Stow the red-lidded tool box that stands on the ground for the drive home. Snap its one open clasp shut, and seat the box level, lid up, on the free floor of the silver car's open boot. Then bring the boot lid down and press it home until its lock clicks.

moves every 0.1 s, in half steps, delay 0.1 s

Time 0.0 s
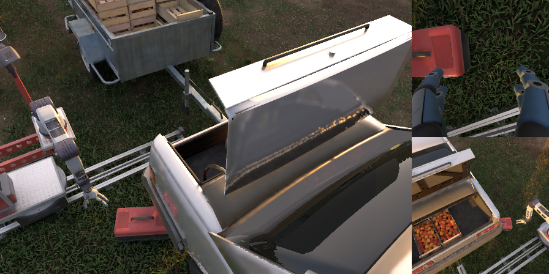C549 R327962489518597482402517495126t518426647i518574647m482574647r482426647e324807490

hold
R506498498500496500500t500504500i500496500m500496500r500504500
R515496497499488503500t500507500i500493500m500493500r500507500
R527494494497478507500t500510500i500490500m500490500r500510500
R538492492497470509500t500510500i500490500m500490500r500510500
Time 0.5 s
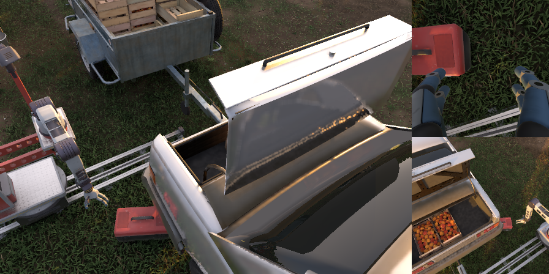C549 R329961489518597483402516489121t518431647i518568647m482568647r482432647e325806490

R547492488498466511500t500509500i500489500m500489500r500511500
R550490489499464510500t500507500i500489500m500489500r500511500
R551492490499464510500t500505500i500489500m500489500r500511500
R551492490499464510500t500505500i500489500m500489500r500511500
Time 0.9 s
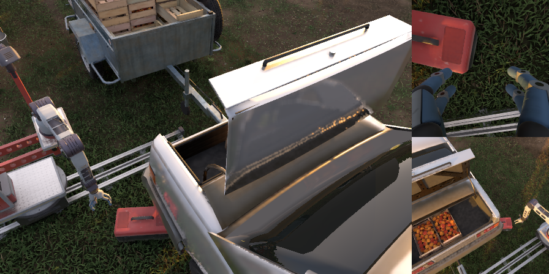C549 R339959487514598486407509465097t518442647i518555647m482555647r482445647e330803495

R553492489499464510500t500506500i500489500m500489500r500511500
R553492489500464507500t500507500i500489500m500489500r500511500
R553494489500464507500t500508500i500489500m500489500r500511500
R554494488500462507500t500509500i500489500m500489500r500511500
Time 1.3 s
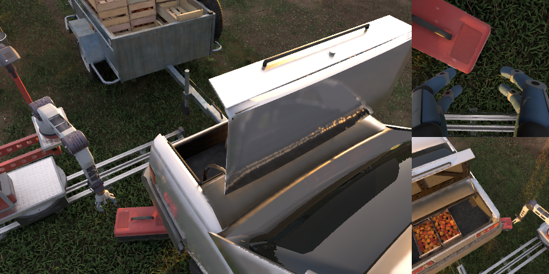C549 R351958485511599489420502440074t518451647i518541647m482541647r482459647e336802500

R557494489502462506500t500509500i500489500m500489500r500511500
R557496489502464506500t500509500i500495500m500495500r500505500
R558496490502464506500t500509500i500495500m500495500r500505500
R558496490502464506500t500510500
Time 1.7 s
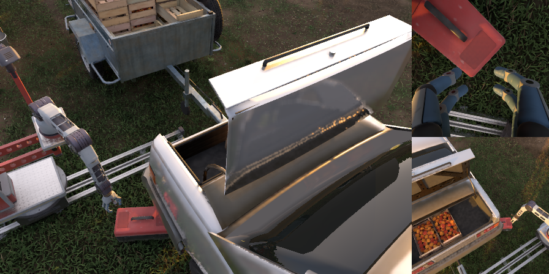C549 R361957483509599492436499423056t518461647i518533647m482533647r482467647e338802503

R561496491502462506500t500504499i500492498m500492498r500508498
R563498490502462506500t500515496i500476493m500476493r500524493
R563498490502464506500t500502500i500501500m500501500r500499500
R564498489502464506500t500501500i500506501m500506501r500494501
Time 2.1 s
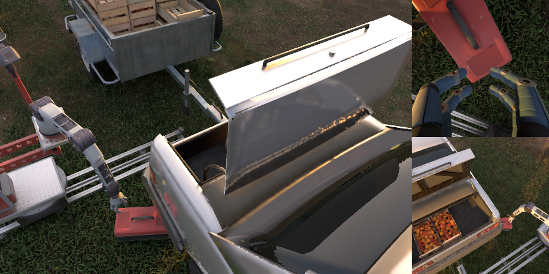C549 R375956481505600495462498407027t518474645i518517644m482517644r482483644e343806508

R566498490502464506500t500496502
R567500489503462505500i500506501m500506501r500494501
R570500490502462503500
R569502488502464503500
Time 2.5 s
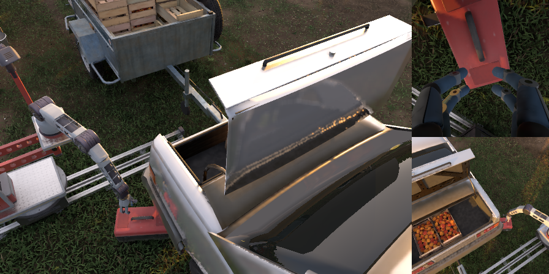C549 R387956479503600498485498401043t518470647i518529646m482529646r482471646e345812510

R562500493502468503500
R548500493502474503500
R530500495501484502500
hold
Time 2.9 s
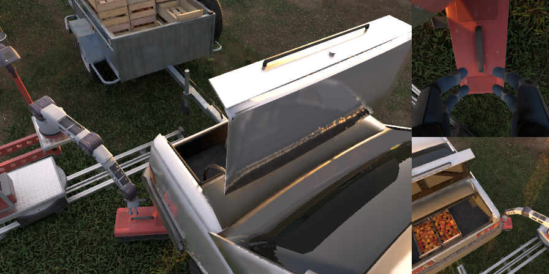C549 R399956478500600500507500400043t518470647i518530647m482530647r482470647e347823514

R503500501
hold
hold
R500504500
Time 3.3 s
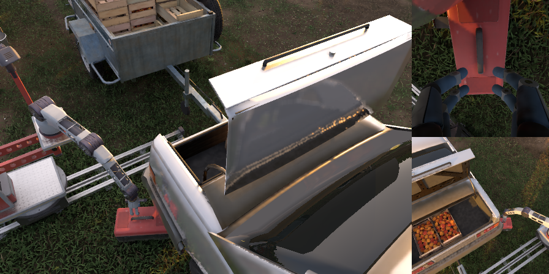C549 R400956478500600500508500400043t518470647i518530647m482530647r482470647e347823514

R500516500e500518500
R500534500e500536500
R500548500e500548500
R500550500e500550500
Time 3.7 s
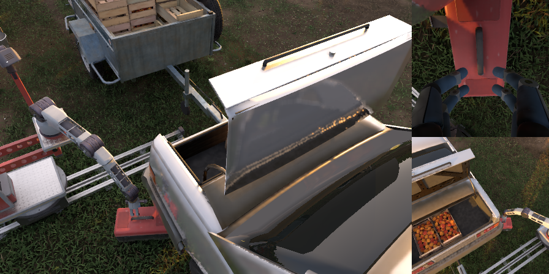C549 R400962478500600500507500400043t518470647i518530647m482530647r482470647e347830514

R499546498e499546498
R499544498e499546498
R500538500e499540498
R502534499e500536500
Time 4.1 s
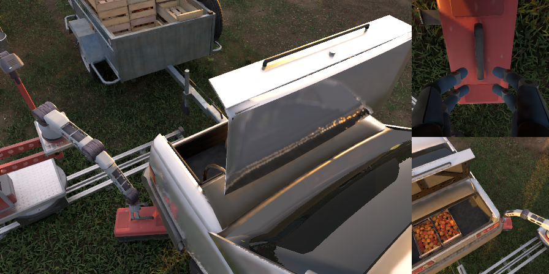C549 R399972478500600500507500400043t518470647i518530647m482530647r482470647e347839514

R500540500e500542500
R500544500e497546499
R500538500e497540499
R501524502e499526498
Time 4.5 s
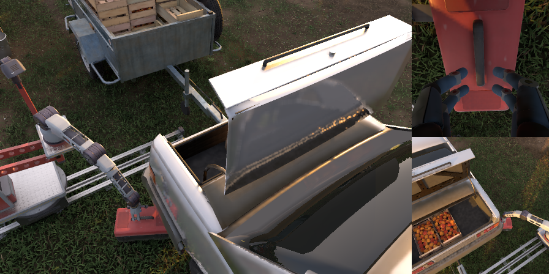C549 R400980478500600500507500400043t518470647i518530647m482530647r482470647e346848514

hold
hold
hold
hold
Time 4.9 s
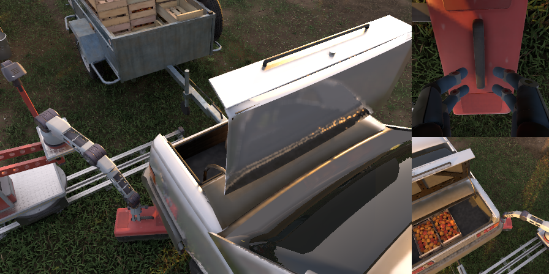C549 R400981478500600500507500400044t518470647i518530647m482530647r482470647e346849514

hold
R500504500
R500508500
R500512500
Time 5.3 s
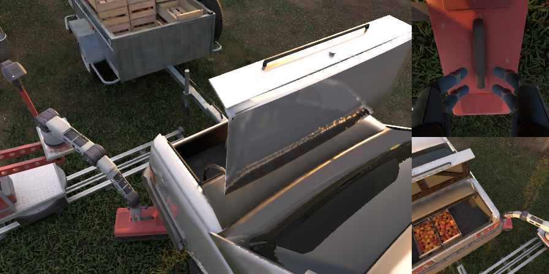C549 R400982478500600500507500400044t518470647i518530647m482530647r482470647e346850514

R500512500
R500512500
R498512501
R498512501
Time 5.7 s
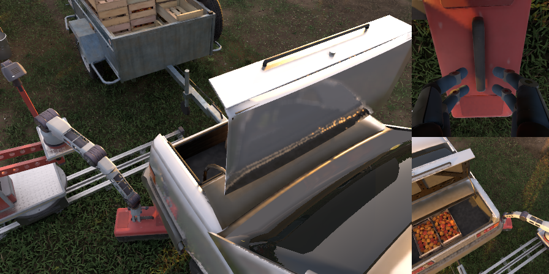C549 R400984478500600500507500400044t518470647i518530647m482530647r482470647e346852514

R499512503500498500500
R501512502
R500512500
R500512500
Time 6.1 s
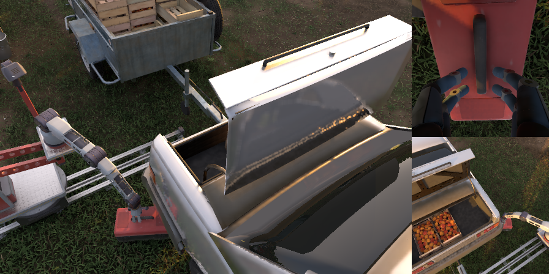C549 R400987478500600500508500400044t518470647i518530647m482530647r482470647e345855515

R500514500
R500512500
R500512500
R500510500
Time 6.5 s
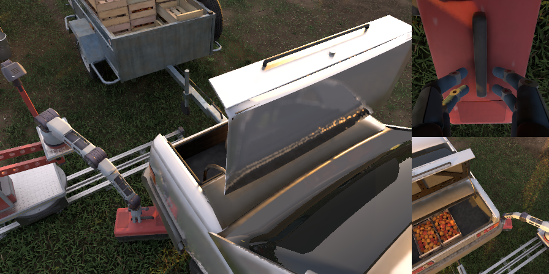C549 R400989478500600500508500400044t518470647i518530647m482530647r482470647e345858515

R500512500
R500512500
R500514500
R500512500
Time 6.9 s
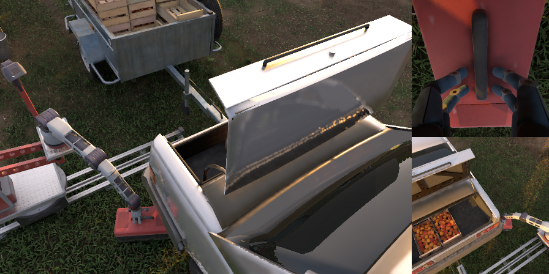C549 R399991478500600500508500400044t518470647i518530647m482530647r482470647e345860515

R500510500
R500500500
hold
hold
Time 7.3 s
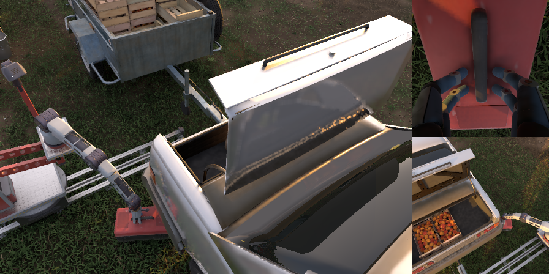C549 R400992478500600500508500400044t518470647i518530647m482530647r482470647e344862516

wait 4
Rt500502500i500498500m500498500r500502500
Rt500505500i500495500m500495500r500505500
Rt500505500
Rt500505500i500495500m500495500r500505500
Rt500505500i500495500m500495500r500505500
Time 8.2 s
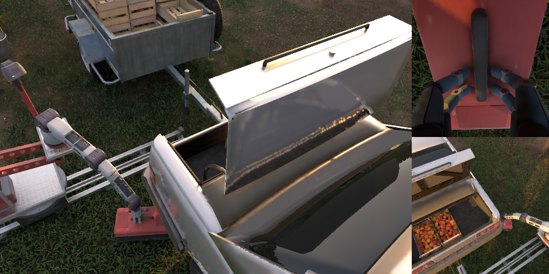C549 R400992478500600500508500400035t518475647i518526647m482526647r482474646e344862516

Rt500505500i500495500m500495500r500505500
Rt500505500i500495500m500495500r500505500
Rt500505500i500495500m500495500r500505500
Rt500505500i500495500m500495500r500505500
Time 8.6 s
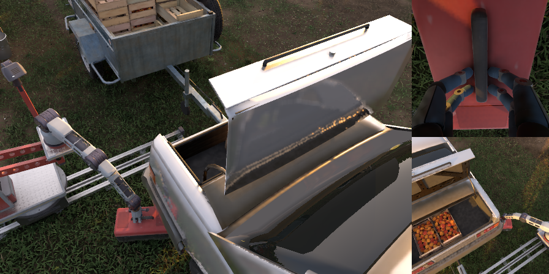C549 R400992478500600500508500400024t518481647i518520647m482520647r482479646e344862516

Rt500505500i500495500m500495500r500505500
Rt500501500i500500499m500500499r500505500
R498500501i500501500m500501500r500505500
Rt500514494i500480492m500480492r500518492
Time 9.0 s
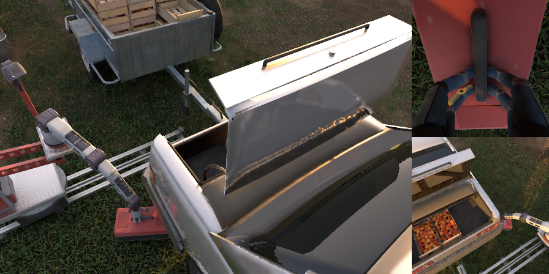C549 R400992478500600500508500400019t518483647i518519647m482519647r482483647e344862515

Rt500527486i500461479m500461479r500534480
Rt500535477i500451465m500451465r500545465
Rt500534478i500453466m500452466r500545466
Ri500454467m500453467r500544467
Rt500533479
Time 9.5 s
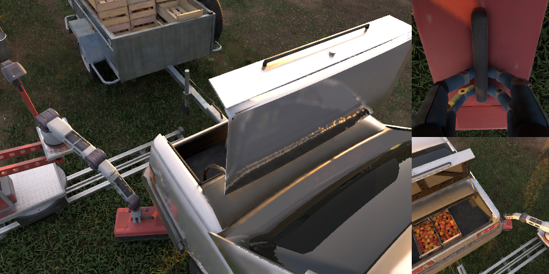C549 R400992478500600500509500400014t518486646i518517646m482517646r482486646e344862516

hold
R500496500
R499492498
R496488498
R492480496
R490474492
R480470480500494500500
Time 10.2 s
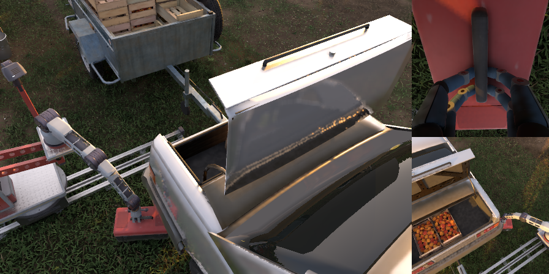C549 R398991478500600500508500400014t519486646i518517646m482517646r482486646e344859514

R464476471500486500500
R449470462502480499500
R441474457501476497500
R437480455501474497500
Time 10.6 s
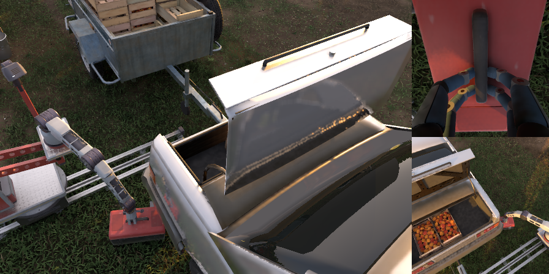C549 R388988471499600500521500402015t519486646i518517646m482516646r482486645e341852508

R435490456501474497500
R437488455501476497500
R437486455501476497500
R435488456501476497500
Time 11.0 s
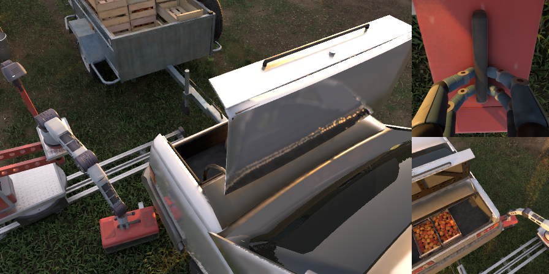C549 R376988463499600500536500407015t519486646i518517646m482516646r482486646e337849502

R438488460501476497500
R452494467501482497500
R470498479502488499500
R486502490
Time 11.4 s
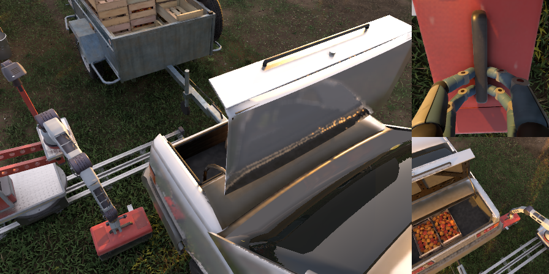C549 R364989455499600499550500414015t518486646i518517646m482516646r482486646e329847495

R494502494
R498502497
R497512499t500526485i500462477m500462478r500535478
Rt500509496i500486495m500486495r500514495
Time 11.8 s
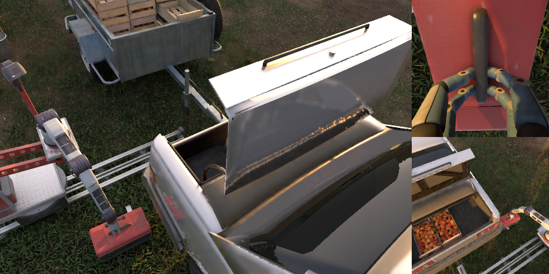C549 R363992454500600500551500414014t518486646i518517646m482517646r482486646e328851494

Rt500499500i500500501m500499500r500501500
Ri500501500m500501500r500499500
Rt500500499i500501500
Rt500500499m500500499
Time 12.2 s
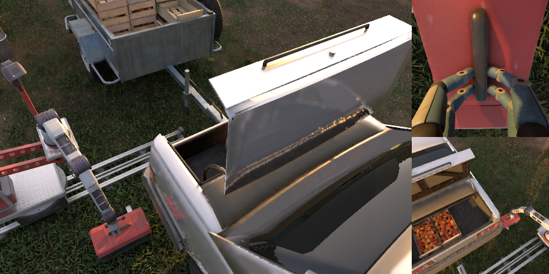C549 R363992454500600500551500414020t518483646i518519647m482519647r482483647e328851494

Rt500498499i500502499m500501499r500499499
Rt500493500i500506499m500506499r500493499
Rt500490501i500510500m500510500r500488500
Ri500507500m500508500r500490500
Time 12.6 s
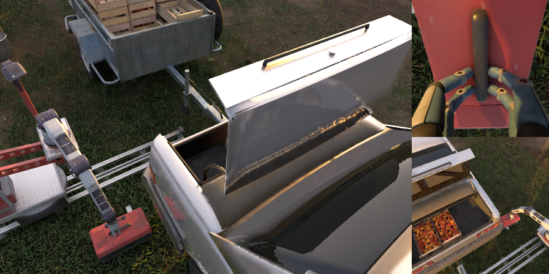C549 R363992454500600500551500414030t518477646i518524646m482524646r482478646e328850494

Rm500504501r500495501
Ri500500501
Ri500499500m500499500
Rm500499500
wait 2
R500486500
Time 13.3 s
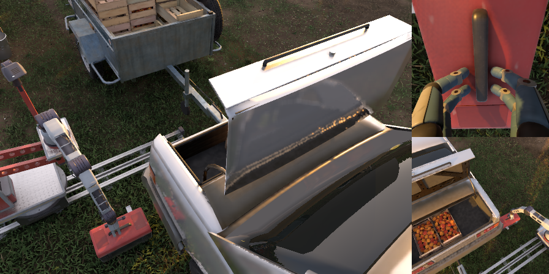C549 R363992454500600500551500414038t518473647i518527646m482527647r482473647e328850494

R500470500t500502500i500499500m500498500r500502500
R502448499t500505500i500495500m500495500r500505500
R499438503499504498500r500505500
R501440509495516496500t500505500i500495500m500495500r500505500
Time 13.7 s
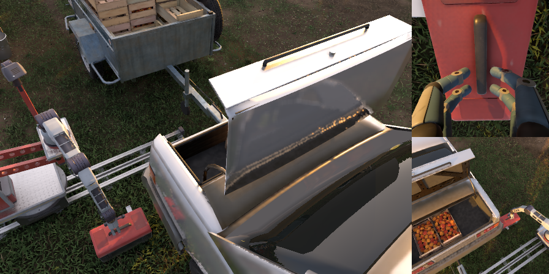C549 R363982454501600500550499413030t518477647i518523646m482524647r482477647e329840493

R503456515493528493500t500505500i500495500m500495500r500505500
R505466523491534489500t500505500i500495500m500495500r500505500
R505470530490534488500t500505500i500495500m500495500r500505500
R507472536491534487500t500505500i500495500m500495500r500505500
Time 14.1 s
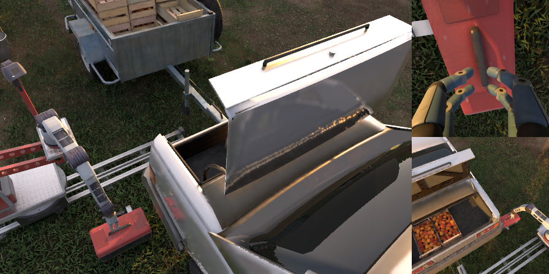C549 R364974458507599492530491405019t518483647i518518646m482518647r482482647e330828495

R509474542493534486500t500505500i500495500m500495500r500505500
R512476547493534483500t500505500i500495500m500495500r500505500
R512480552493532483500t500505500i500495500m500495500r500505500
R511484557495532482500t500505500i500495500m500495500r500505500
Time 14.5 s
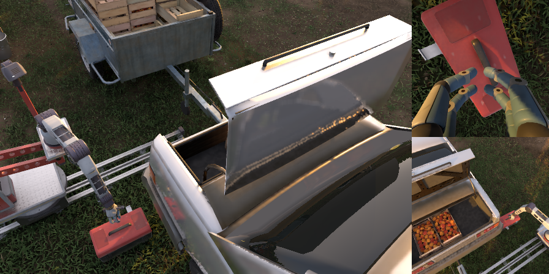C549 R366970466515598486507485401009t518488647i518513647m482514647r482487647e332821499

R512486562497532481500t500505500i500495500m500495500r500505500
R514488565497532478500t500505500i500495500m500495500r500505500
R512492566499530477500t500504500i500495500m500495500r500506500
R511496567500530478500t500501499i500498499m500498499r500502499
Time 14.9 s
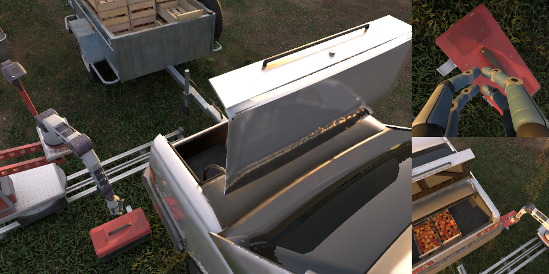C549 R369967479525595479482483403000t518494647i518508647m482508647r482492647e337815505

R510500566502530477500t500510495i500485493m500486493r500515493
R511504564498530479500t500515493i500479489m500479489r500521489
R509508561495532482500t500508497i500490496m500490496r500510496
R506510556492532481500t500503499i500495498m500496498r500504498
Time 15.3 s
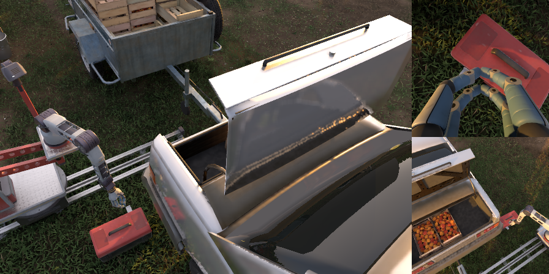C549 R372967493534589470457487411000t518496646i518506646m482506646r482495646e345816516

R502514551494532480500i500496498
R499516546494532480500t500502498m500496498r500504498
R499518542497532481500r500504498
R497520535496530479500
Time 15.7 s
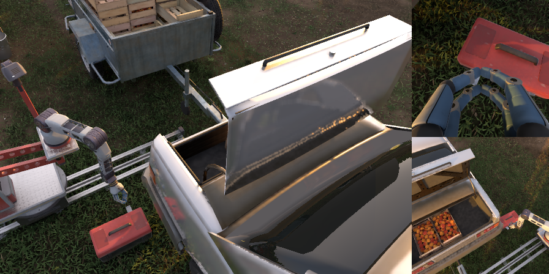C549 R372970502537584460438490422000t518495646i518507646m482507646r482494646e351821524

R495522529496530479500
R495518522498524482500t500503499m500496498r500504498
R495514515498518487500
hold
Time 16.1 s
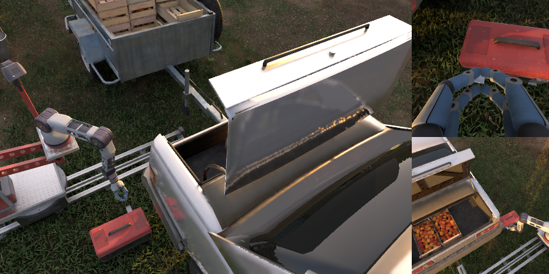C549 R371973507540578451424499435000t518494646i518507646m482507646r482494646e356829533

R499504503499504498500
Ri500496499
Rt500502499
R500502500
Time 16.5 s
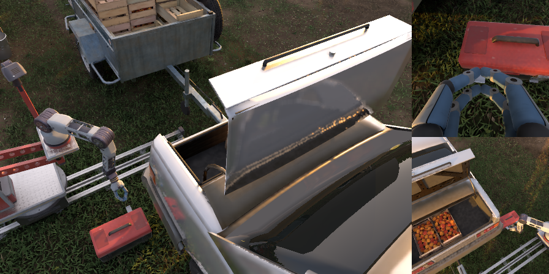C549 R371974508540577450422500438000t518494646i518507646m482507646r482494646e357832535

R502514499i500496498r500503498
R502532499
R502554499
R504570499m500497499
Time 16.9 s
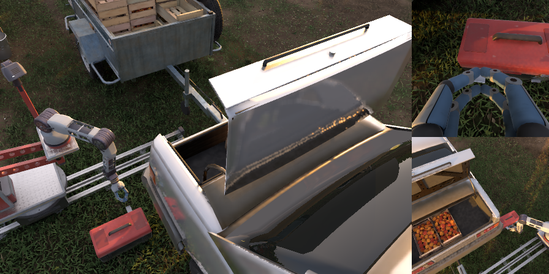C549 R371978507540577450422500438000t518494646i518507646m482507646r482494646e357835535

R503576501
R502574499
R502568499
R502562499
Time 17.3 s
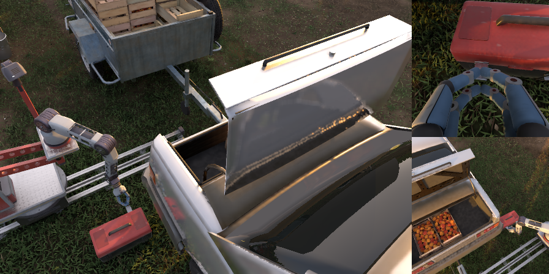C549 R371995507540577449422500438000t518494646i518507646m482507646r482494646e356853535

R502556499
R500552500
R501546497
R503542493t500515492i500479488m500479488r500521488
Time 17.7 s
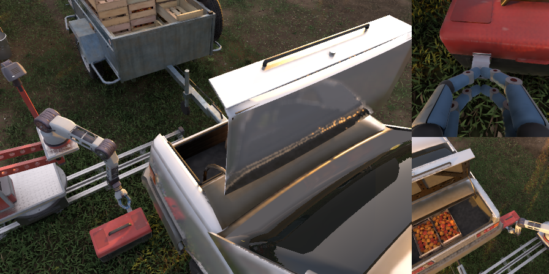C549 R372999507540577450422500438000t519494646i518507646m482507646r482494646e354863536

R507534488t500526483i500464474m500464474r500536474
R508528487t500532478i500458466m500458466r500542466
R508520487t500532476i500457464m500458464r500543464
R505514489t500532477m500458465
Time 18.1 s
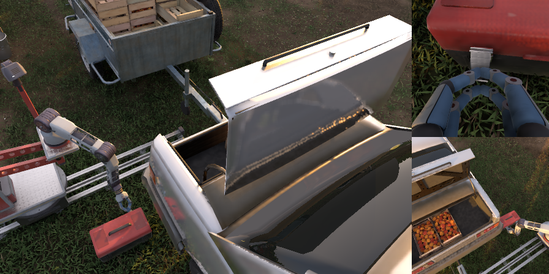C549 R373999505540577449422500438000t519496645i518505645m482505645r482496644e353868535

R504508492i500457465r500542465
R502504496m500457465r500543465
hold
hold
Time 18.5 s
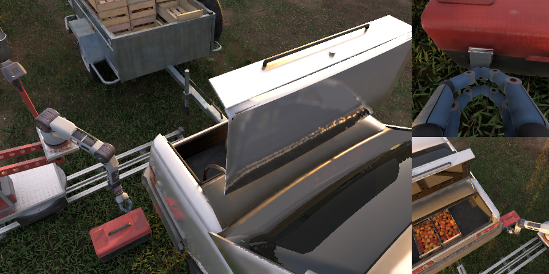C549 R373999504540577449422500438000t519496645i518505645m482505645r482496645e352870534

R502504499
R502506496
R503508493
R504508492
R503508493
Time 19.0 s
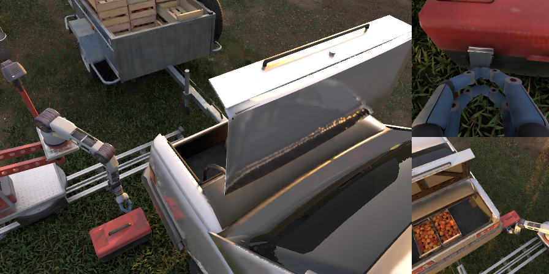C549 R374999503540577450422500438000t519496645i518505645m482505645r482496645e351871534

R504508495
R503508493
R504510492
R504508492
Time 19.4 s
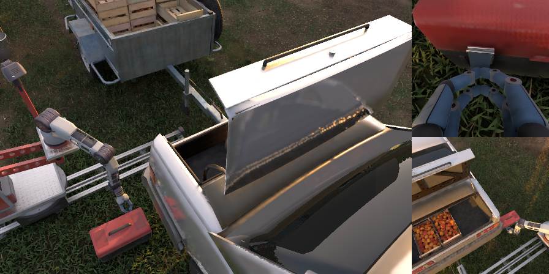C549 R374999502540577450422500438000t519496645i518505645m482505645r482496645e350873533

R504508495
R504508495
R504508495
R503508493
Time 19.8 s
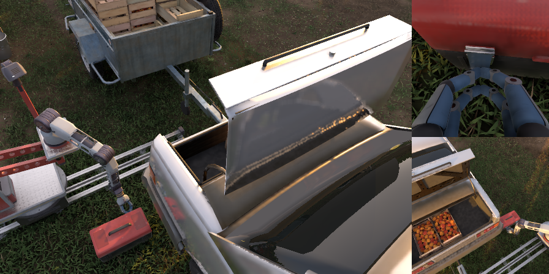C549 R375999502540577449422500438000t519496645i518505645m482505645r482496645e350874533

R503510493
R502512496
hold
hold
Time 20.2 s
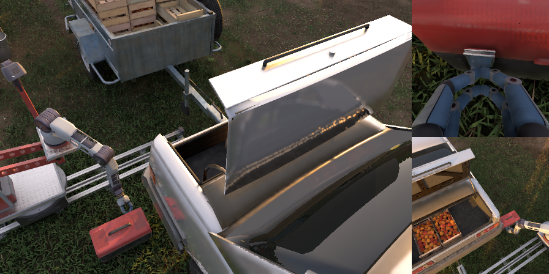C549 R375999501540576449422500438000t519496645i518505644m482505645r482496645e349875533

R494490506504496499500
R490468514509492499500t499531478i500457466m500458465r500542465
R489442517508484504500t499520487i500470479m500470479r500530479
R488432515505478511500t500495498i500499496m500499496r500500496
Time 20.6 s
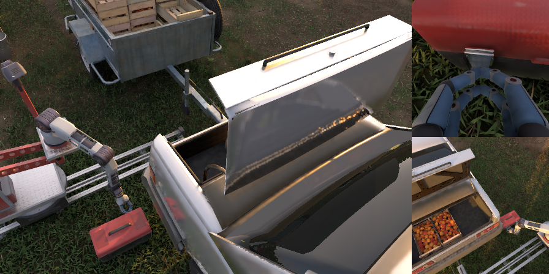C549 R374999502543577453424502435000t519496645i518505645m482505645r482496645e351868530

R491434508504472517500t500476502i500522502m500522502r500477502
R492440503503468519500t500475502i500525502m500524502r500475502
R495442496502466521500m500522503
R496444491502468521500r500488501
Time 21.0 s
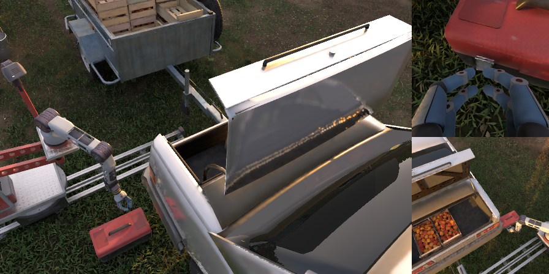C549 R372999504542583463439495421032t518475647i518523646m482523646r482478646e351851524

R497446481503468519500
R497446473503468519500
R496448464503468519500
R499450458502468521500
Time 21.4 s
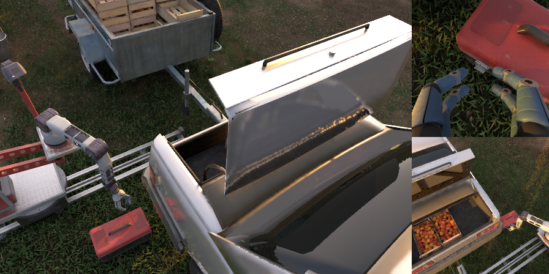C549 R372989500537589474460489409044t518470647i518530646m482529647r482470647e348836516

R499454448500468522500
R501456440499470524500
R498462432499470524500
R499468426499470524500
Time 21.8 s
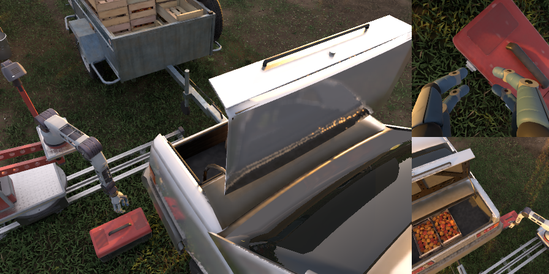C549 R371980489527594481484485403044t518470647i518530646m482530647r482470647e342826509

R499478422501470523500
R501484421503470522500
R499490422504470521500
R498496425506468520500
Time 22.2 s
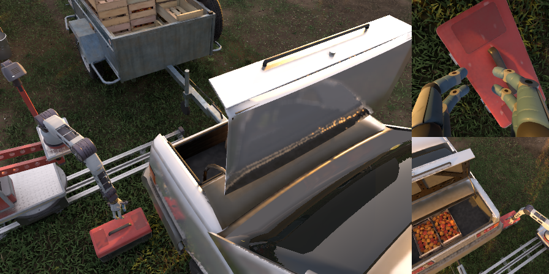C549 R371975474515598486508485401044t518470647i518530646m482530647r482470647e337825503

R498506432508468519500
R498514442508466516500
R499520455510466515500
R500522467510468512500
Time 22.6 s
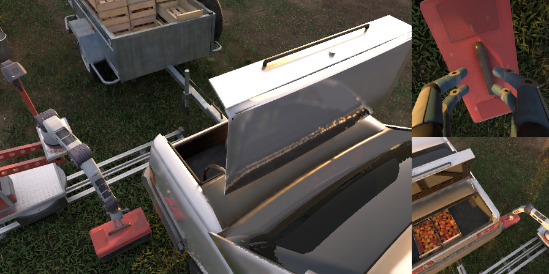C549 R370977461505600494533493406044t518470647i518530646m482530647r482470647e333834498

R500522481508472509500
R499518491504480507500
R501510497502490503500
R500504500501496502500
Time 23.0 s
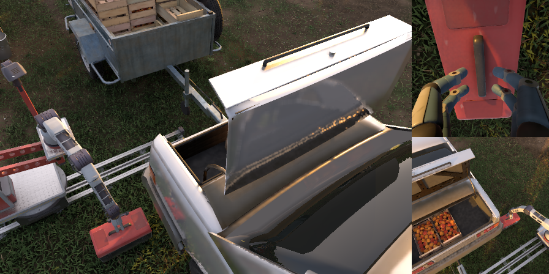C549 R370981457499600500549501413044t518470647i518530646m482530647r482470647e332841497

hold
hold
hold
R500504500
R500510500
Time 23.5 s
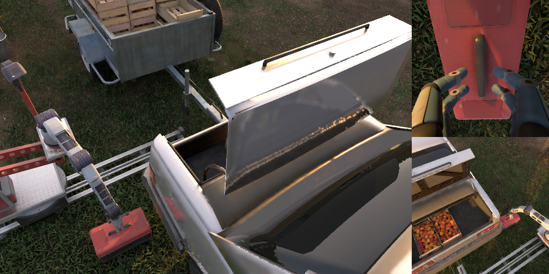C549 R370981457498600500549501413044t518470647i518530646m482530647r482470647e332842497

R498514501499500498500
R498512501
R497512499
R497512499
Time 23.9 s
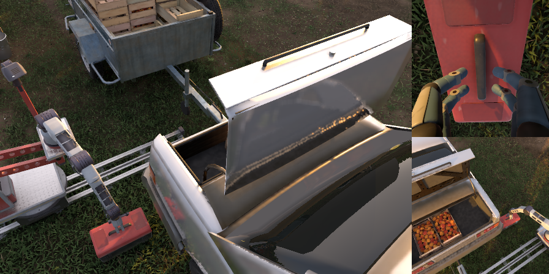C549 R370984457499600500550500413044t518470647i518530646m482530647r482470647e332843497

R498512501499498498500
R500510500
R500512500
R500512500
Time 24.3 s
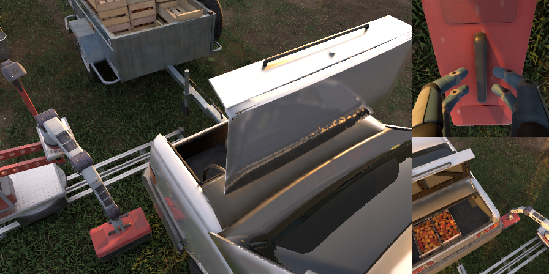C549 R369986457500600499550500414044t518470647i518530646m482530647r482470647e332846497

R500512500
R500512500
R500512500
R500512500
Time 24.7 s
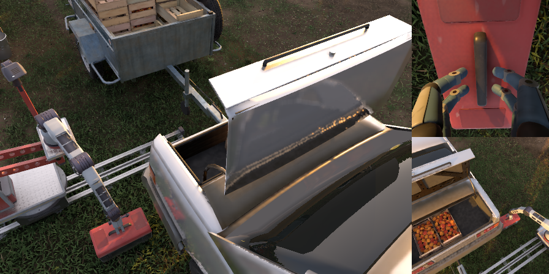C549 R369989457500600500550500414044t518470647i518530646m482530647r482470647e332848497

R500512500
R500512500
R500512500
R500510500
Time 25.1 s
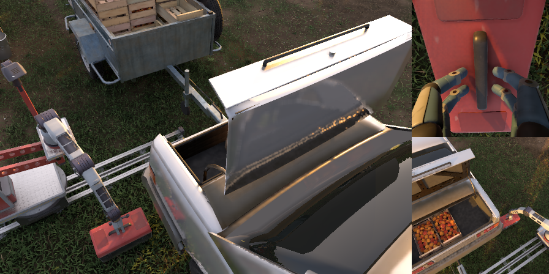C549 R369991457500600500550500414044t518470647i518530646m482530647r482470647e332850497

R500510500
R500512500
R500500500
Rm500501500
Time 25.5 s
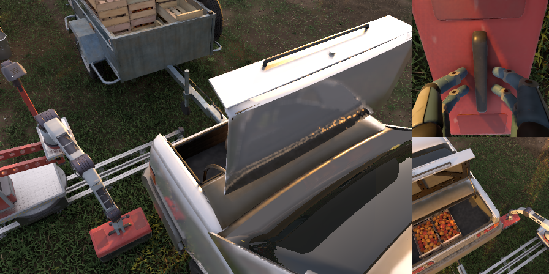C549 R369992457500600500550500414044t518470647i518530646m482529647r482470647e331852497

hold
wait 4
Rt500502500i500499500m500498500r500502500
Rt500505500i500495500m500495500r500505500
Rt500505500
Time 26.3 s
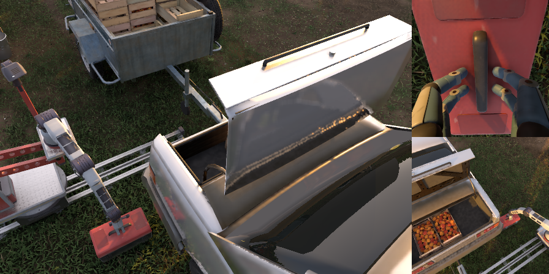C549 R369992457500600500550500414041t518472647i518529646m482529647r482471647e331852497

Rt500505500m500495500r500505500
Rt500505500i500496500m500495500r500505500
Rt500505500i500496500m500495500r500505500
Rt500505500i500496500m500495500r500505500
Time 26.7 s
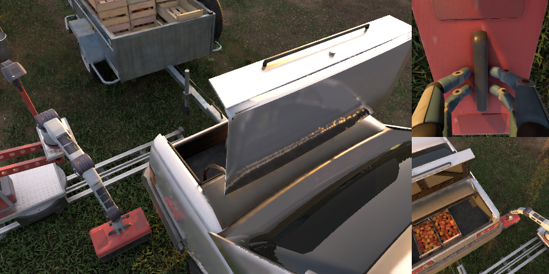C549 R369992457500600499550500414031t518477647i518524646m482523647r482476647e331852497

Rt500505500i500496500m500495500r500505500
Rt500505500i500496500m500495500r500505500
Rt500505500i500496500m500495500r500505500
Rt500505500i500496500m500501500r500505500
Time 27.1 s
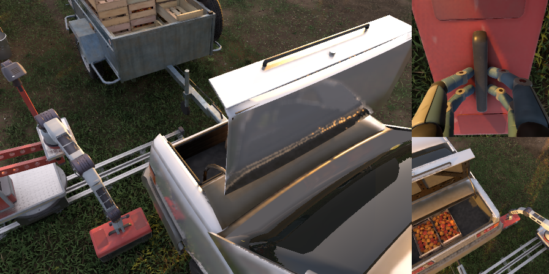C549 R370992457500600499550500414020t518483647i518519646m482519647r482482647e331852497

R498500501t500501500i500501500m500501500r500505500
Rt500507497i500491497m500489496r500509497
Rt500520490i500471486m500468485r500527486
Rt500531481i500455472m500453470r500541472
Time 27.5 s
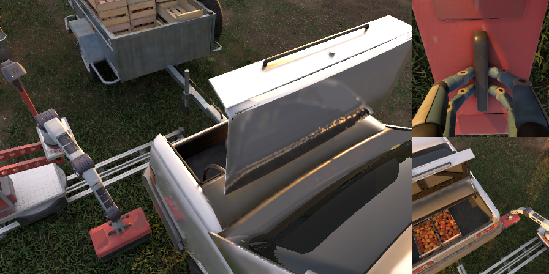C549 R369992457500600499550500414017t518486646i518518646m482518647r482486646e331852497

Rt500534478i500453467m500451465r500545467
R500498500t500533479m500452466r500544467
Ri500454468m500453467
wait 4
R500494500
hold
hold
hold
R500488500
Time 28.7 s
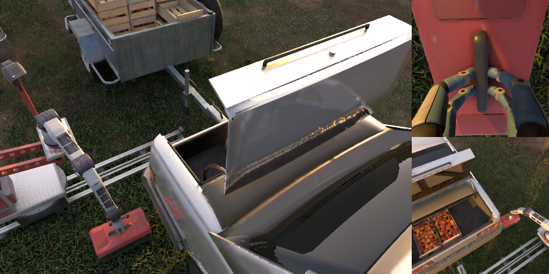C549 R369992457500600499550499414014t518487646i518517646m482517646r482487646e331852497

R500482500
R500472500
R503460498
R503448498
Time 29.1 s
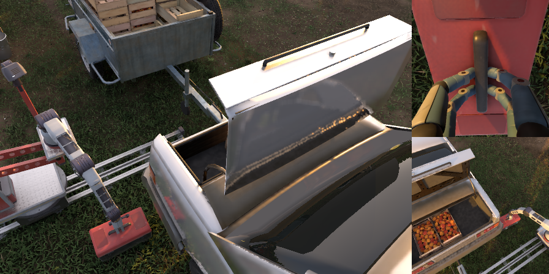C549 R369990458500600500550500414014t518487646i518517646m482517646r482487646e332849497

R498430501502496499500
R491408508502488499500
R485390514500480500500
R483382521500476500500
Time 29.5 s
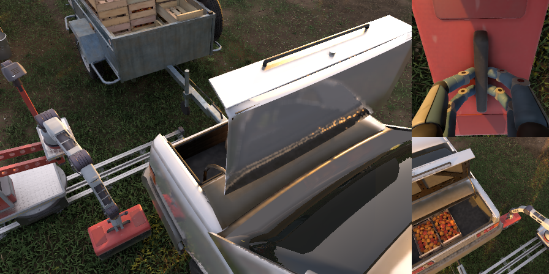C549 R368977459501600500555499416014t518487646i518517646m482517646r482486646e332832497

R482378524501476502500
R481378522501476502500
R481378522500474500500
R479378523500474500500
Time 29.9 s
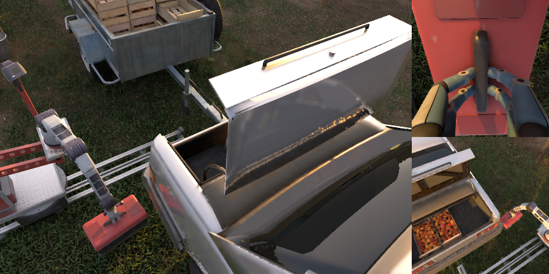C549 R365957463500600499567499426014t518487646i518517646m482517646r482486646e330813499

R481378522501476502500
R481380522501476502500
R481380522503476501500
R481378522502474499500
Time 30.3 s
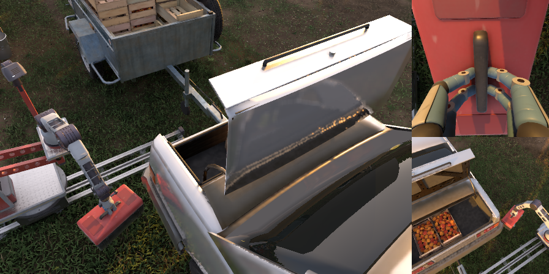C549 R360932468500600499581500441014t518487646i518517646m482517646r482486646e323786506

R483378521500474500500
R483380521500476500500
R481380522501476502500
R480380520501476502500
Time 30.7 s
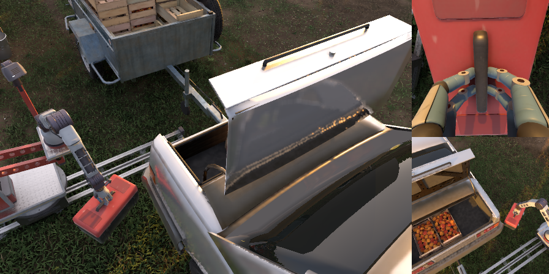C549 R357912472501600500589499454014t518487646i518517646m482517646r482487646e317772513

R480378520500476500500
R481380522500476500500
R481380522500476500500
R483380521500474500500
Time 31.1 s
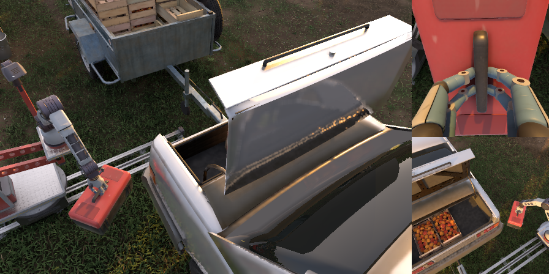C549 R352886477500600500596500473014t518487646i518517646m482517646r482487646e304754526

R482378519500474500500
R481378522501476502500
R481384522501476502500
R485402517500480500500
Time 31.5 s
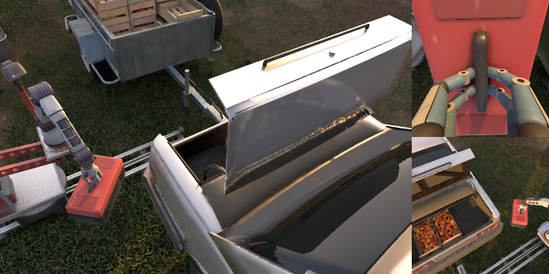C549 R348863482500600500600500490014t518487646i518517646m482517646r482487646e293743538

R490426511500486500500
R496456505
R498478501500498500500
hold
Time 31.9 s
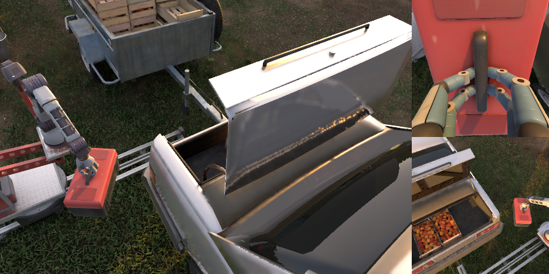C549 R346852484500600500600500499014t518487646i518517646m482517646r482487646e289740542

hold
hold
hold
R502490499
hold
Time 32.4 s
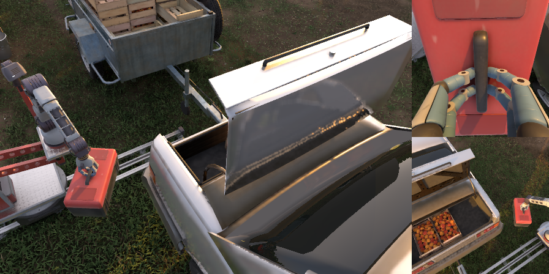C549 R346853484500600500600500499014t518487646i518517646m482517646r482487646e289740542

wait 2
E502499
E518487
E548467
E582443
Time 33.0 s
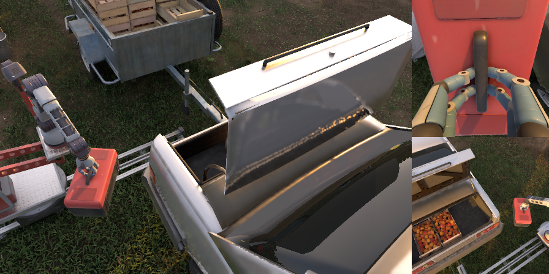C549 R346853484500600500600500499014t518487646i518517646m482517646r482487646e289740542

E607426
E615421
E602430
E572451
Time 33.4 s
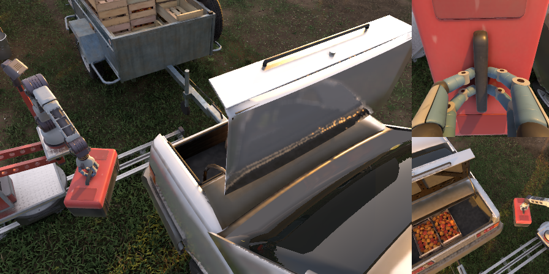C549 R346853484500600500600500499014t518487646i518517646m482517646r482487646e289740542

hold
hold
hold
hold
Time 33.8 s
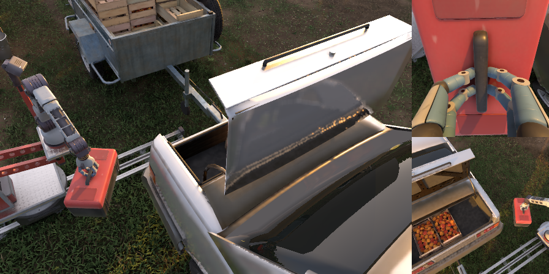C549 R346853484500600500600500499014t518487646i518517646m482517646r482487646e289740542

hold
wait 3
R500482500e498490504
R500474500e498482504
R500466500e500474504
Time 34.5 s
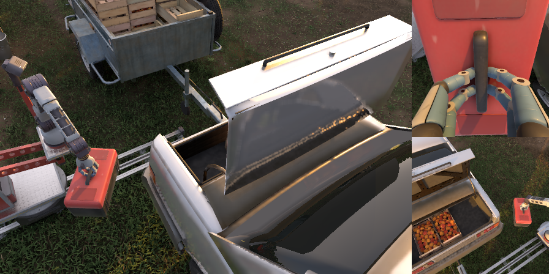C549 R346852484500600500600500499014t518487646i518517646m482517646r482487646e289739542

R500462500e500470506
R500454500e500462506
R500448500e500456506
R498442500e498452506
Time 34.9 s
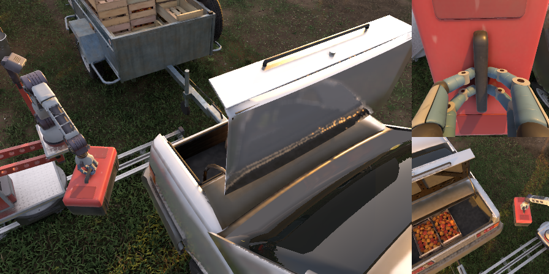C549 R346845484500600500600500499014t518487646i518517646m482517646r482487646e289732543

R498438500e496452508
R498436500e496452508
R500438500e496452506
R500442500e498452504
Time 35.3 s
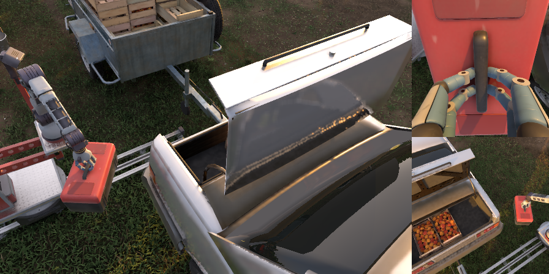C549 R346835484500600500600500499014t518487646i518517646m482517646r482487646e289722543

R500444500e498452504
R498442500e496452504
R498442500e496454504
R498446500e496456502
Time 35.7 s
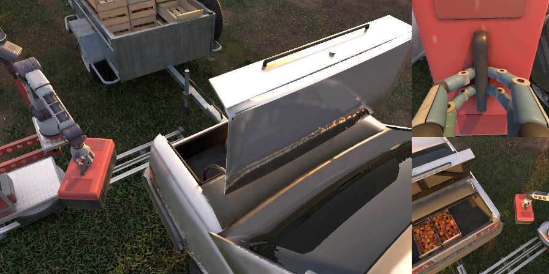C549 R346825484500600500600500499014t518487646i518517646m482517646r482487646e289713544

R500450500e498456500
R500448500e496454500
R500442500e494454502
R498444498e494456502
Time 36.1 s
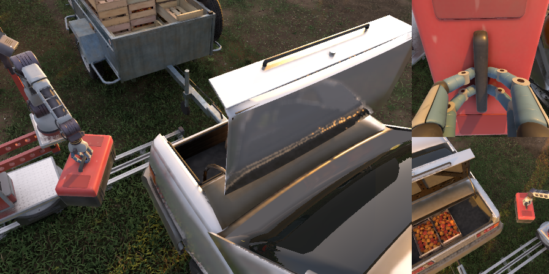C549 R346817484500600500600500499014t518487646i518517646m482517646r482487646e289704543

R498446500e494456502
R498448500e494456500
R500446500e494456500
R500444498e492456500
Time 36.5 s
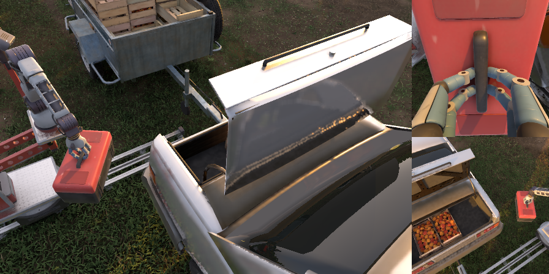C549 R345808484500600500600500499014t518487646i518517646m482517646r482486646e288695542

R498444500e492456500
R498446500e492456500
R498448500e492456500
R500448500e492456498
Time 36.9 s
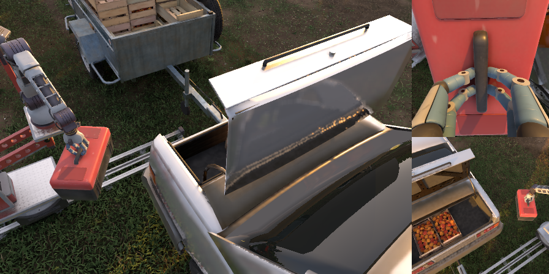C549 R345799484500600500600500499014t518487646i518517646m482517646r482487646e287687542

R498444500e490454499
R498444500e490456497
R498446500e490456497
R500446500e490456497
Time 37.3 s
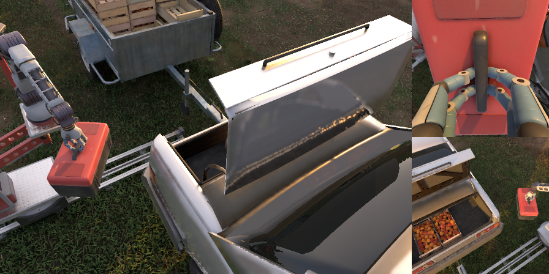C549 R345790484500600500600500499014t518487646i518517646m482517646r482487646e286678541

R500442500e488456497
R500444500e488456495
R498446500e488456495
R498448498e488456493
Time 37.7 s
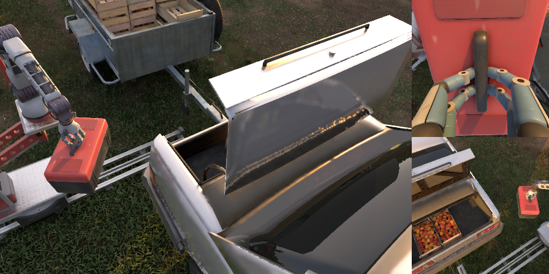C549 R345781484500600500600500499014t518487646i518517646m482517646r482487646e284669539

R498442498e486456495
R498444500e486456495
R500444502e486456495
R500446500e486456493
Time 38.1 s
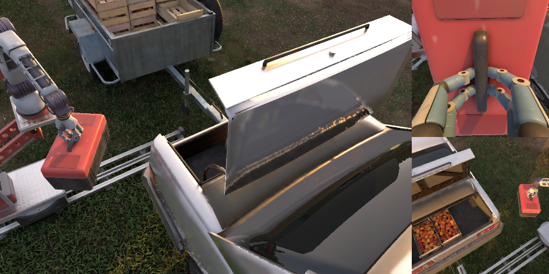C549 R345773484500600500600500499014t518487646i518517646m482517646r482487646e282663538

R500444498e485456491
R498446500e485456491
R500444500e485456491
R500444500e485458491
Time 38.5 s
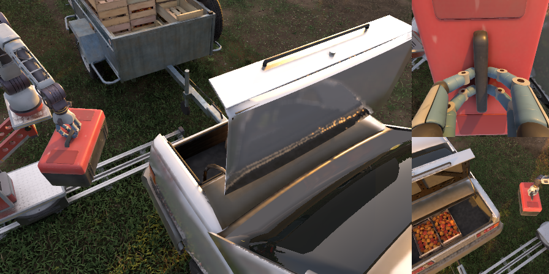C549 R345763484500600500600500499014t518487646i518517646m482517646r482486646e280652535

R502448500e487460489
R500458502e489462487
R500464502e489468487
R502470502e490476493
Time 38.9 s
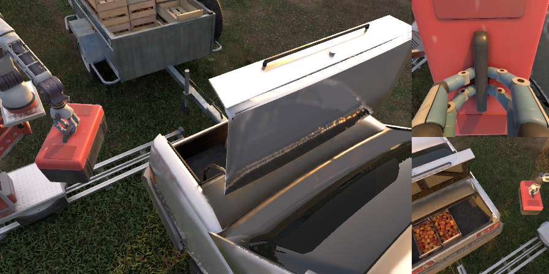C549 R345755484500600500600500499014t518487646i518517646m482517646r482486646e278645532

R504476502e498490496
hold
hold
hold
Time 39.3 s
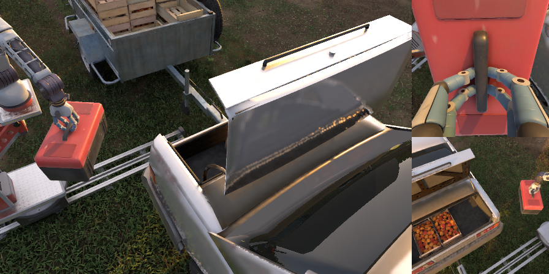C549 R346753484500600500600500499014t518487646i518517646m482517646r482487646e278644531

hold
B501500499
B504500497
B509500493
B515500490
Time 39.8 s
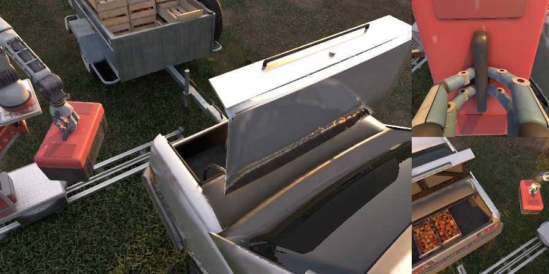C549 R346753484500600500600500499014t518487646i518517646m482517646r482487646e279643531

B520500486
B525501483
B529501480
B534501477
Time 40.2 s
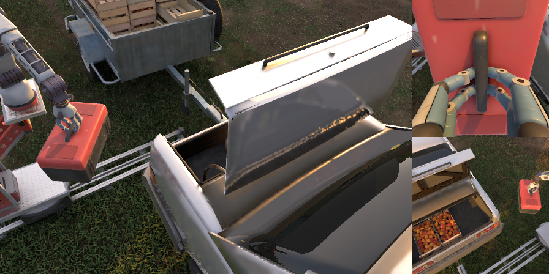C549 R351753482500600500600500495014t518487646i518517646m482517646r482487646e287643533

B538502474
B543503471
B547504468
B551506465
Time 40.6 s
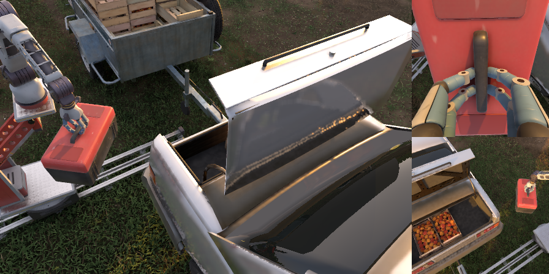C549 R361753479500600500599500487014t518487646i518517646m482517646r482487646e301643535

B555508463
B559510461
B563512459
B565515457
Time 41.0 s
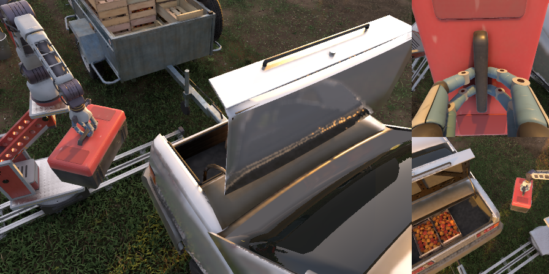C549 R372753476500600500597500476014t518487646i518517646m482517646r482487646e320643539

B567518456
B569520454
B571522453
B572526452
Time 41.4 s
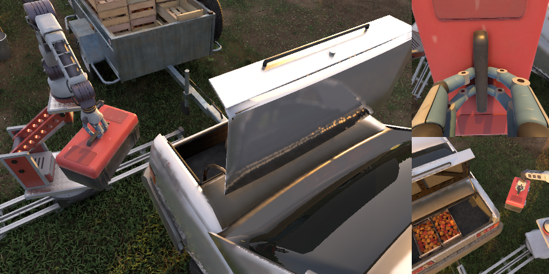C549 R385753475500600500593500464014t518487646i518517646m482517646r482487646e341643544

B572529452
B572532451
B571534451
B569537451
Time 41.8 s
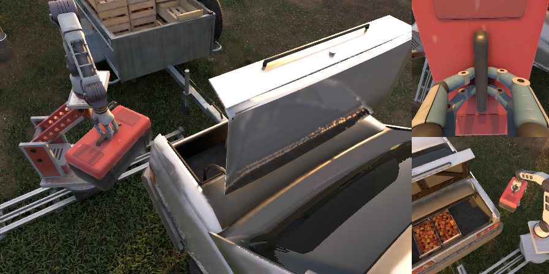C549 R397753476500600500587500451014t518487646i518517646m482517646r482486646e363643551

B567539451
B565540452
B562542453
B559543454
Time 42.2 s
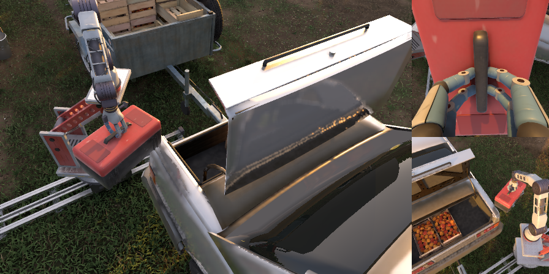C549 R406753478500600500581500441014t518487646i518517646m482517646r482486646e378643556

B556543455
B552543456
B548543458
B544542460
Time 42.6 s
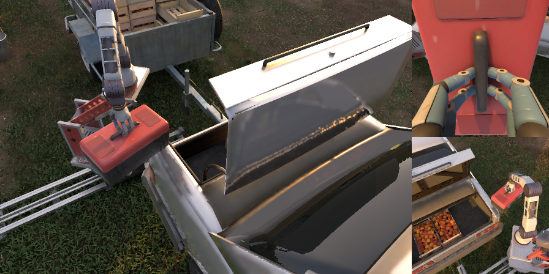C549 R413753482500600500572500431014t518487646i518517646m482517646r482486646e396643563

B540540463
B536538465
B532536467
B528534470
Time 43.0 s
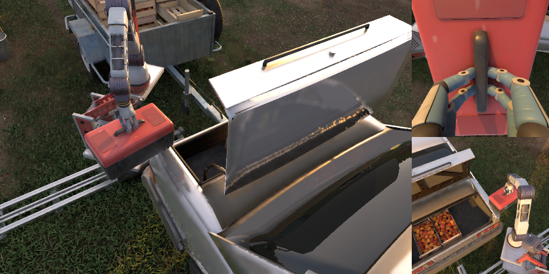C549 R418753488500600500563500423014t518487646i518517646m482517646r482486646e412643571

B525531473
B522528476
B518525479
B515521482
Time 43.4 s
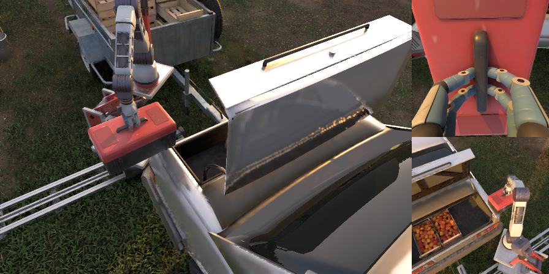C549 R420753492500600500557500418014t518487646i518517646m482517646r482486646e420643576

B512517485
B509513489
B506509492
B503505496
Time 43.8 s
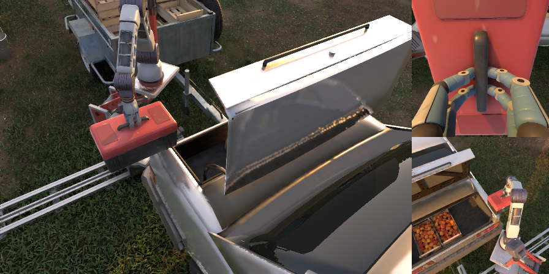C549 R421753495500600500554500416014t518487646i518517646m482517646r482486646e423643578

hold
hold
hold
R522488507
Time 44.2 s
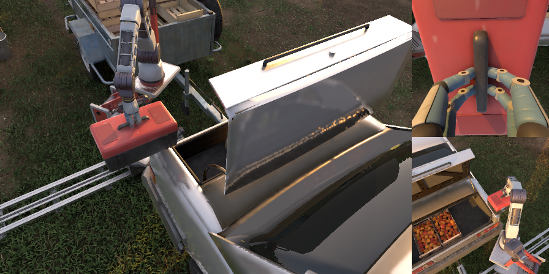C549 R421753495500600500554500416014t518487646i518517646m482517646r482486646e423643578

R549488514
R582488523
R600488529
R611488531
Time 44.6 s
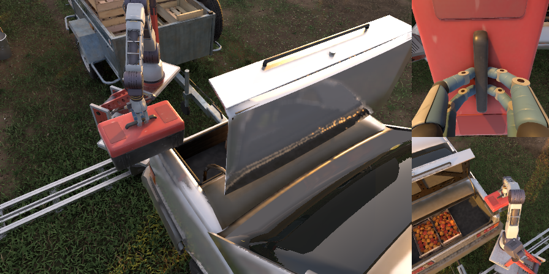C549 R436753499500600500554500416014t518487646i518517646m482517646r482487646e429642581

R612488530
R612488530
R612486530
R612486530
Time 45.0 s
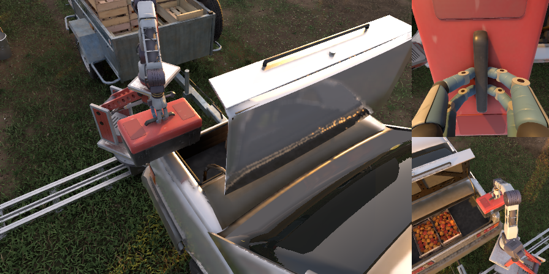C549 R456753505500600500554500416014t518487646i518517646m482517646r482487646e435641584

R613486528
R613488528
R613488528
R612488530501498498500
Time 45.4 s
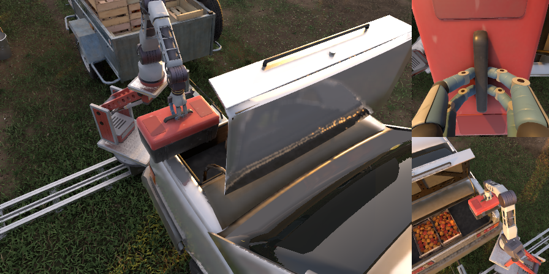C549 R482753512500600500554500416014t518487646i518517646m482517646r482487646e446642586

R612488530
R612488530
R612488530
R612488530
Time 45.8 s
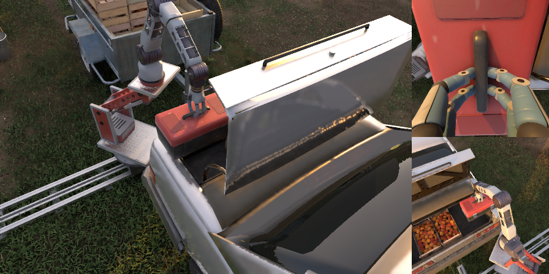C549 R503753518500600500554500416014t518487646i518517646m482517646r482486646e453644586

R608488529
R589488523
R564488517
R533488509
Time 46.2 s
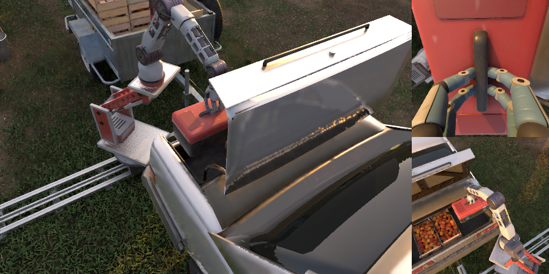C549 R525753524500600500554500416014t518487646i518517646m482517646r482486646e465648586

R510488503
hold
hold
hold
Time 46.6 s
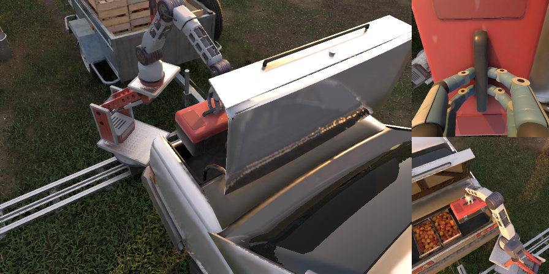C549 R526753524500600500554500416014t518487646i518517646m482517646r482486646e466649586

hold
hold
R499486502
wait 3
R500500497
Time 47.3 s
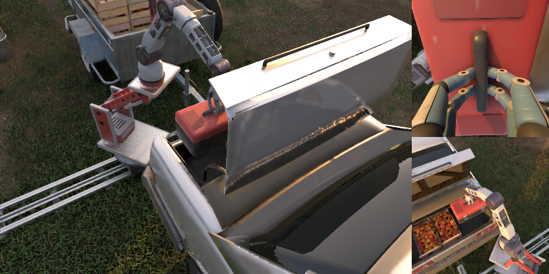C549 R526752524500600500554500416014t518487646i518517646m482517646r482486646e466649586

R501516496
R501538491
R500552493
R502568494
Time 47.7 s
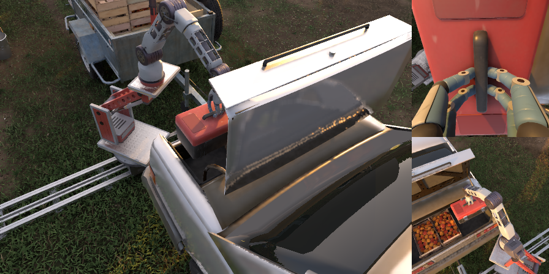C549 R527759523500600500554500416014t518487646i518517646m482517646r482487646e468651584

R501578498
R500584500
R499586502
R499586502
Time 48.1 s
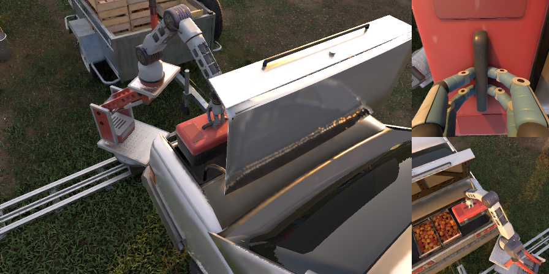C549 R527781522500600501554500416014t518487646i518517646m482517646r482487646e475659576

R500586500
R500586500
R500584500
R499584502
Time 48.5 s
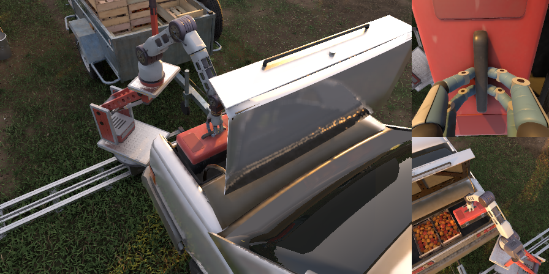C549 R527802522500600500554500416014t518487646i518517646m482517646r482487646e482669569

R499584502
R500586500
R500586500
R499582502
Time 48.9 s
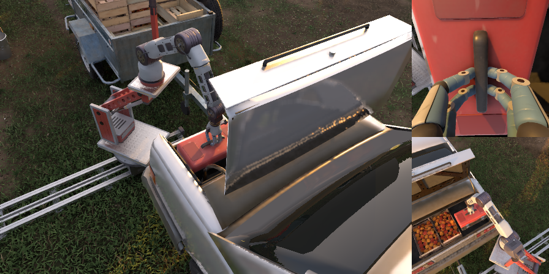C549 R527822522500600500554500416014t518487646i518517646m482517646r482487646e488682562

R499576502
R500566500
R500560500
R499552502
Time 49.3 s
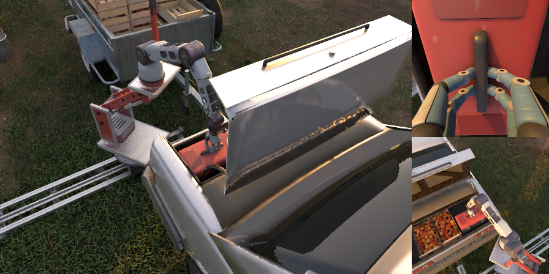C549 R527839522500600500554500416014t518487646i518517646m482517646r482487646e493695558

R500546500
R500532500
R500520500
R499504502
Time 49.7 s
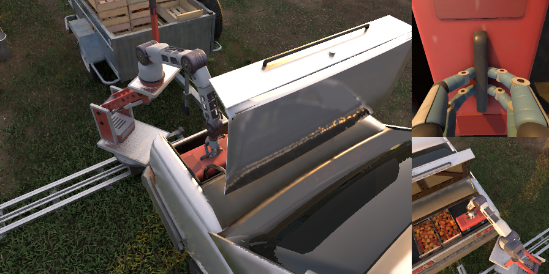C549 R527849522500600500554500416014t518487646i518517646m482517646r482486646e495703555

hold
hold
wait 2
R498492499
R498498499
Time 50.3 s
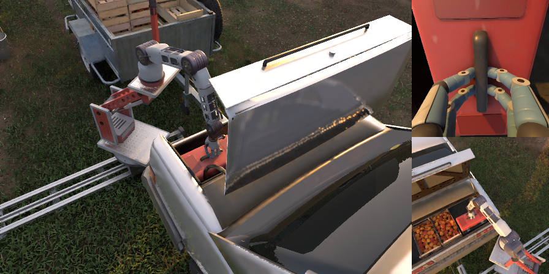C549 R527850523500600500554500416014t518487646i518517646m482517646r482487646e495703555

R500502500
R500500500
R501498498
R500498500
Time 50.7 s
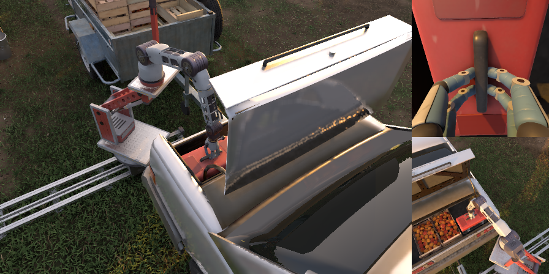C549 R527852523500600500554500416014t518487646i518517646m482517646r482487646e496706555

R500500500
R499500502
R500500500
R500500500
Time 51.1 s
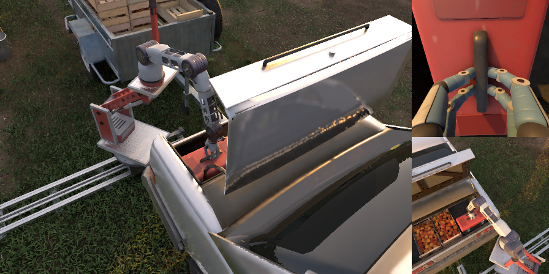C549 R527855522500600500554500416014t518487646i518517646m482517646r482487646e496708554

R500500500
R500504500
R500508500
R500488500
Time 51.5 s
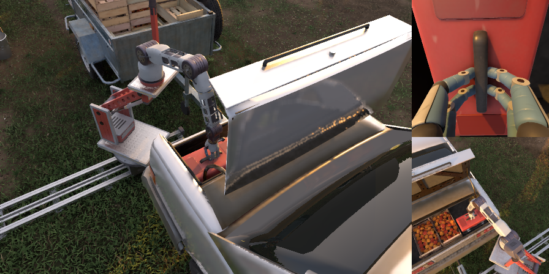C549 R527855522500600500554500416014t518487646i518517646m482517646r482486646e496708554

hold
hold
hold
hold
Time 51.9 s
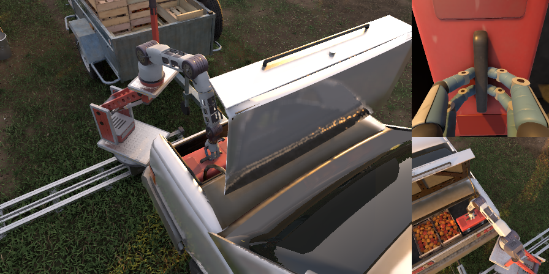C549 R527855522500600500554500416014t518487646i518517646m482517646r482486646e496708554

hold
R499500502t500521489i500469484m500468483r500530483
Rt500504498i500494498m500494498r500506498
Rt500499500i500500501m500500501r500500501
R499500502500500500500i500501500m500501500r500499500
Rt500500499
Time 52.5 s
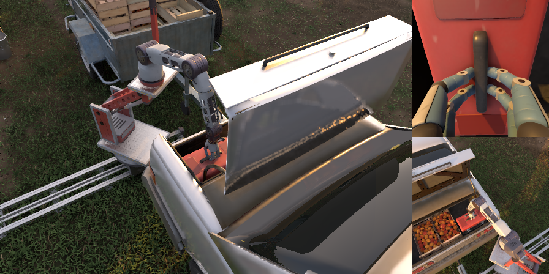C549 R527855522500600500554500416019t518484646i518519647m482519647r482484647e496708554

Rt500500499i500500499m500500499r500500499
Rt500497499i500503499m500503499r500497499
Rt500491500i500508500m500508500r500490500
Rt500487501i500513500m500513500r500485500
Rt500488501m500513500
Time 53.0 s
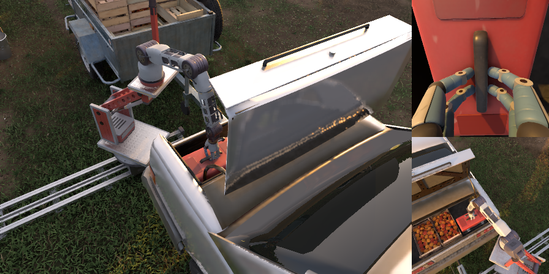C549 R527855523500600500554500416025t518481645i518522646m482521646r482481646e496708554

Ri500508500m500511500r500490500
Ri500505500r500493500
Rm500501500
Ri500503501m500498501r500497501
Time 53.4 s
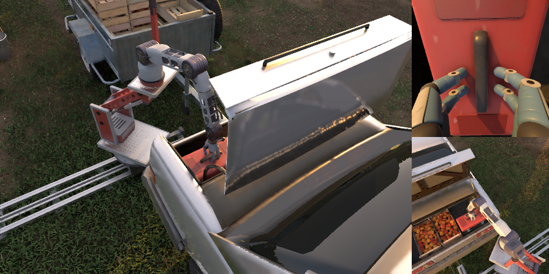C549 R527855523500600500554500416048t518469646i518533646m482535646r482467646e496708554

Ri500502501
Ri500501501m500497501r500500501
R500502500m500497500
R500496500i500499500m500497500r500501500
R500480500r500502500
R500458500t500496500i500503500m500504500r500498500
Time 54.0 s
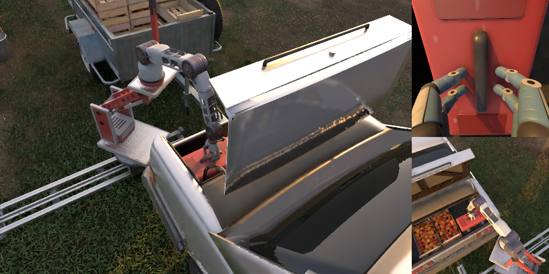C549 R527854522500600500554500416050t518469646i518535647m482532647r482466647e496707555

R500434500t500492500i500506500m500508500r500495500
R500414500500498500500t500489500i500509500m500512500r500491500
R502396501500496500500r500492500
R503388502497490500500i500504500m500505500
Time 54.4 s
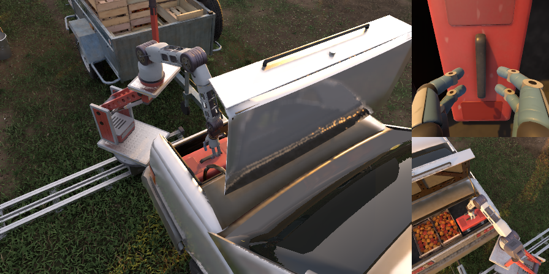C549 R527840523500600500555499416064t518460646i518541647m482540647r482461647e492693558

R505388504492478497500
R504392505488468496500
R504398505487464498500
R507404508487462498500
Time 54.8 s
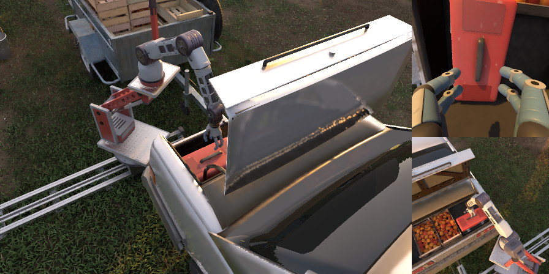C549 R528817523503600494568493427069t518458646i518543647m482542647r482458647e486675567

R509408509487462498500
R509408509486462499500
R510408507486464499500
R510408507486464499500
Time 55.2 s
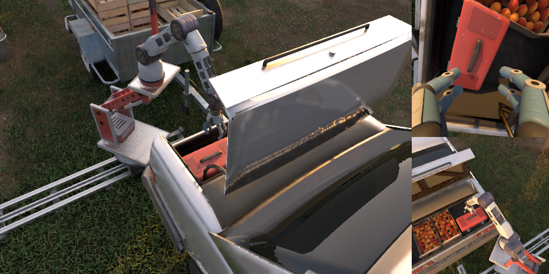C549 R529797524508599485585486449069t518458646i518543647m482542647r482457647e479661577

R511410508484464501500
R514410508483462503500
R516412509485464504500
R516412509485464504500
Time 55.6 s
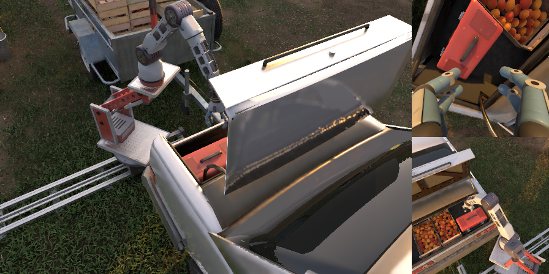C549 R532778526512596476595482475069t518458646i518543647m482542647r482457647e472651587

R516412509483464503500
R516412509483464503500
R517414510482464504500
R520414510481466506500
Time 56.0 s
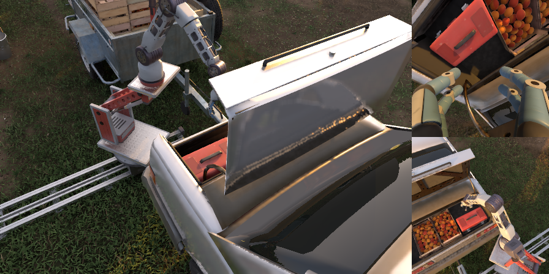C549 R535760528517593469598483503069t518458646i518543647m482542647r482457647e465644596

R519414509481466506500
R521416508481466506500
R520418510481466506500
R520418510480466507500
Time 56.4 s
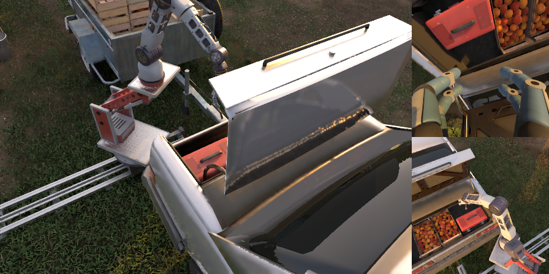C549 R540742530522589461595489529069t518458646i518543647m482542647r482457647e458639604

R521418508480466507500
R524420508480466507500
R524422508479468509500
R526422509479468509500
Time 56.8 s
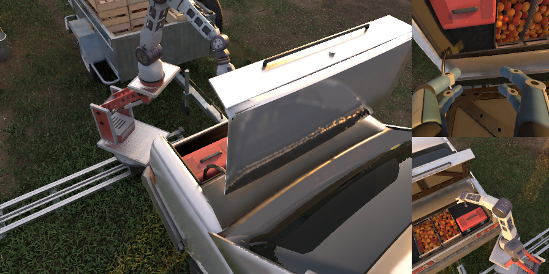C549 R544725531528584454585500552069t518458646i518543647m482542647r482457647e453636610

R527424507477468511500
R525424506477470511500
R525426506477470511500
R526428504477470511500
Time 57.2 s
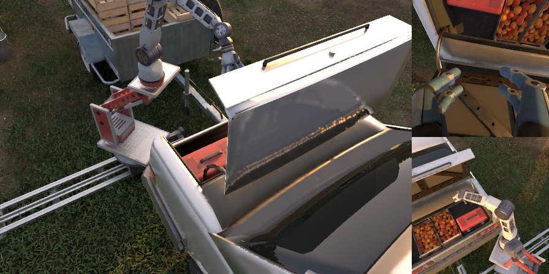C549 R549711532532579449573514567069t518458646i518543647m482542647r482457647e451635612

R529428504476470512500
R529432504475472511500
R529432501473472513500
R529434501473472513500
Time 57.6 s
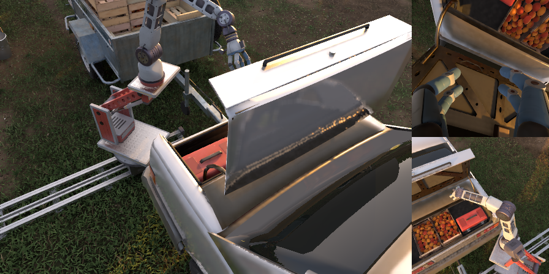C549 R556694533538572442554534577069t518458646i518543647m482542647r482457647e449635615

R532436501475474514500
R532438501472476514500
R534440498472476514500
R532442496472476514500
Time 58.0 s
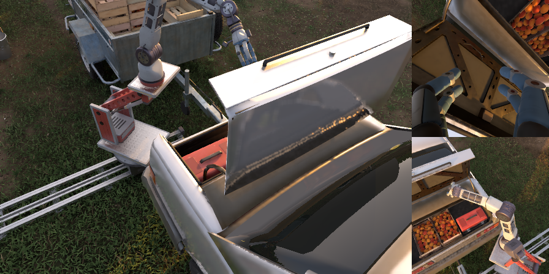C549 R562681533542564436534554577069t518458646i518543647m482542647r482457647e451635615

R532444494471476516500
R534448495471478516500
R535450493471478516500
R534452490470480518500
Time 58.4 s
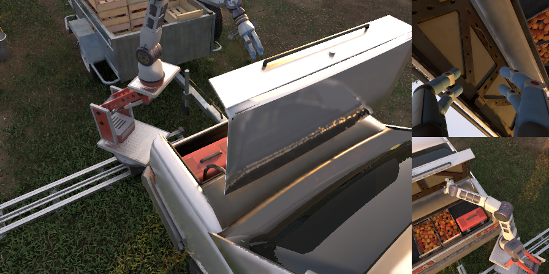C549 R568670532546557432517569570069t518458646i518543647m482542647r482457647e453636615

R534456488469482519500
R535458486469482519500
R536462484469482519500
R539464481469484519500
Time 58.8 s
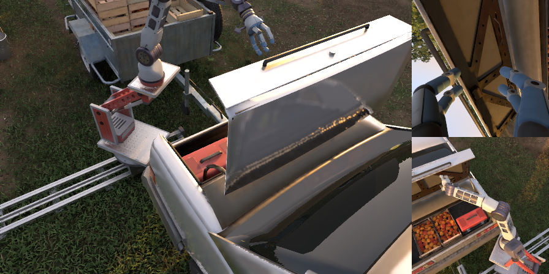C549 R577660530549547427496585552069t518458646i518543647m482542647r482457647e460638613

R541468478469486519500
R542472473473490517500
R540476470483494510500
R533482472
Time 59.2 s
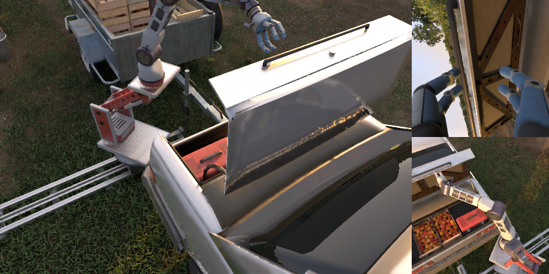C549 R585653525550539423480592533069t518458646i518543647m482542647r482457647e468642610

R516490485
R505496496498500499500
hold
hold
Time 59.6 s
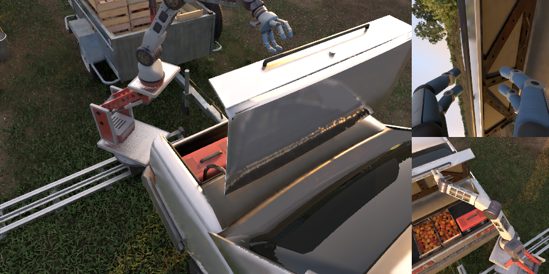C549 R588651522550537422480593531069t518458646i518543647m482542647r482457647e471643608

hold
R508500489
R517502473
R530506452
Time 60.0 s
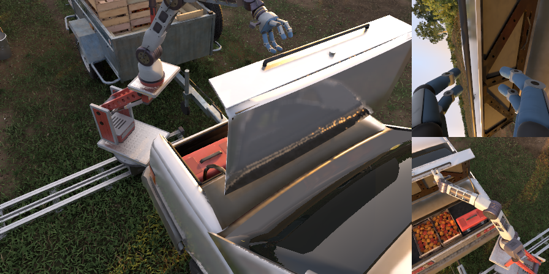C549 R589651520551537422480593531069t518458646i518543647m482542647r482457647e473645606

R534502443
R539506440
R537510446502500501500
R527522460503500502500
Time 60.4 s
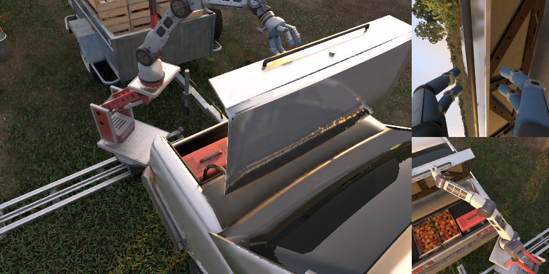C549 R597652509550538422480593532069t518458646i518543647m482542647r482457647e485654598

R514532481506500505500
R495530506511500505500
R482528524514500508500
R470518545516500509500
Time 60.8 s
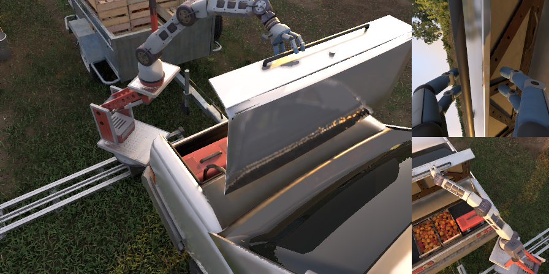C549 R598659507549544425476590537071t518456646i518543647m482542647r482457647e486656596

R462518559519500511500t500503500i500499500m500499500r500503500
R455518571521500513500t500513500i500489499m500489499r500517499
R454520573522500514500t500524498i500474495m500474495r500532495
R454522573524502515500t500534494i500462489m500462489r500546488
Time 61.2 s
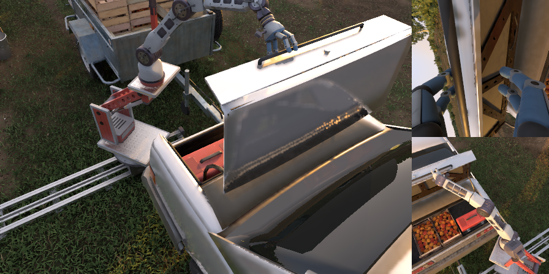C549 R592661516546555430470583547075t518450646i518541647m482541647r482452647e481651600

R454524573525502516500t500527495i500473492m500473492r500538490
R455530571527500517500t500519497i500487497m500487497r500527494
R454518570525500516500t500506500i500496500m500495500r500507500
R454514570524500515500t500500501i500499500m500499500r500500501
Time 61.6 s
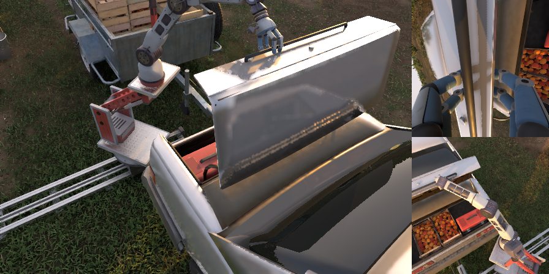C549 R582668531537573443460569561029t518476644i518520644m482520644r482479643e474646606

R454512570525500516500t500497501i500500499m500500499r500498502
R456508567527500517500t500497501i500500499m500500499r500498501
R461506560527500517500t501500500i500501499m500501499r500500501
R468506551525500516500t500501500i500504501m500504501r500502499
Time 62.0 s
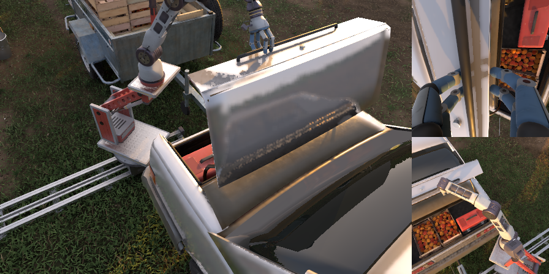C549 R574673544529585456454553571040t518468646i518524645m482524645r482470647e471644608

R474508543525500516500t500500499i500505501m500504501r500503499
R481508533527500517500t500499500r500502499
R485504524527500517500m500502500r500501499
R498502503521500513500
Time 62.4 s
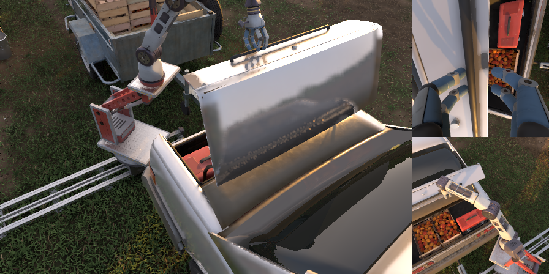C549 R569675552520593469449536578045t518468646i518529646m482528646r482468647e474645607

R508498486514500508500i500501500m500502500r500501500
R514498478t500499500i500504500m500505500r500498500
R511500481500500500500t500496500i500508500m500508500r500494500
R505498489t500492500i500510500m500510500r500491500
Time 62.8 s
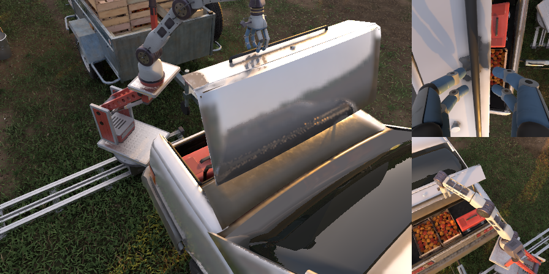C549 R570675550514597480447524581048t519467646i518531646m482531646r482468646e484653600

Rt500491500i500511500m500510500r500490500
R501500498
hold
Rm500502500
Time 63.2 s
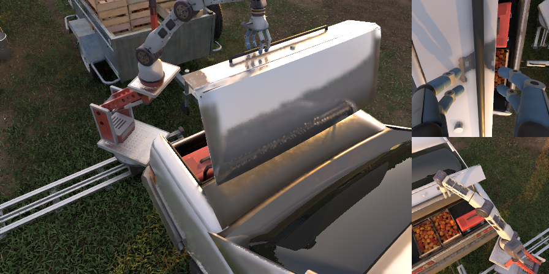C549 R570675549514597479447525581068t519458646i518542646m482541646r482458646e484653600

R501502498
R501506498
R501508498
R501508498
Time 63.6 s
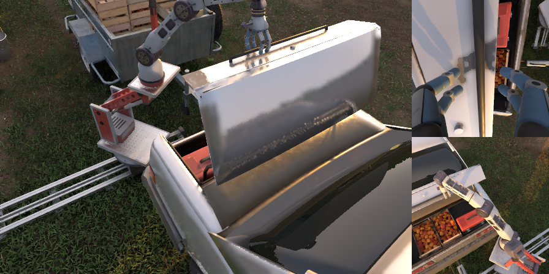C549 R571675549514597479447525581069t519457646i518543646m482542646r482458646e484653600

R501508498
R501510498
R501508498
R501508498
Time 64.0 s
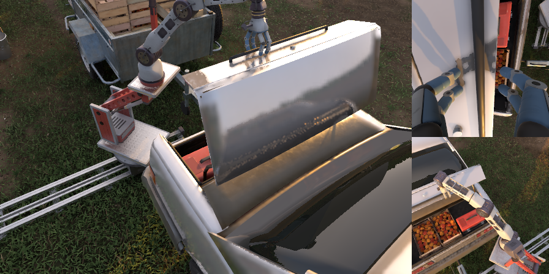C549 R571677549514597479447525581069t519457646i518543646m482542646r482458646e483653600

R501508498
R501510498
R500500500500500500500
Rr500499501
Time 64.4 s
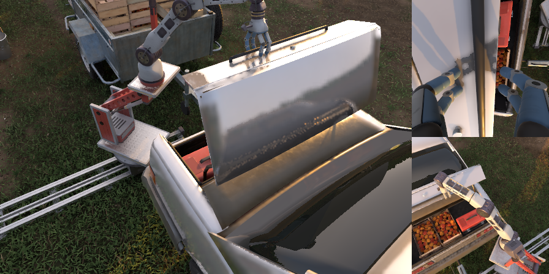C549 R571677548515597478447526581069t519457646i518543646m482542646r482457646e482652600

hold
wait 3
R500500500500500503500
Rt500502500i500498500m500498500r500502500
Rt500505500i500495500m500495500r500505500
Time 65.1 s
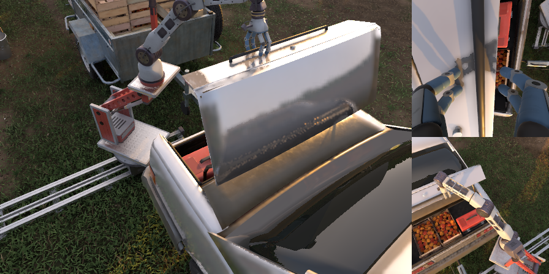C549 R571677548514597479447525581069t519458646i518543646m482542646r482457646e484653600

R500500500
Rt500505500i500495500m500495500r500505500
Rt500505500i500495500m500495500r500505500
Rt500505500i500495500m500495500r500505500
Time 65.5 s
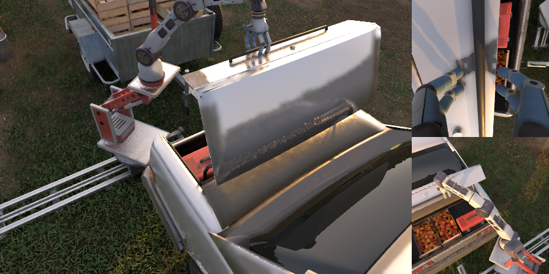C549 R571677549514597479447525581058t519464646i518537646m482537646r482461646e484653600

Rt500505500i500495500m500495500r500505500
Rt500504500i500495500m500495500r500505500
Rt500504500i500495500m500495500r500505500
Rt500504500i500496500m500495500r500505500
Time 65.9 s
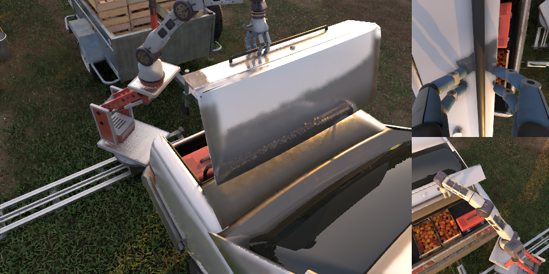C549 R571677549514597479447525581047t519469646i518532646m482531646r482466646e484653600

Rt500504500i500496500m500495500r500505500
Rt500504500i500496500m500495500r500505500
Rt500504500i500496500m500495500r500505500
Rt500504500i500496500m500496500r500505500
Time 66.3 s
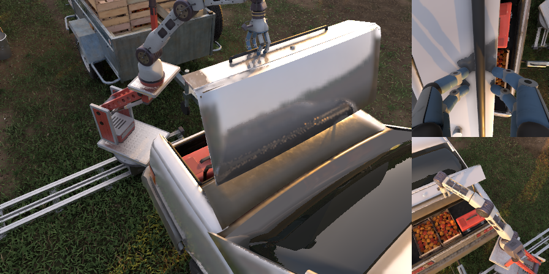C549 R571677549514597479447525581037t519474646i518527646m482526646r482471646e484653600

Rt500504500i500496500m500496500r500505500
Rt500504500i500496500m500496500r500505500
Rt500504500i500496500m500496500r500505500
Rt500504500i500496500m500496500r500505500
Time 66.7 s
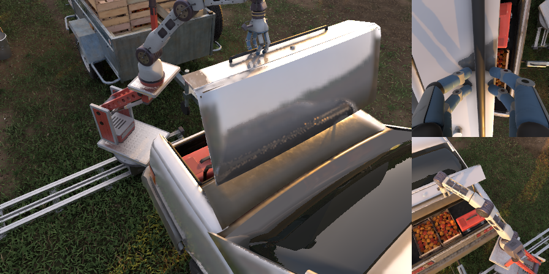C549 R571677549514597479447525581028t519479646i518523646m482521646r482477646e484653600

Rt500504500i500496500m500496500r500505500
Rt500504500i500496500m500496500r500505500
Rt500504500i500496500m500496500r500505500
Rt500504500i500496500m500496500r500505500
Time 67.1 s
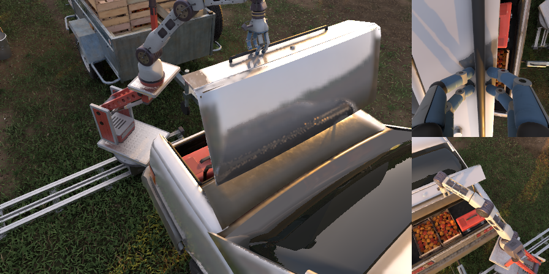C549 R571677549514597479447525581019t519484646i518518646m482517646r482482646e484653600

Rt500504500i500496500m500496500r500505500
Rt500504500i500496500m500496500r500505500
Rt500504500i500496500m500496500r500505500
Rt500504500i500496500m500496500r500505500
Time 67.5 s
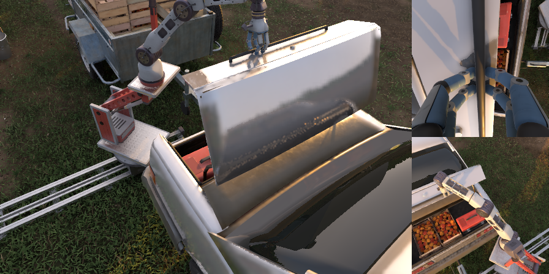C549 R571677548514597479447525581010t519488646i518514646m482513647r482487647e484653600

Rt500499500i500496500m500498500r500505500
Ri500499500m500501500r500501500
Rt500513494i500482492m500481491r500519491
Rt500527485i500465478m500464477r500535477
Rt500534477i500455465m500454464r500545463
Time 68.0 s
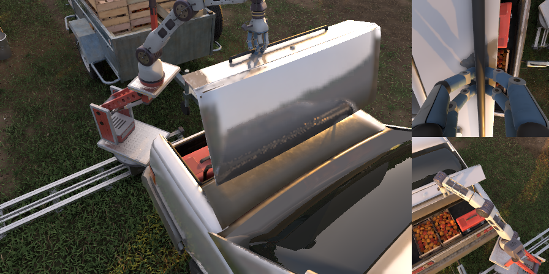C549 R571678548514597479447525581003t519491645i518510646m482510646r482491646e484653600

Rt500532478r500543465
Rt500531480i500458467m500457467r500542467
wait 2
R494502508498502499500
R486514522497502498500
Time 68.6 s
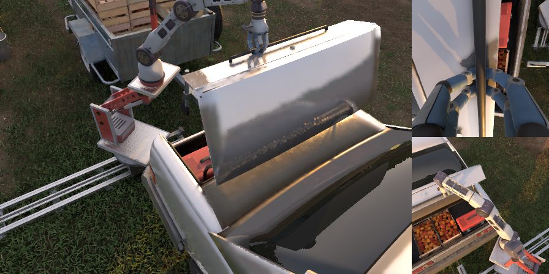C549 R571678548514597479447525581001t519492645i518509645m482509645r482493645e483652600

R474534543495500496500
R462552559492500494500
R456566570490502493500
R456572570487502491500
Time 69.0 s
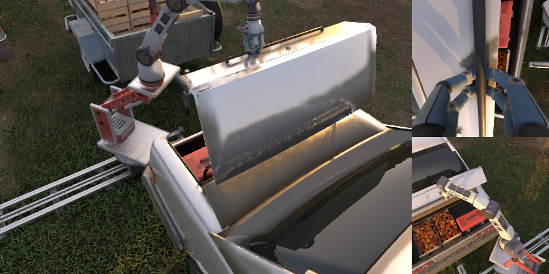C549 R567684555516595475448530580001t519492645i518509645m482509645r482493645e472644608

R459576566487502491500
R461580563488502489500
R464582560490500490500
R466584557490500493500
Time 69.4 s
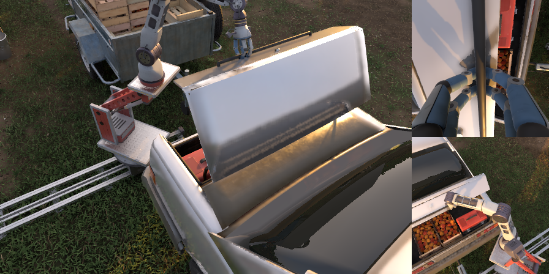C549 R558701570524590464452543576001t519492644i518509645m482509645r482493645e451635620

R468586554492500494500
R471590550492502494500
R473592547490502493500
R474594546490500493500
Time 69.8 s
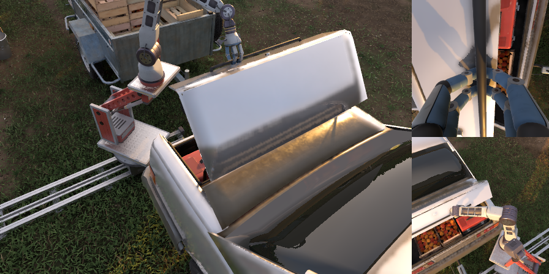C549 R551717581527586457454551572001t519493644i518509645m482510645r482494644e445633625

R476596542490500493500
R479598539492500494500
R482600534492500494500
R485600531493500492500
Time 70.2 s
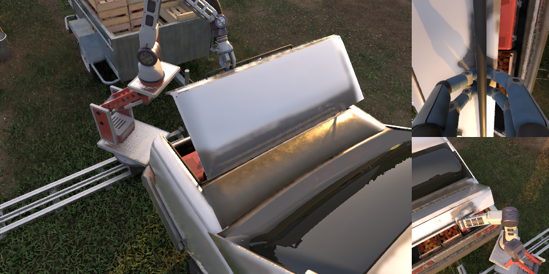C549 R545736590532580450457560567000t519494644i518510645m482510645r482495644e447633627

R486602529493502492500
R490602527492502494500
R491602523492500494500
R493602520492500494500
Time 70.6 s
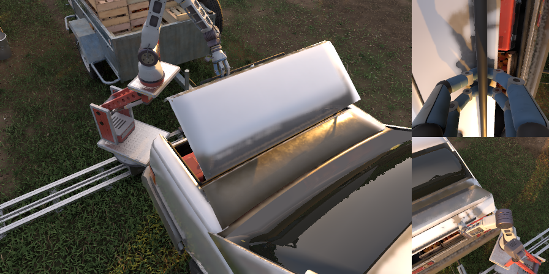C549 R540756597536574443460567563000t519495643i518510645m482511645r482496644e459637630

R494604518494500495500
R495604516494500495500
R497602515492500494500
R498602513492500494500
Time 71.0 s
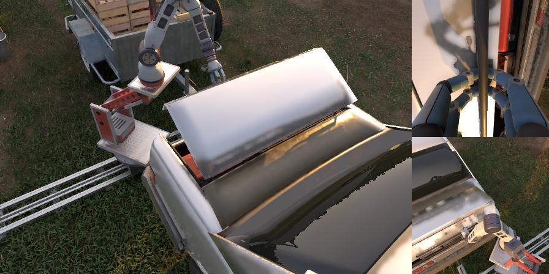C549 R537776602539568438463573557000t519495643i518511645m482511645r482496643e481647637

R500604510493500492500
R501604508491500491500
R502604507490500493500
R505602506490500493500
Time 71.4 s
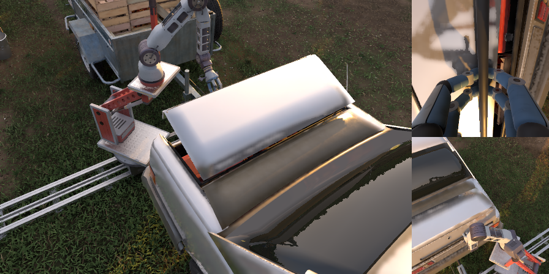C549 R535797605542560433467580550000t519496642i518511645m482511645r482496643e503668647

R508602503491500491500
R509602501491500491500
R510602500491500491500
R511602498490500490500
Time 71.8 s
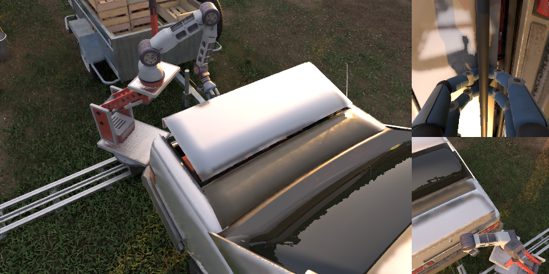C549 R534819606545552428471585543000t519496642i518512645m482511645r482497643e519695656

R512596497491500491500
R514584495493500492500
R514564495495500494500
R512546497496500495500
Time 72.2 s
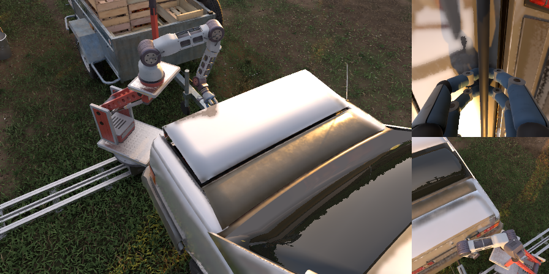C549 R535836605547544424475590537000t519496642i518512646m482511645r482497643e525716659

R511528498
hold
R510510500
hold
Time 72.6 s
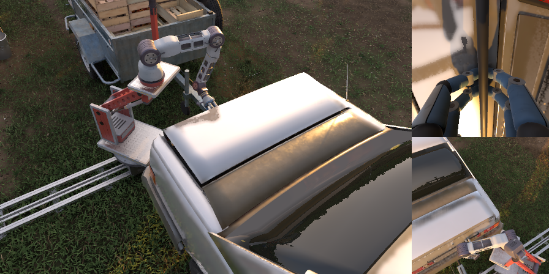C549 R535842604548540422477591534000t519495643i518511646m482511645r482496643e526724660

hold
R510510500
R510514500
R511520498
R511522498
R511522498
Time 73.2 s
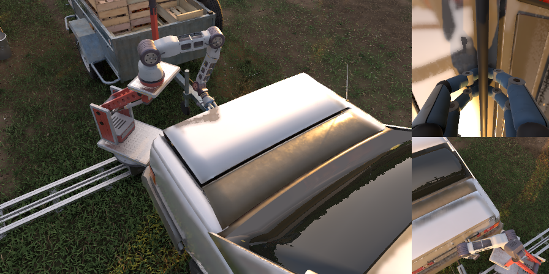C549 R535843604548540422478592533000t519495642i518511646m482511645r482496643e526725660

R511522498
R511524498
R511524498
R511524498
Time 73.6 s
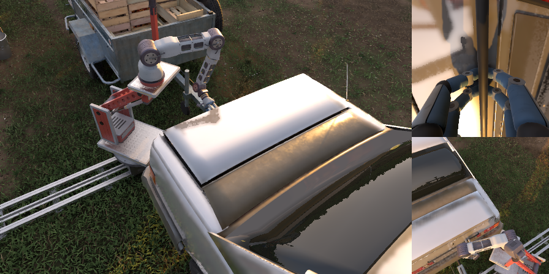C549 R535845604548540422478592533000t519495642i518511646m482510645r482496643e526728660

R511524498
R511526498
R511526498
R511528498
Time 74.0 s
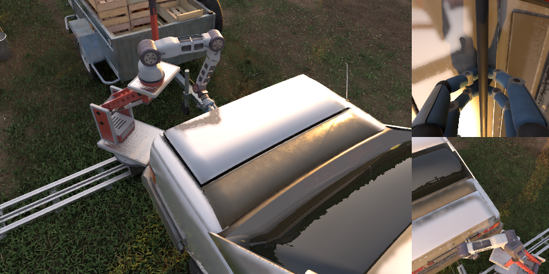C549 R535848604548540422478592533000t519495642i518511646m482510645r482496643e527730659

R511526498
R512530497
R512532497
R514536495
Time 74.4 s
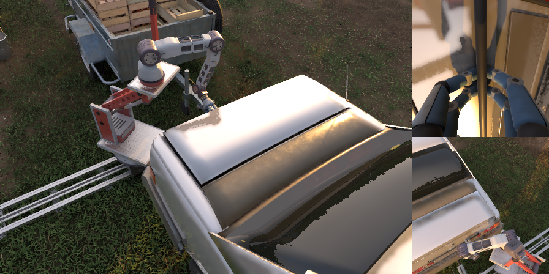C549 R535848604548539422478592532000t519493642i518508645m482508645r482494643e527732660

R515540493
R503502500500500500500
R503502500
hold
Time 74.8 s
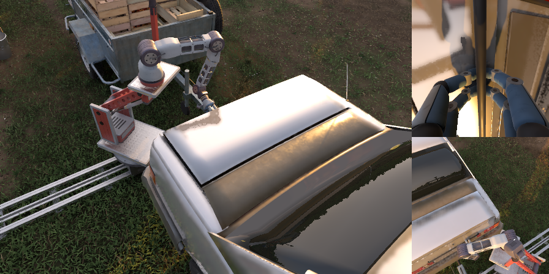C549 R535848604548538421478593531000t519493643i518508646m482508645r482493643e527732661

hold
hold
hold
R502506501
R499504504t500523488i500467477m500466477r500532479
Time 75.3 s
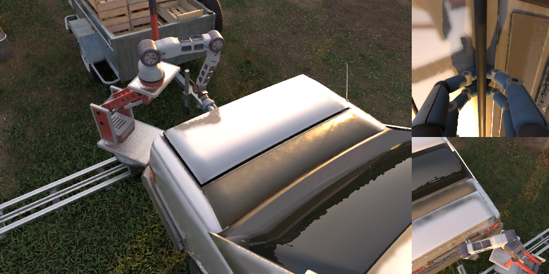C549 R535848604548538421478592531000t519493643i518508646m482508645r482494643e526731660

R499502504t500508497i500487494m500487494r500512495
Rt500499500i500500501m500499500r500501500
Ri500501500m500501500r500500501
Rt500499500r500501500
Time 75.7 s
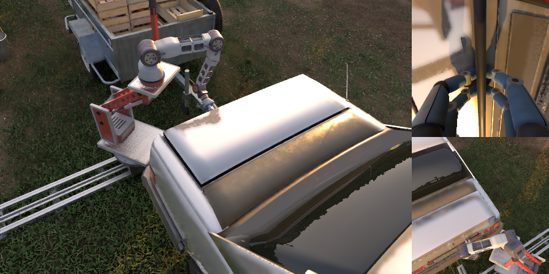C549 R535847604548539422478592532003t519491643i518510647m482509646r482492644e526731660

Ri500500499m500500499r500501500
Rt500498500i500502499m500502499r500499500
R502504501t500492501i500509499m500509499r500492501
Rt500486503i500514500m500514500r500487502
Rt500483503i500511500m500511501r500485502
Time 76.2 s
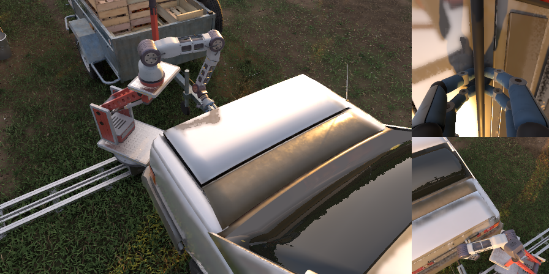C549 R535848605548539422478592533016t519485643i518517646m482517645r482487644e526731661

Rt500482504i500506501m500506501r500484503
Rt500483503r500486502
R504498498t500491503r500491502
R499494504t500498502i500496499m500496499r500501501
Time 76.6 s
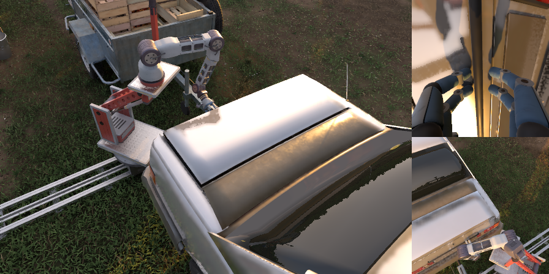C549 R534848605548539422478592532031t518476645i518523647m482523646r482477645e526731662

R492490514t500509499i500485496m500486496r500515497
R483484530t500520493i500474489m500474489r500529489
R477478542t500522492i500472487m500472487r500530487
R476470547t500508496i500489494m500489494r500512494
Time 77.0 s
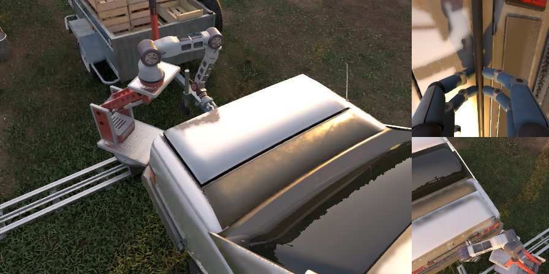C549 R531845611548539422479592532000t518490641i518502639m482505640r482494640e523728670

R481462546t500487504i500516505m500513504r500488504
R494442545t500478505i500530508m500526506r500474506
R504424542t500479505i500529508m500526506r500474506
R510412540i500520504
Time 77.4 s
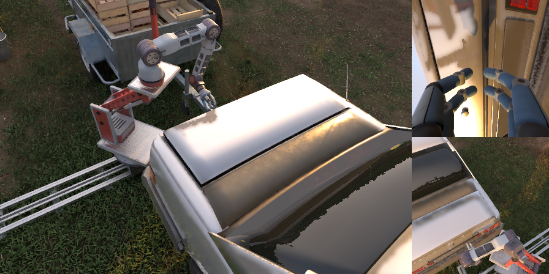C549 R529833620549539422479592532037t518472646i518525646m482525645r482475646e516716679

R513410539
R514408538i500503500
R514410538
R510426530
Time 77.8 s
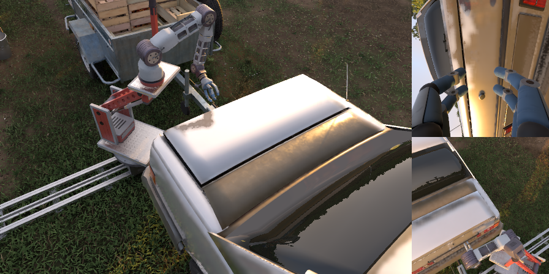C549 R532814628548539422478592533049t518467647i518533647m482532646r482468646e507695681

R508448523
R505472511
hold
R500500500
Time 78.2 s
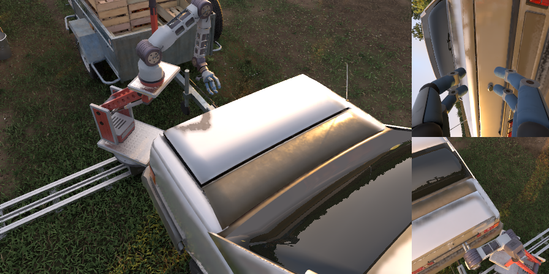C549 R533807631548539422478592533049t518467647i518533647m482532646r482467646e503688681

hold
hold
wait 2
R502502501
hold
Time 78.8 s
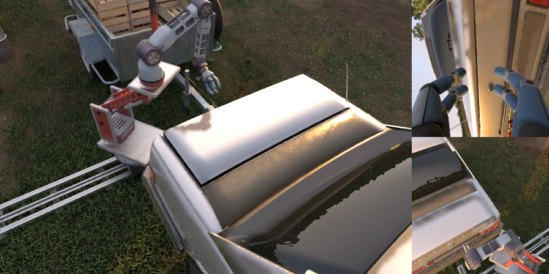C549 R533807632548539422479592532049t518467647i518533647m482532646r482467646e503688681

hold
hold
hold
hold
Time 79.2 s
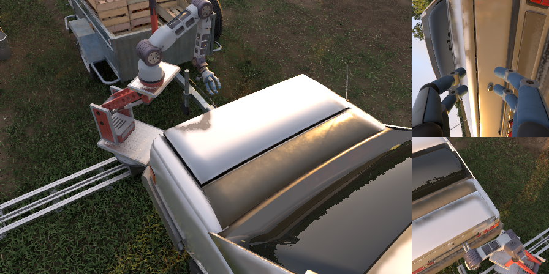C549 R533807632548539422479592532049t518467647i518533647m482532646r482467646e503688681

hold
hold
hold
hold
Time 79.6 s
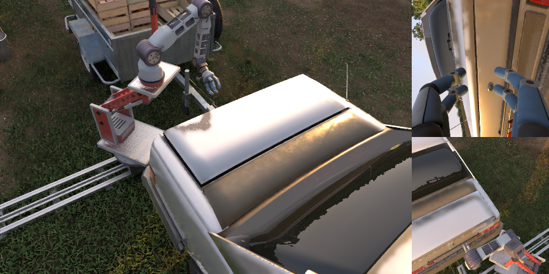C549 R533807632548539422479592532049t518467647i518533647m482532646r482467646e503688681

done
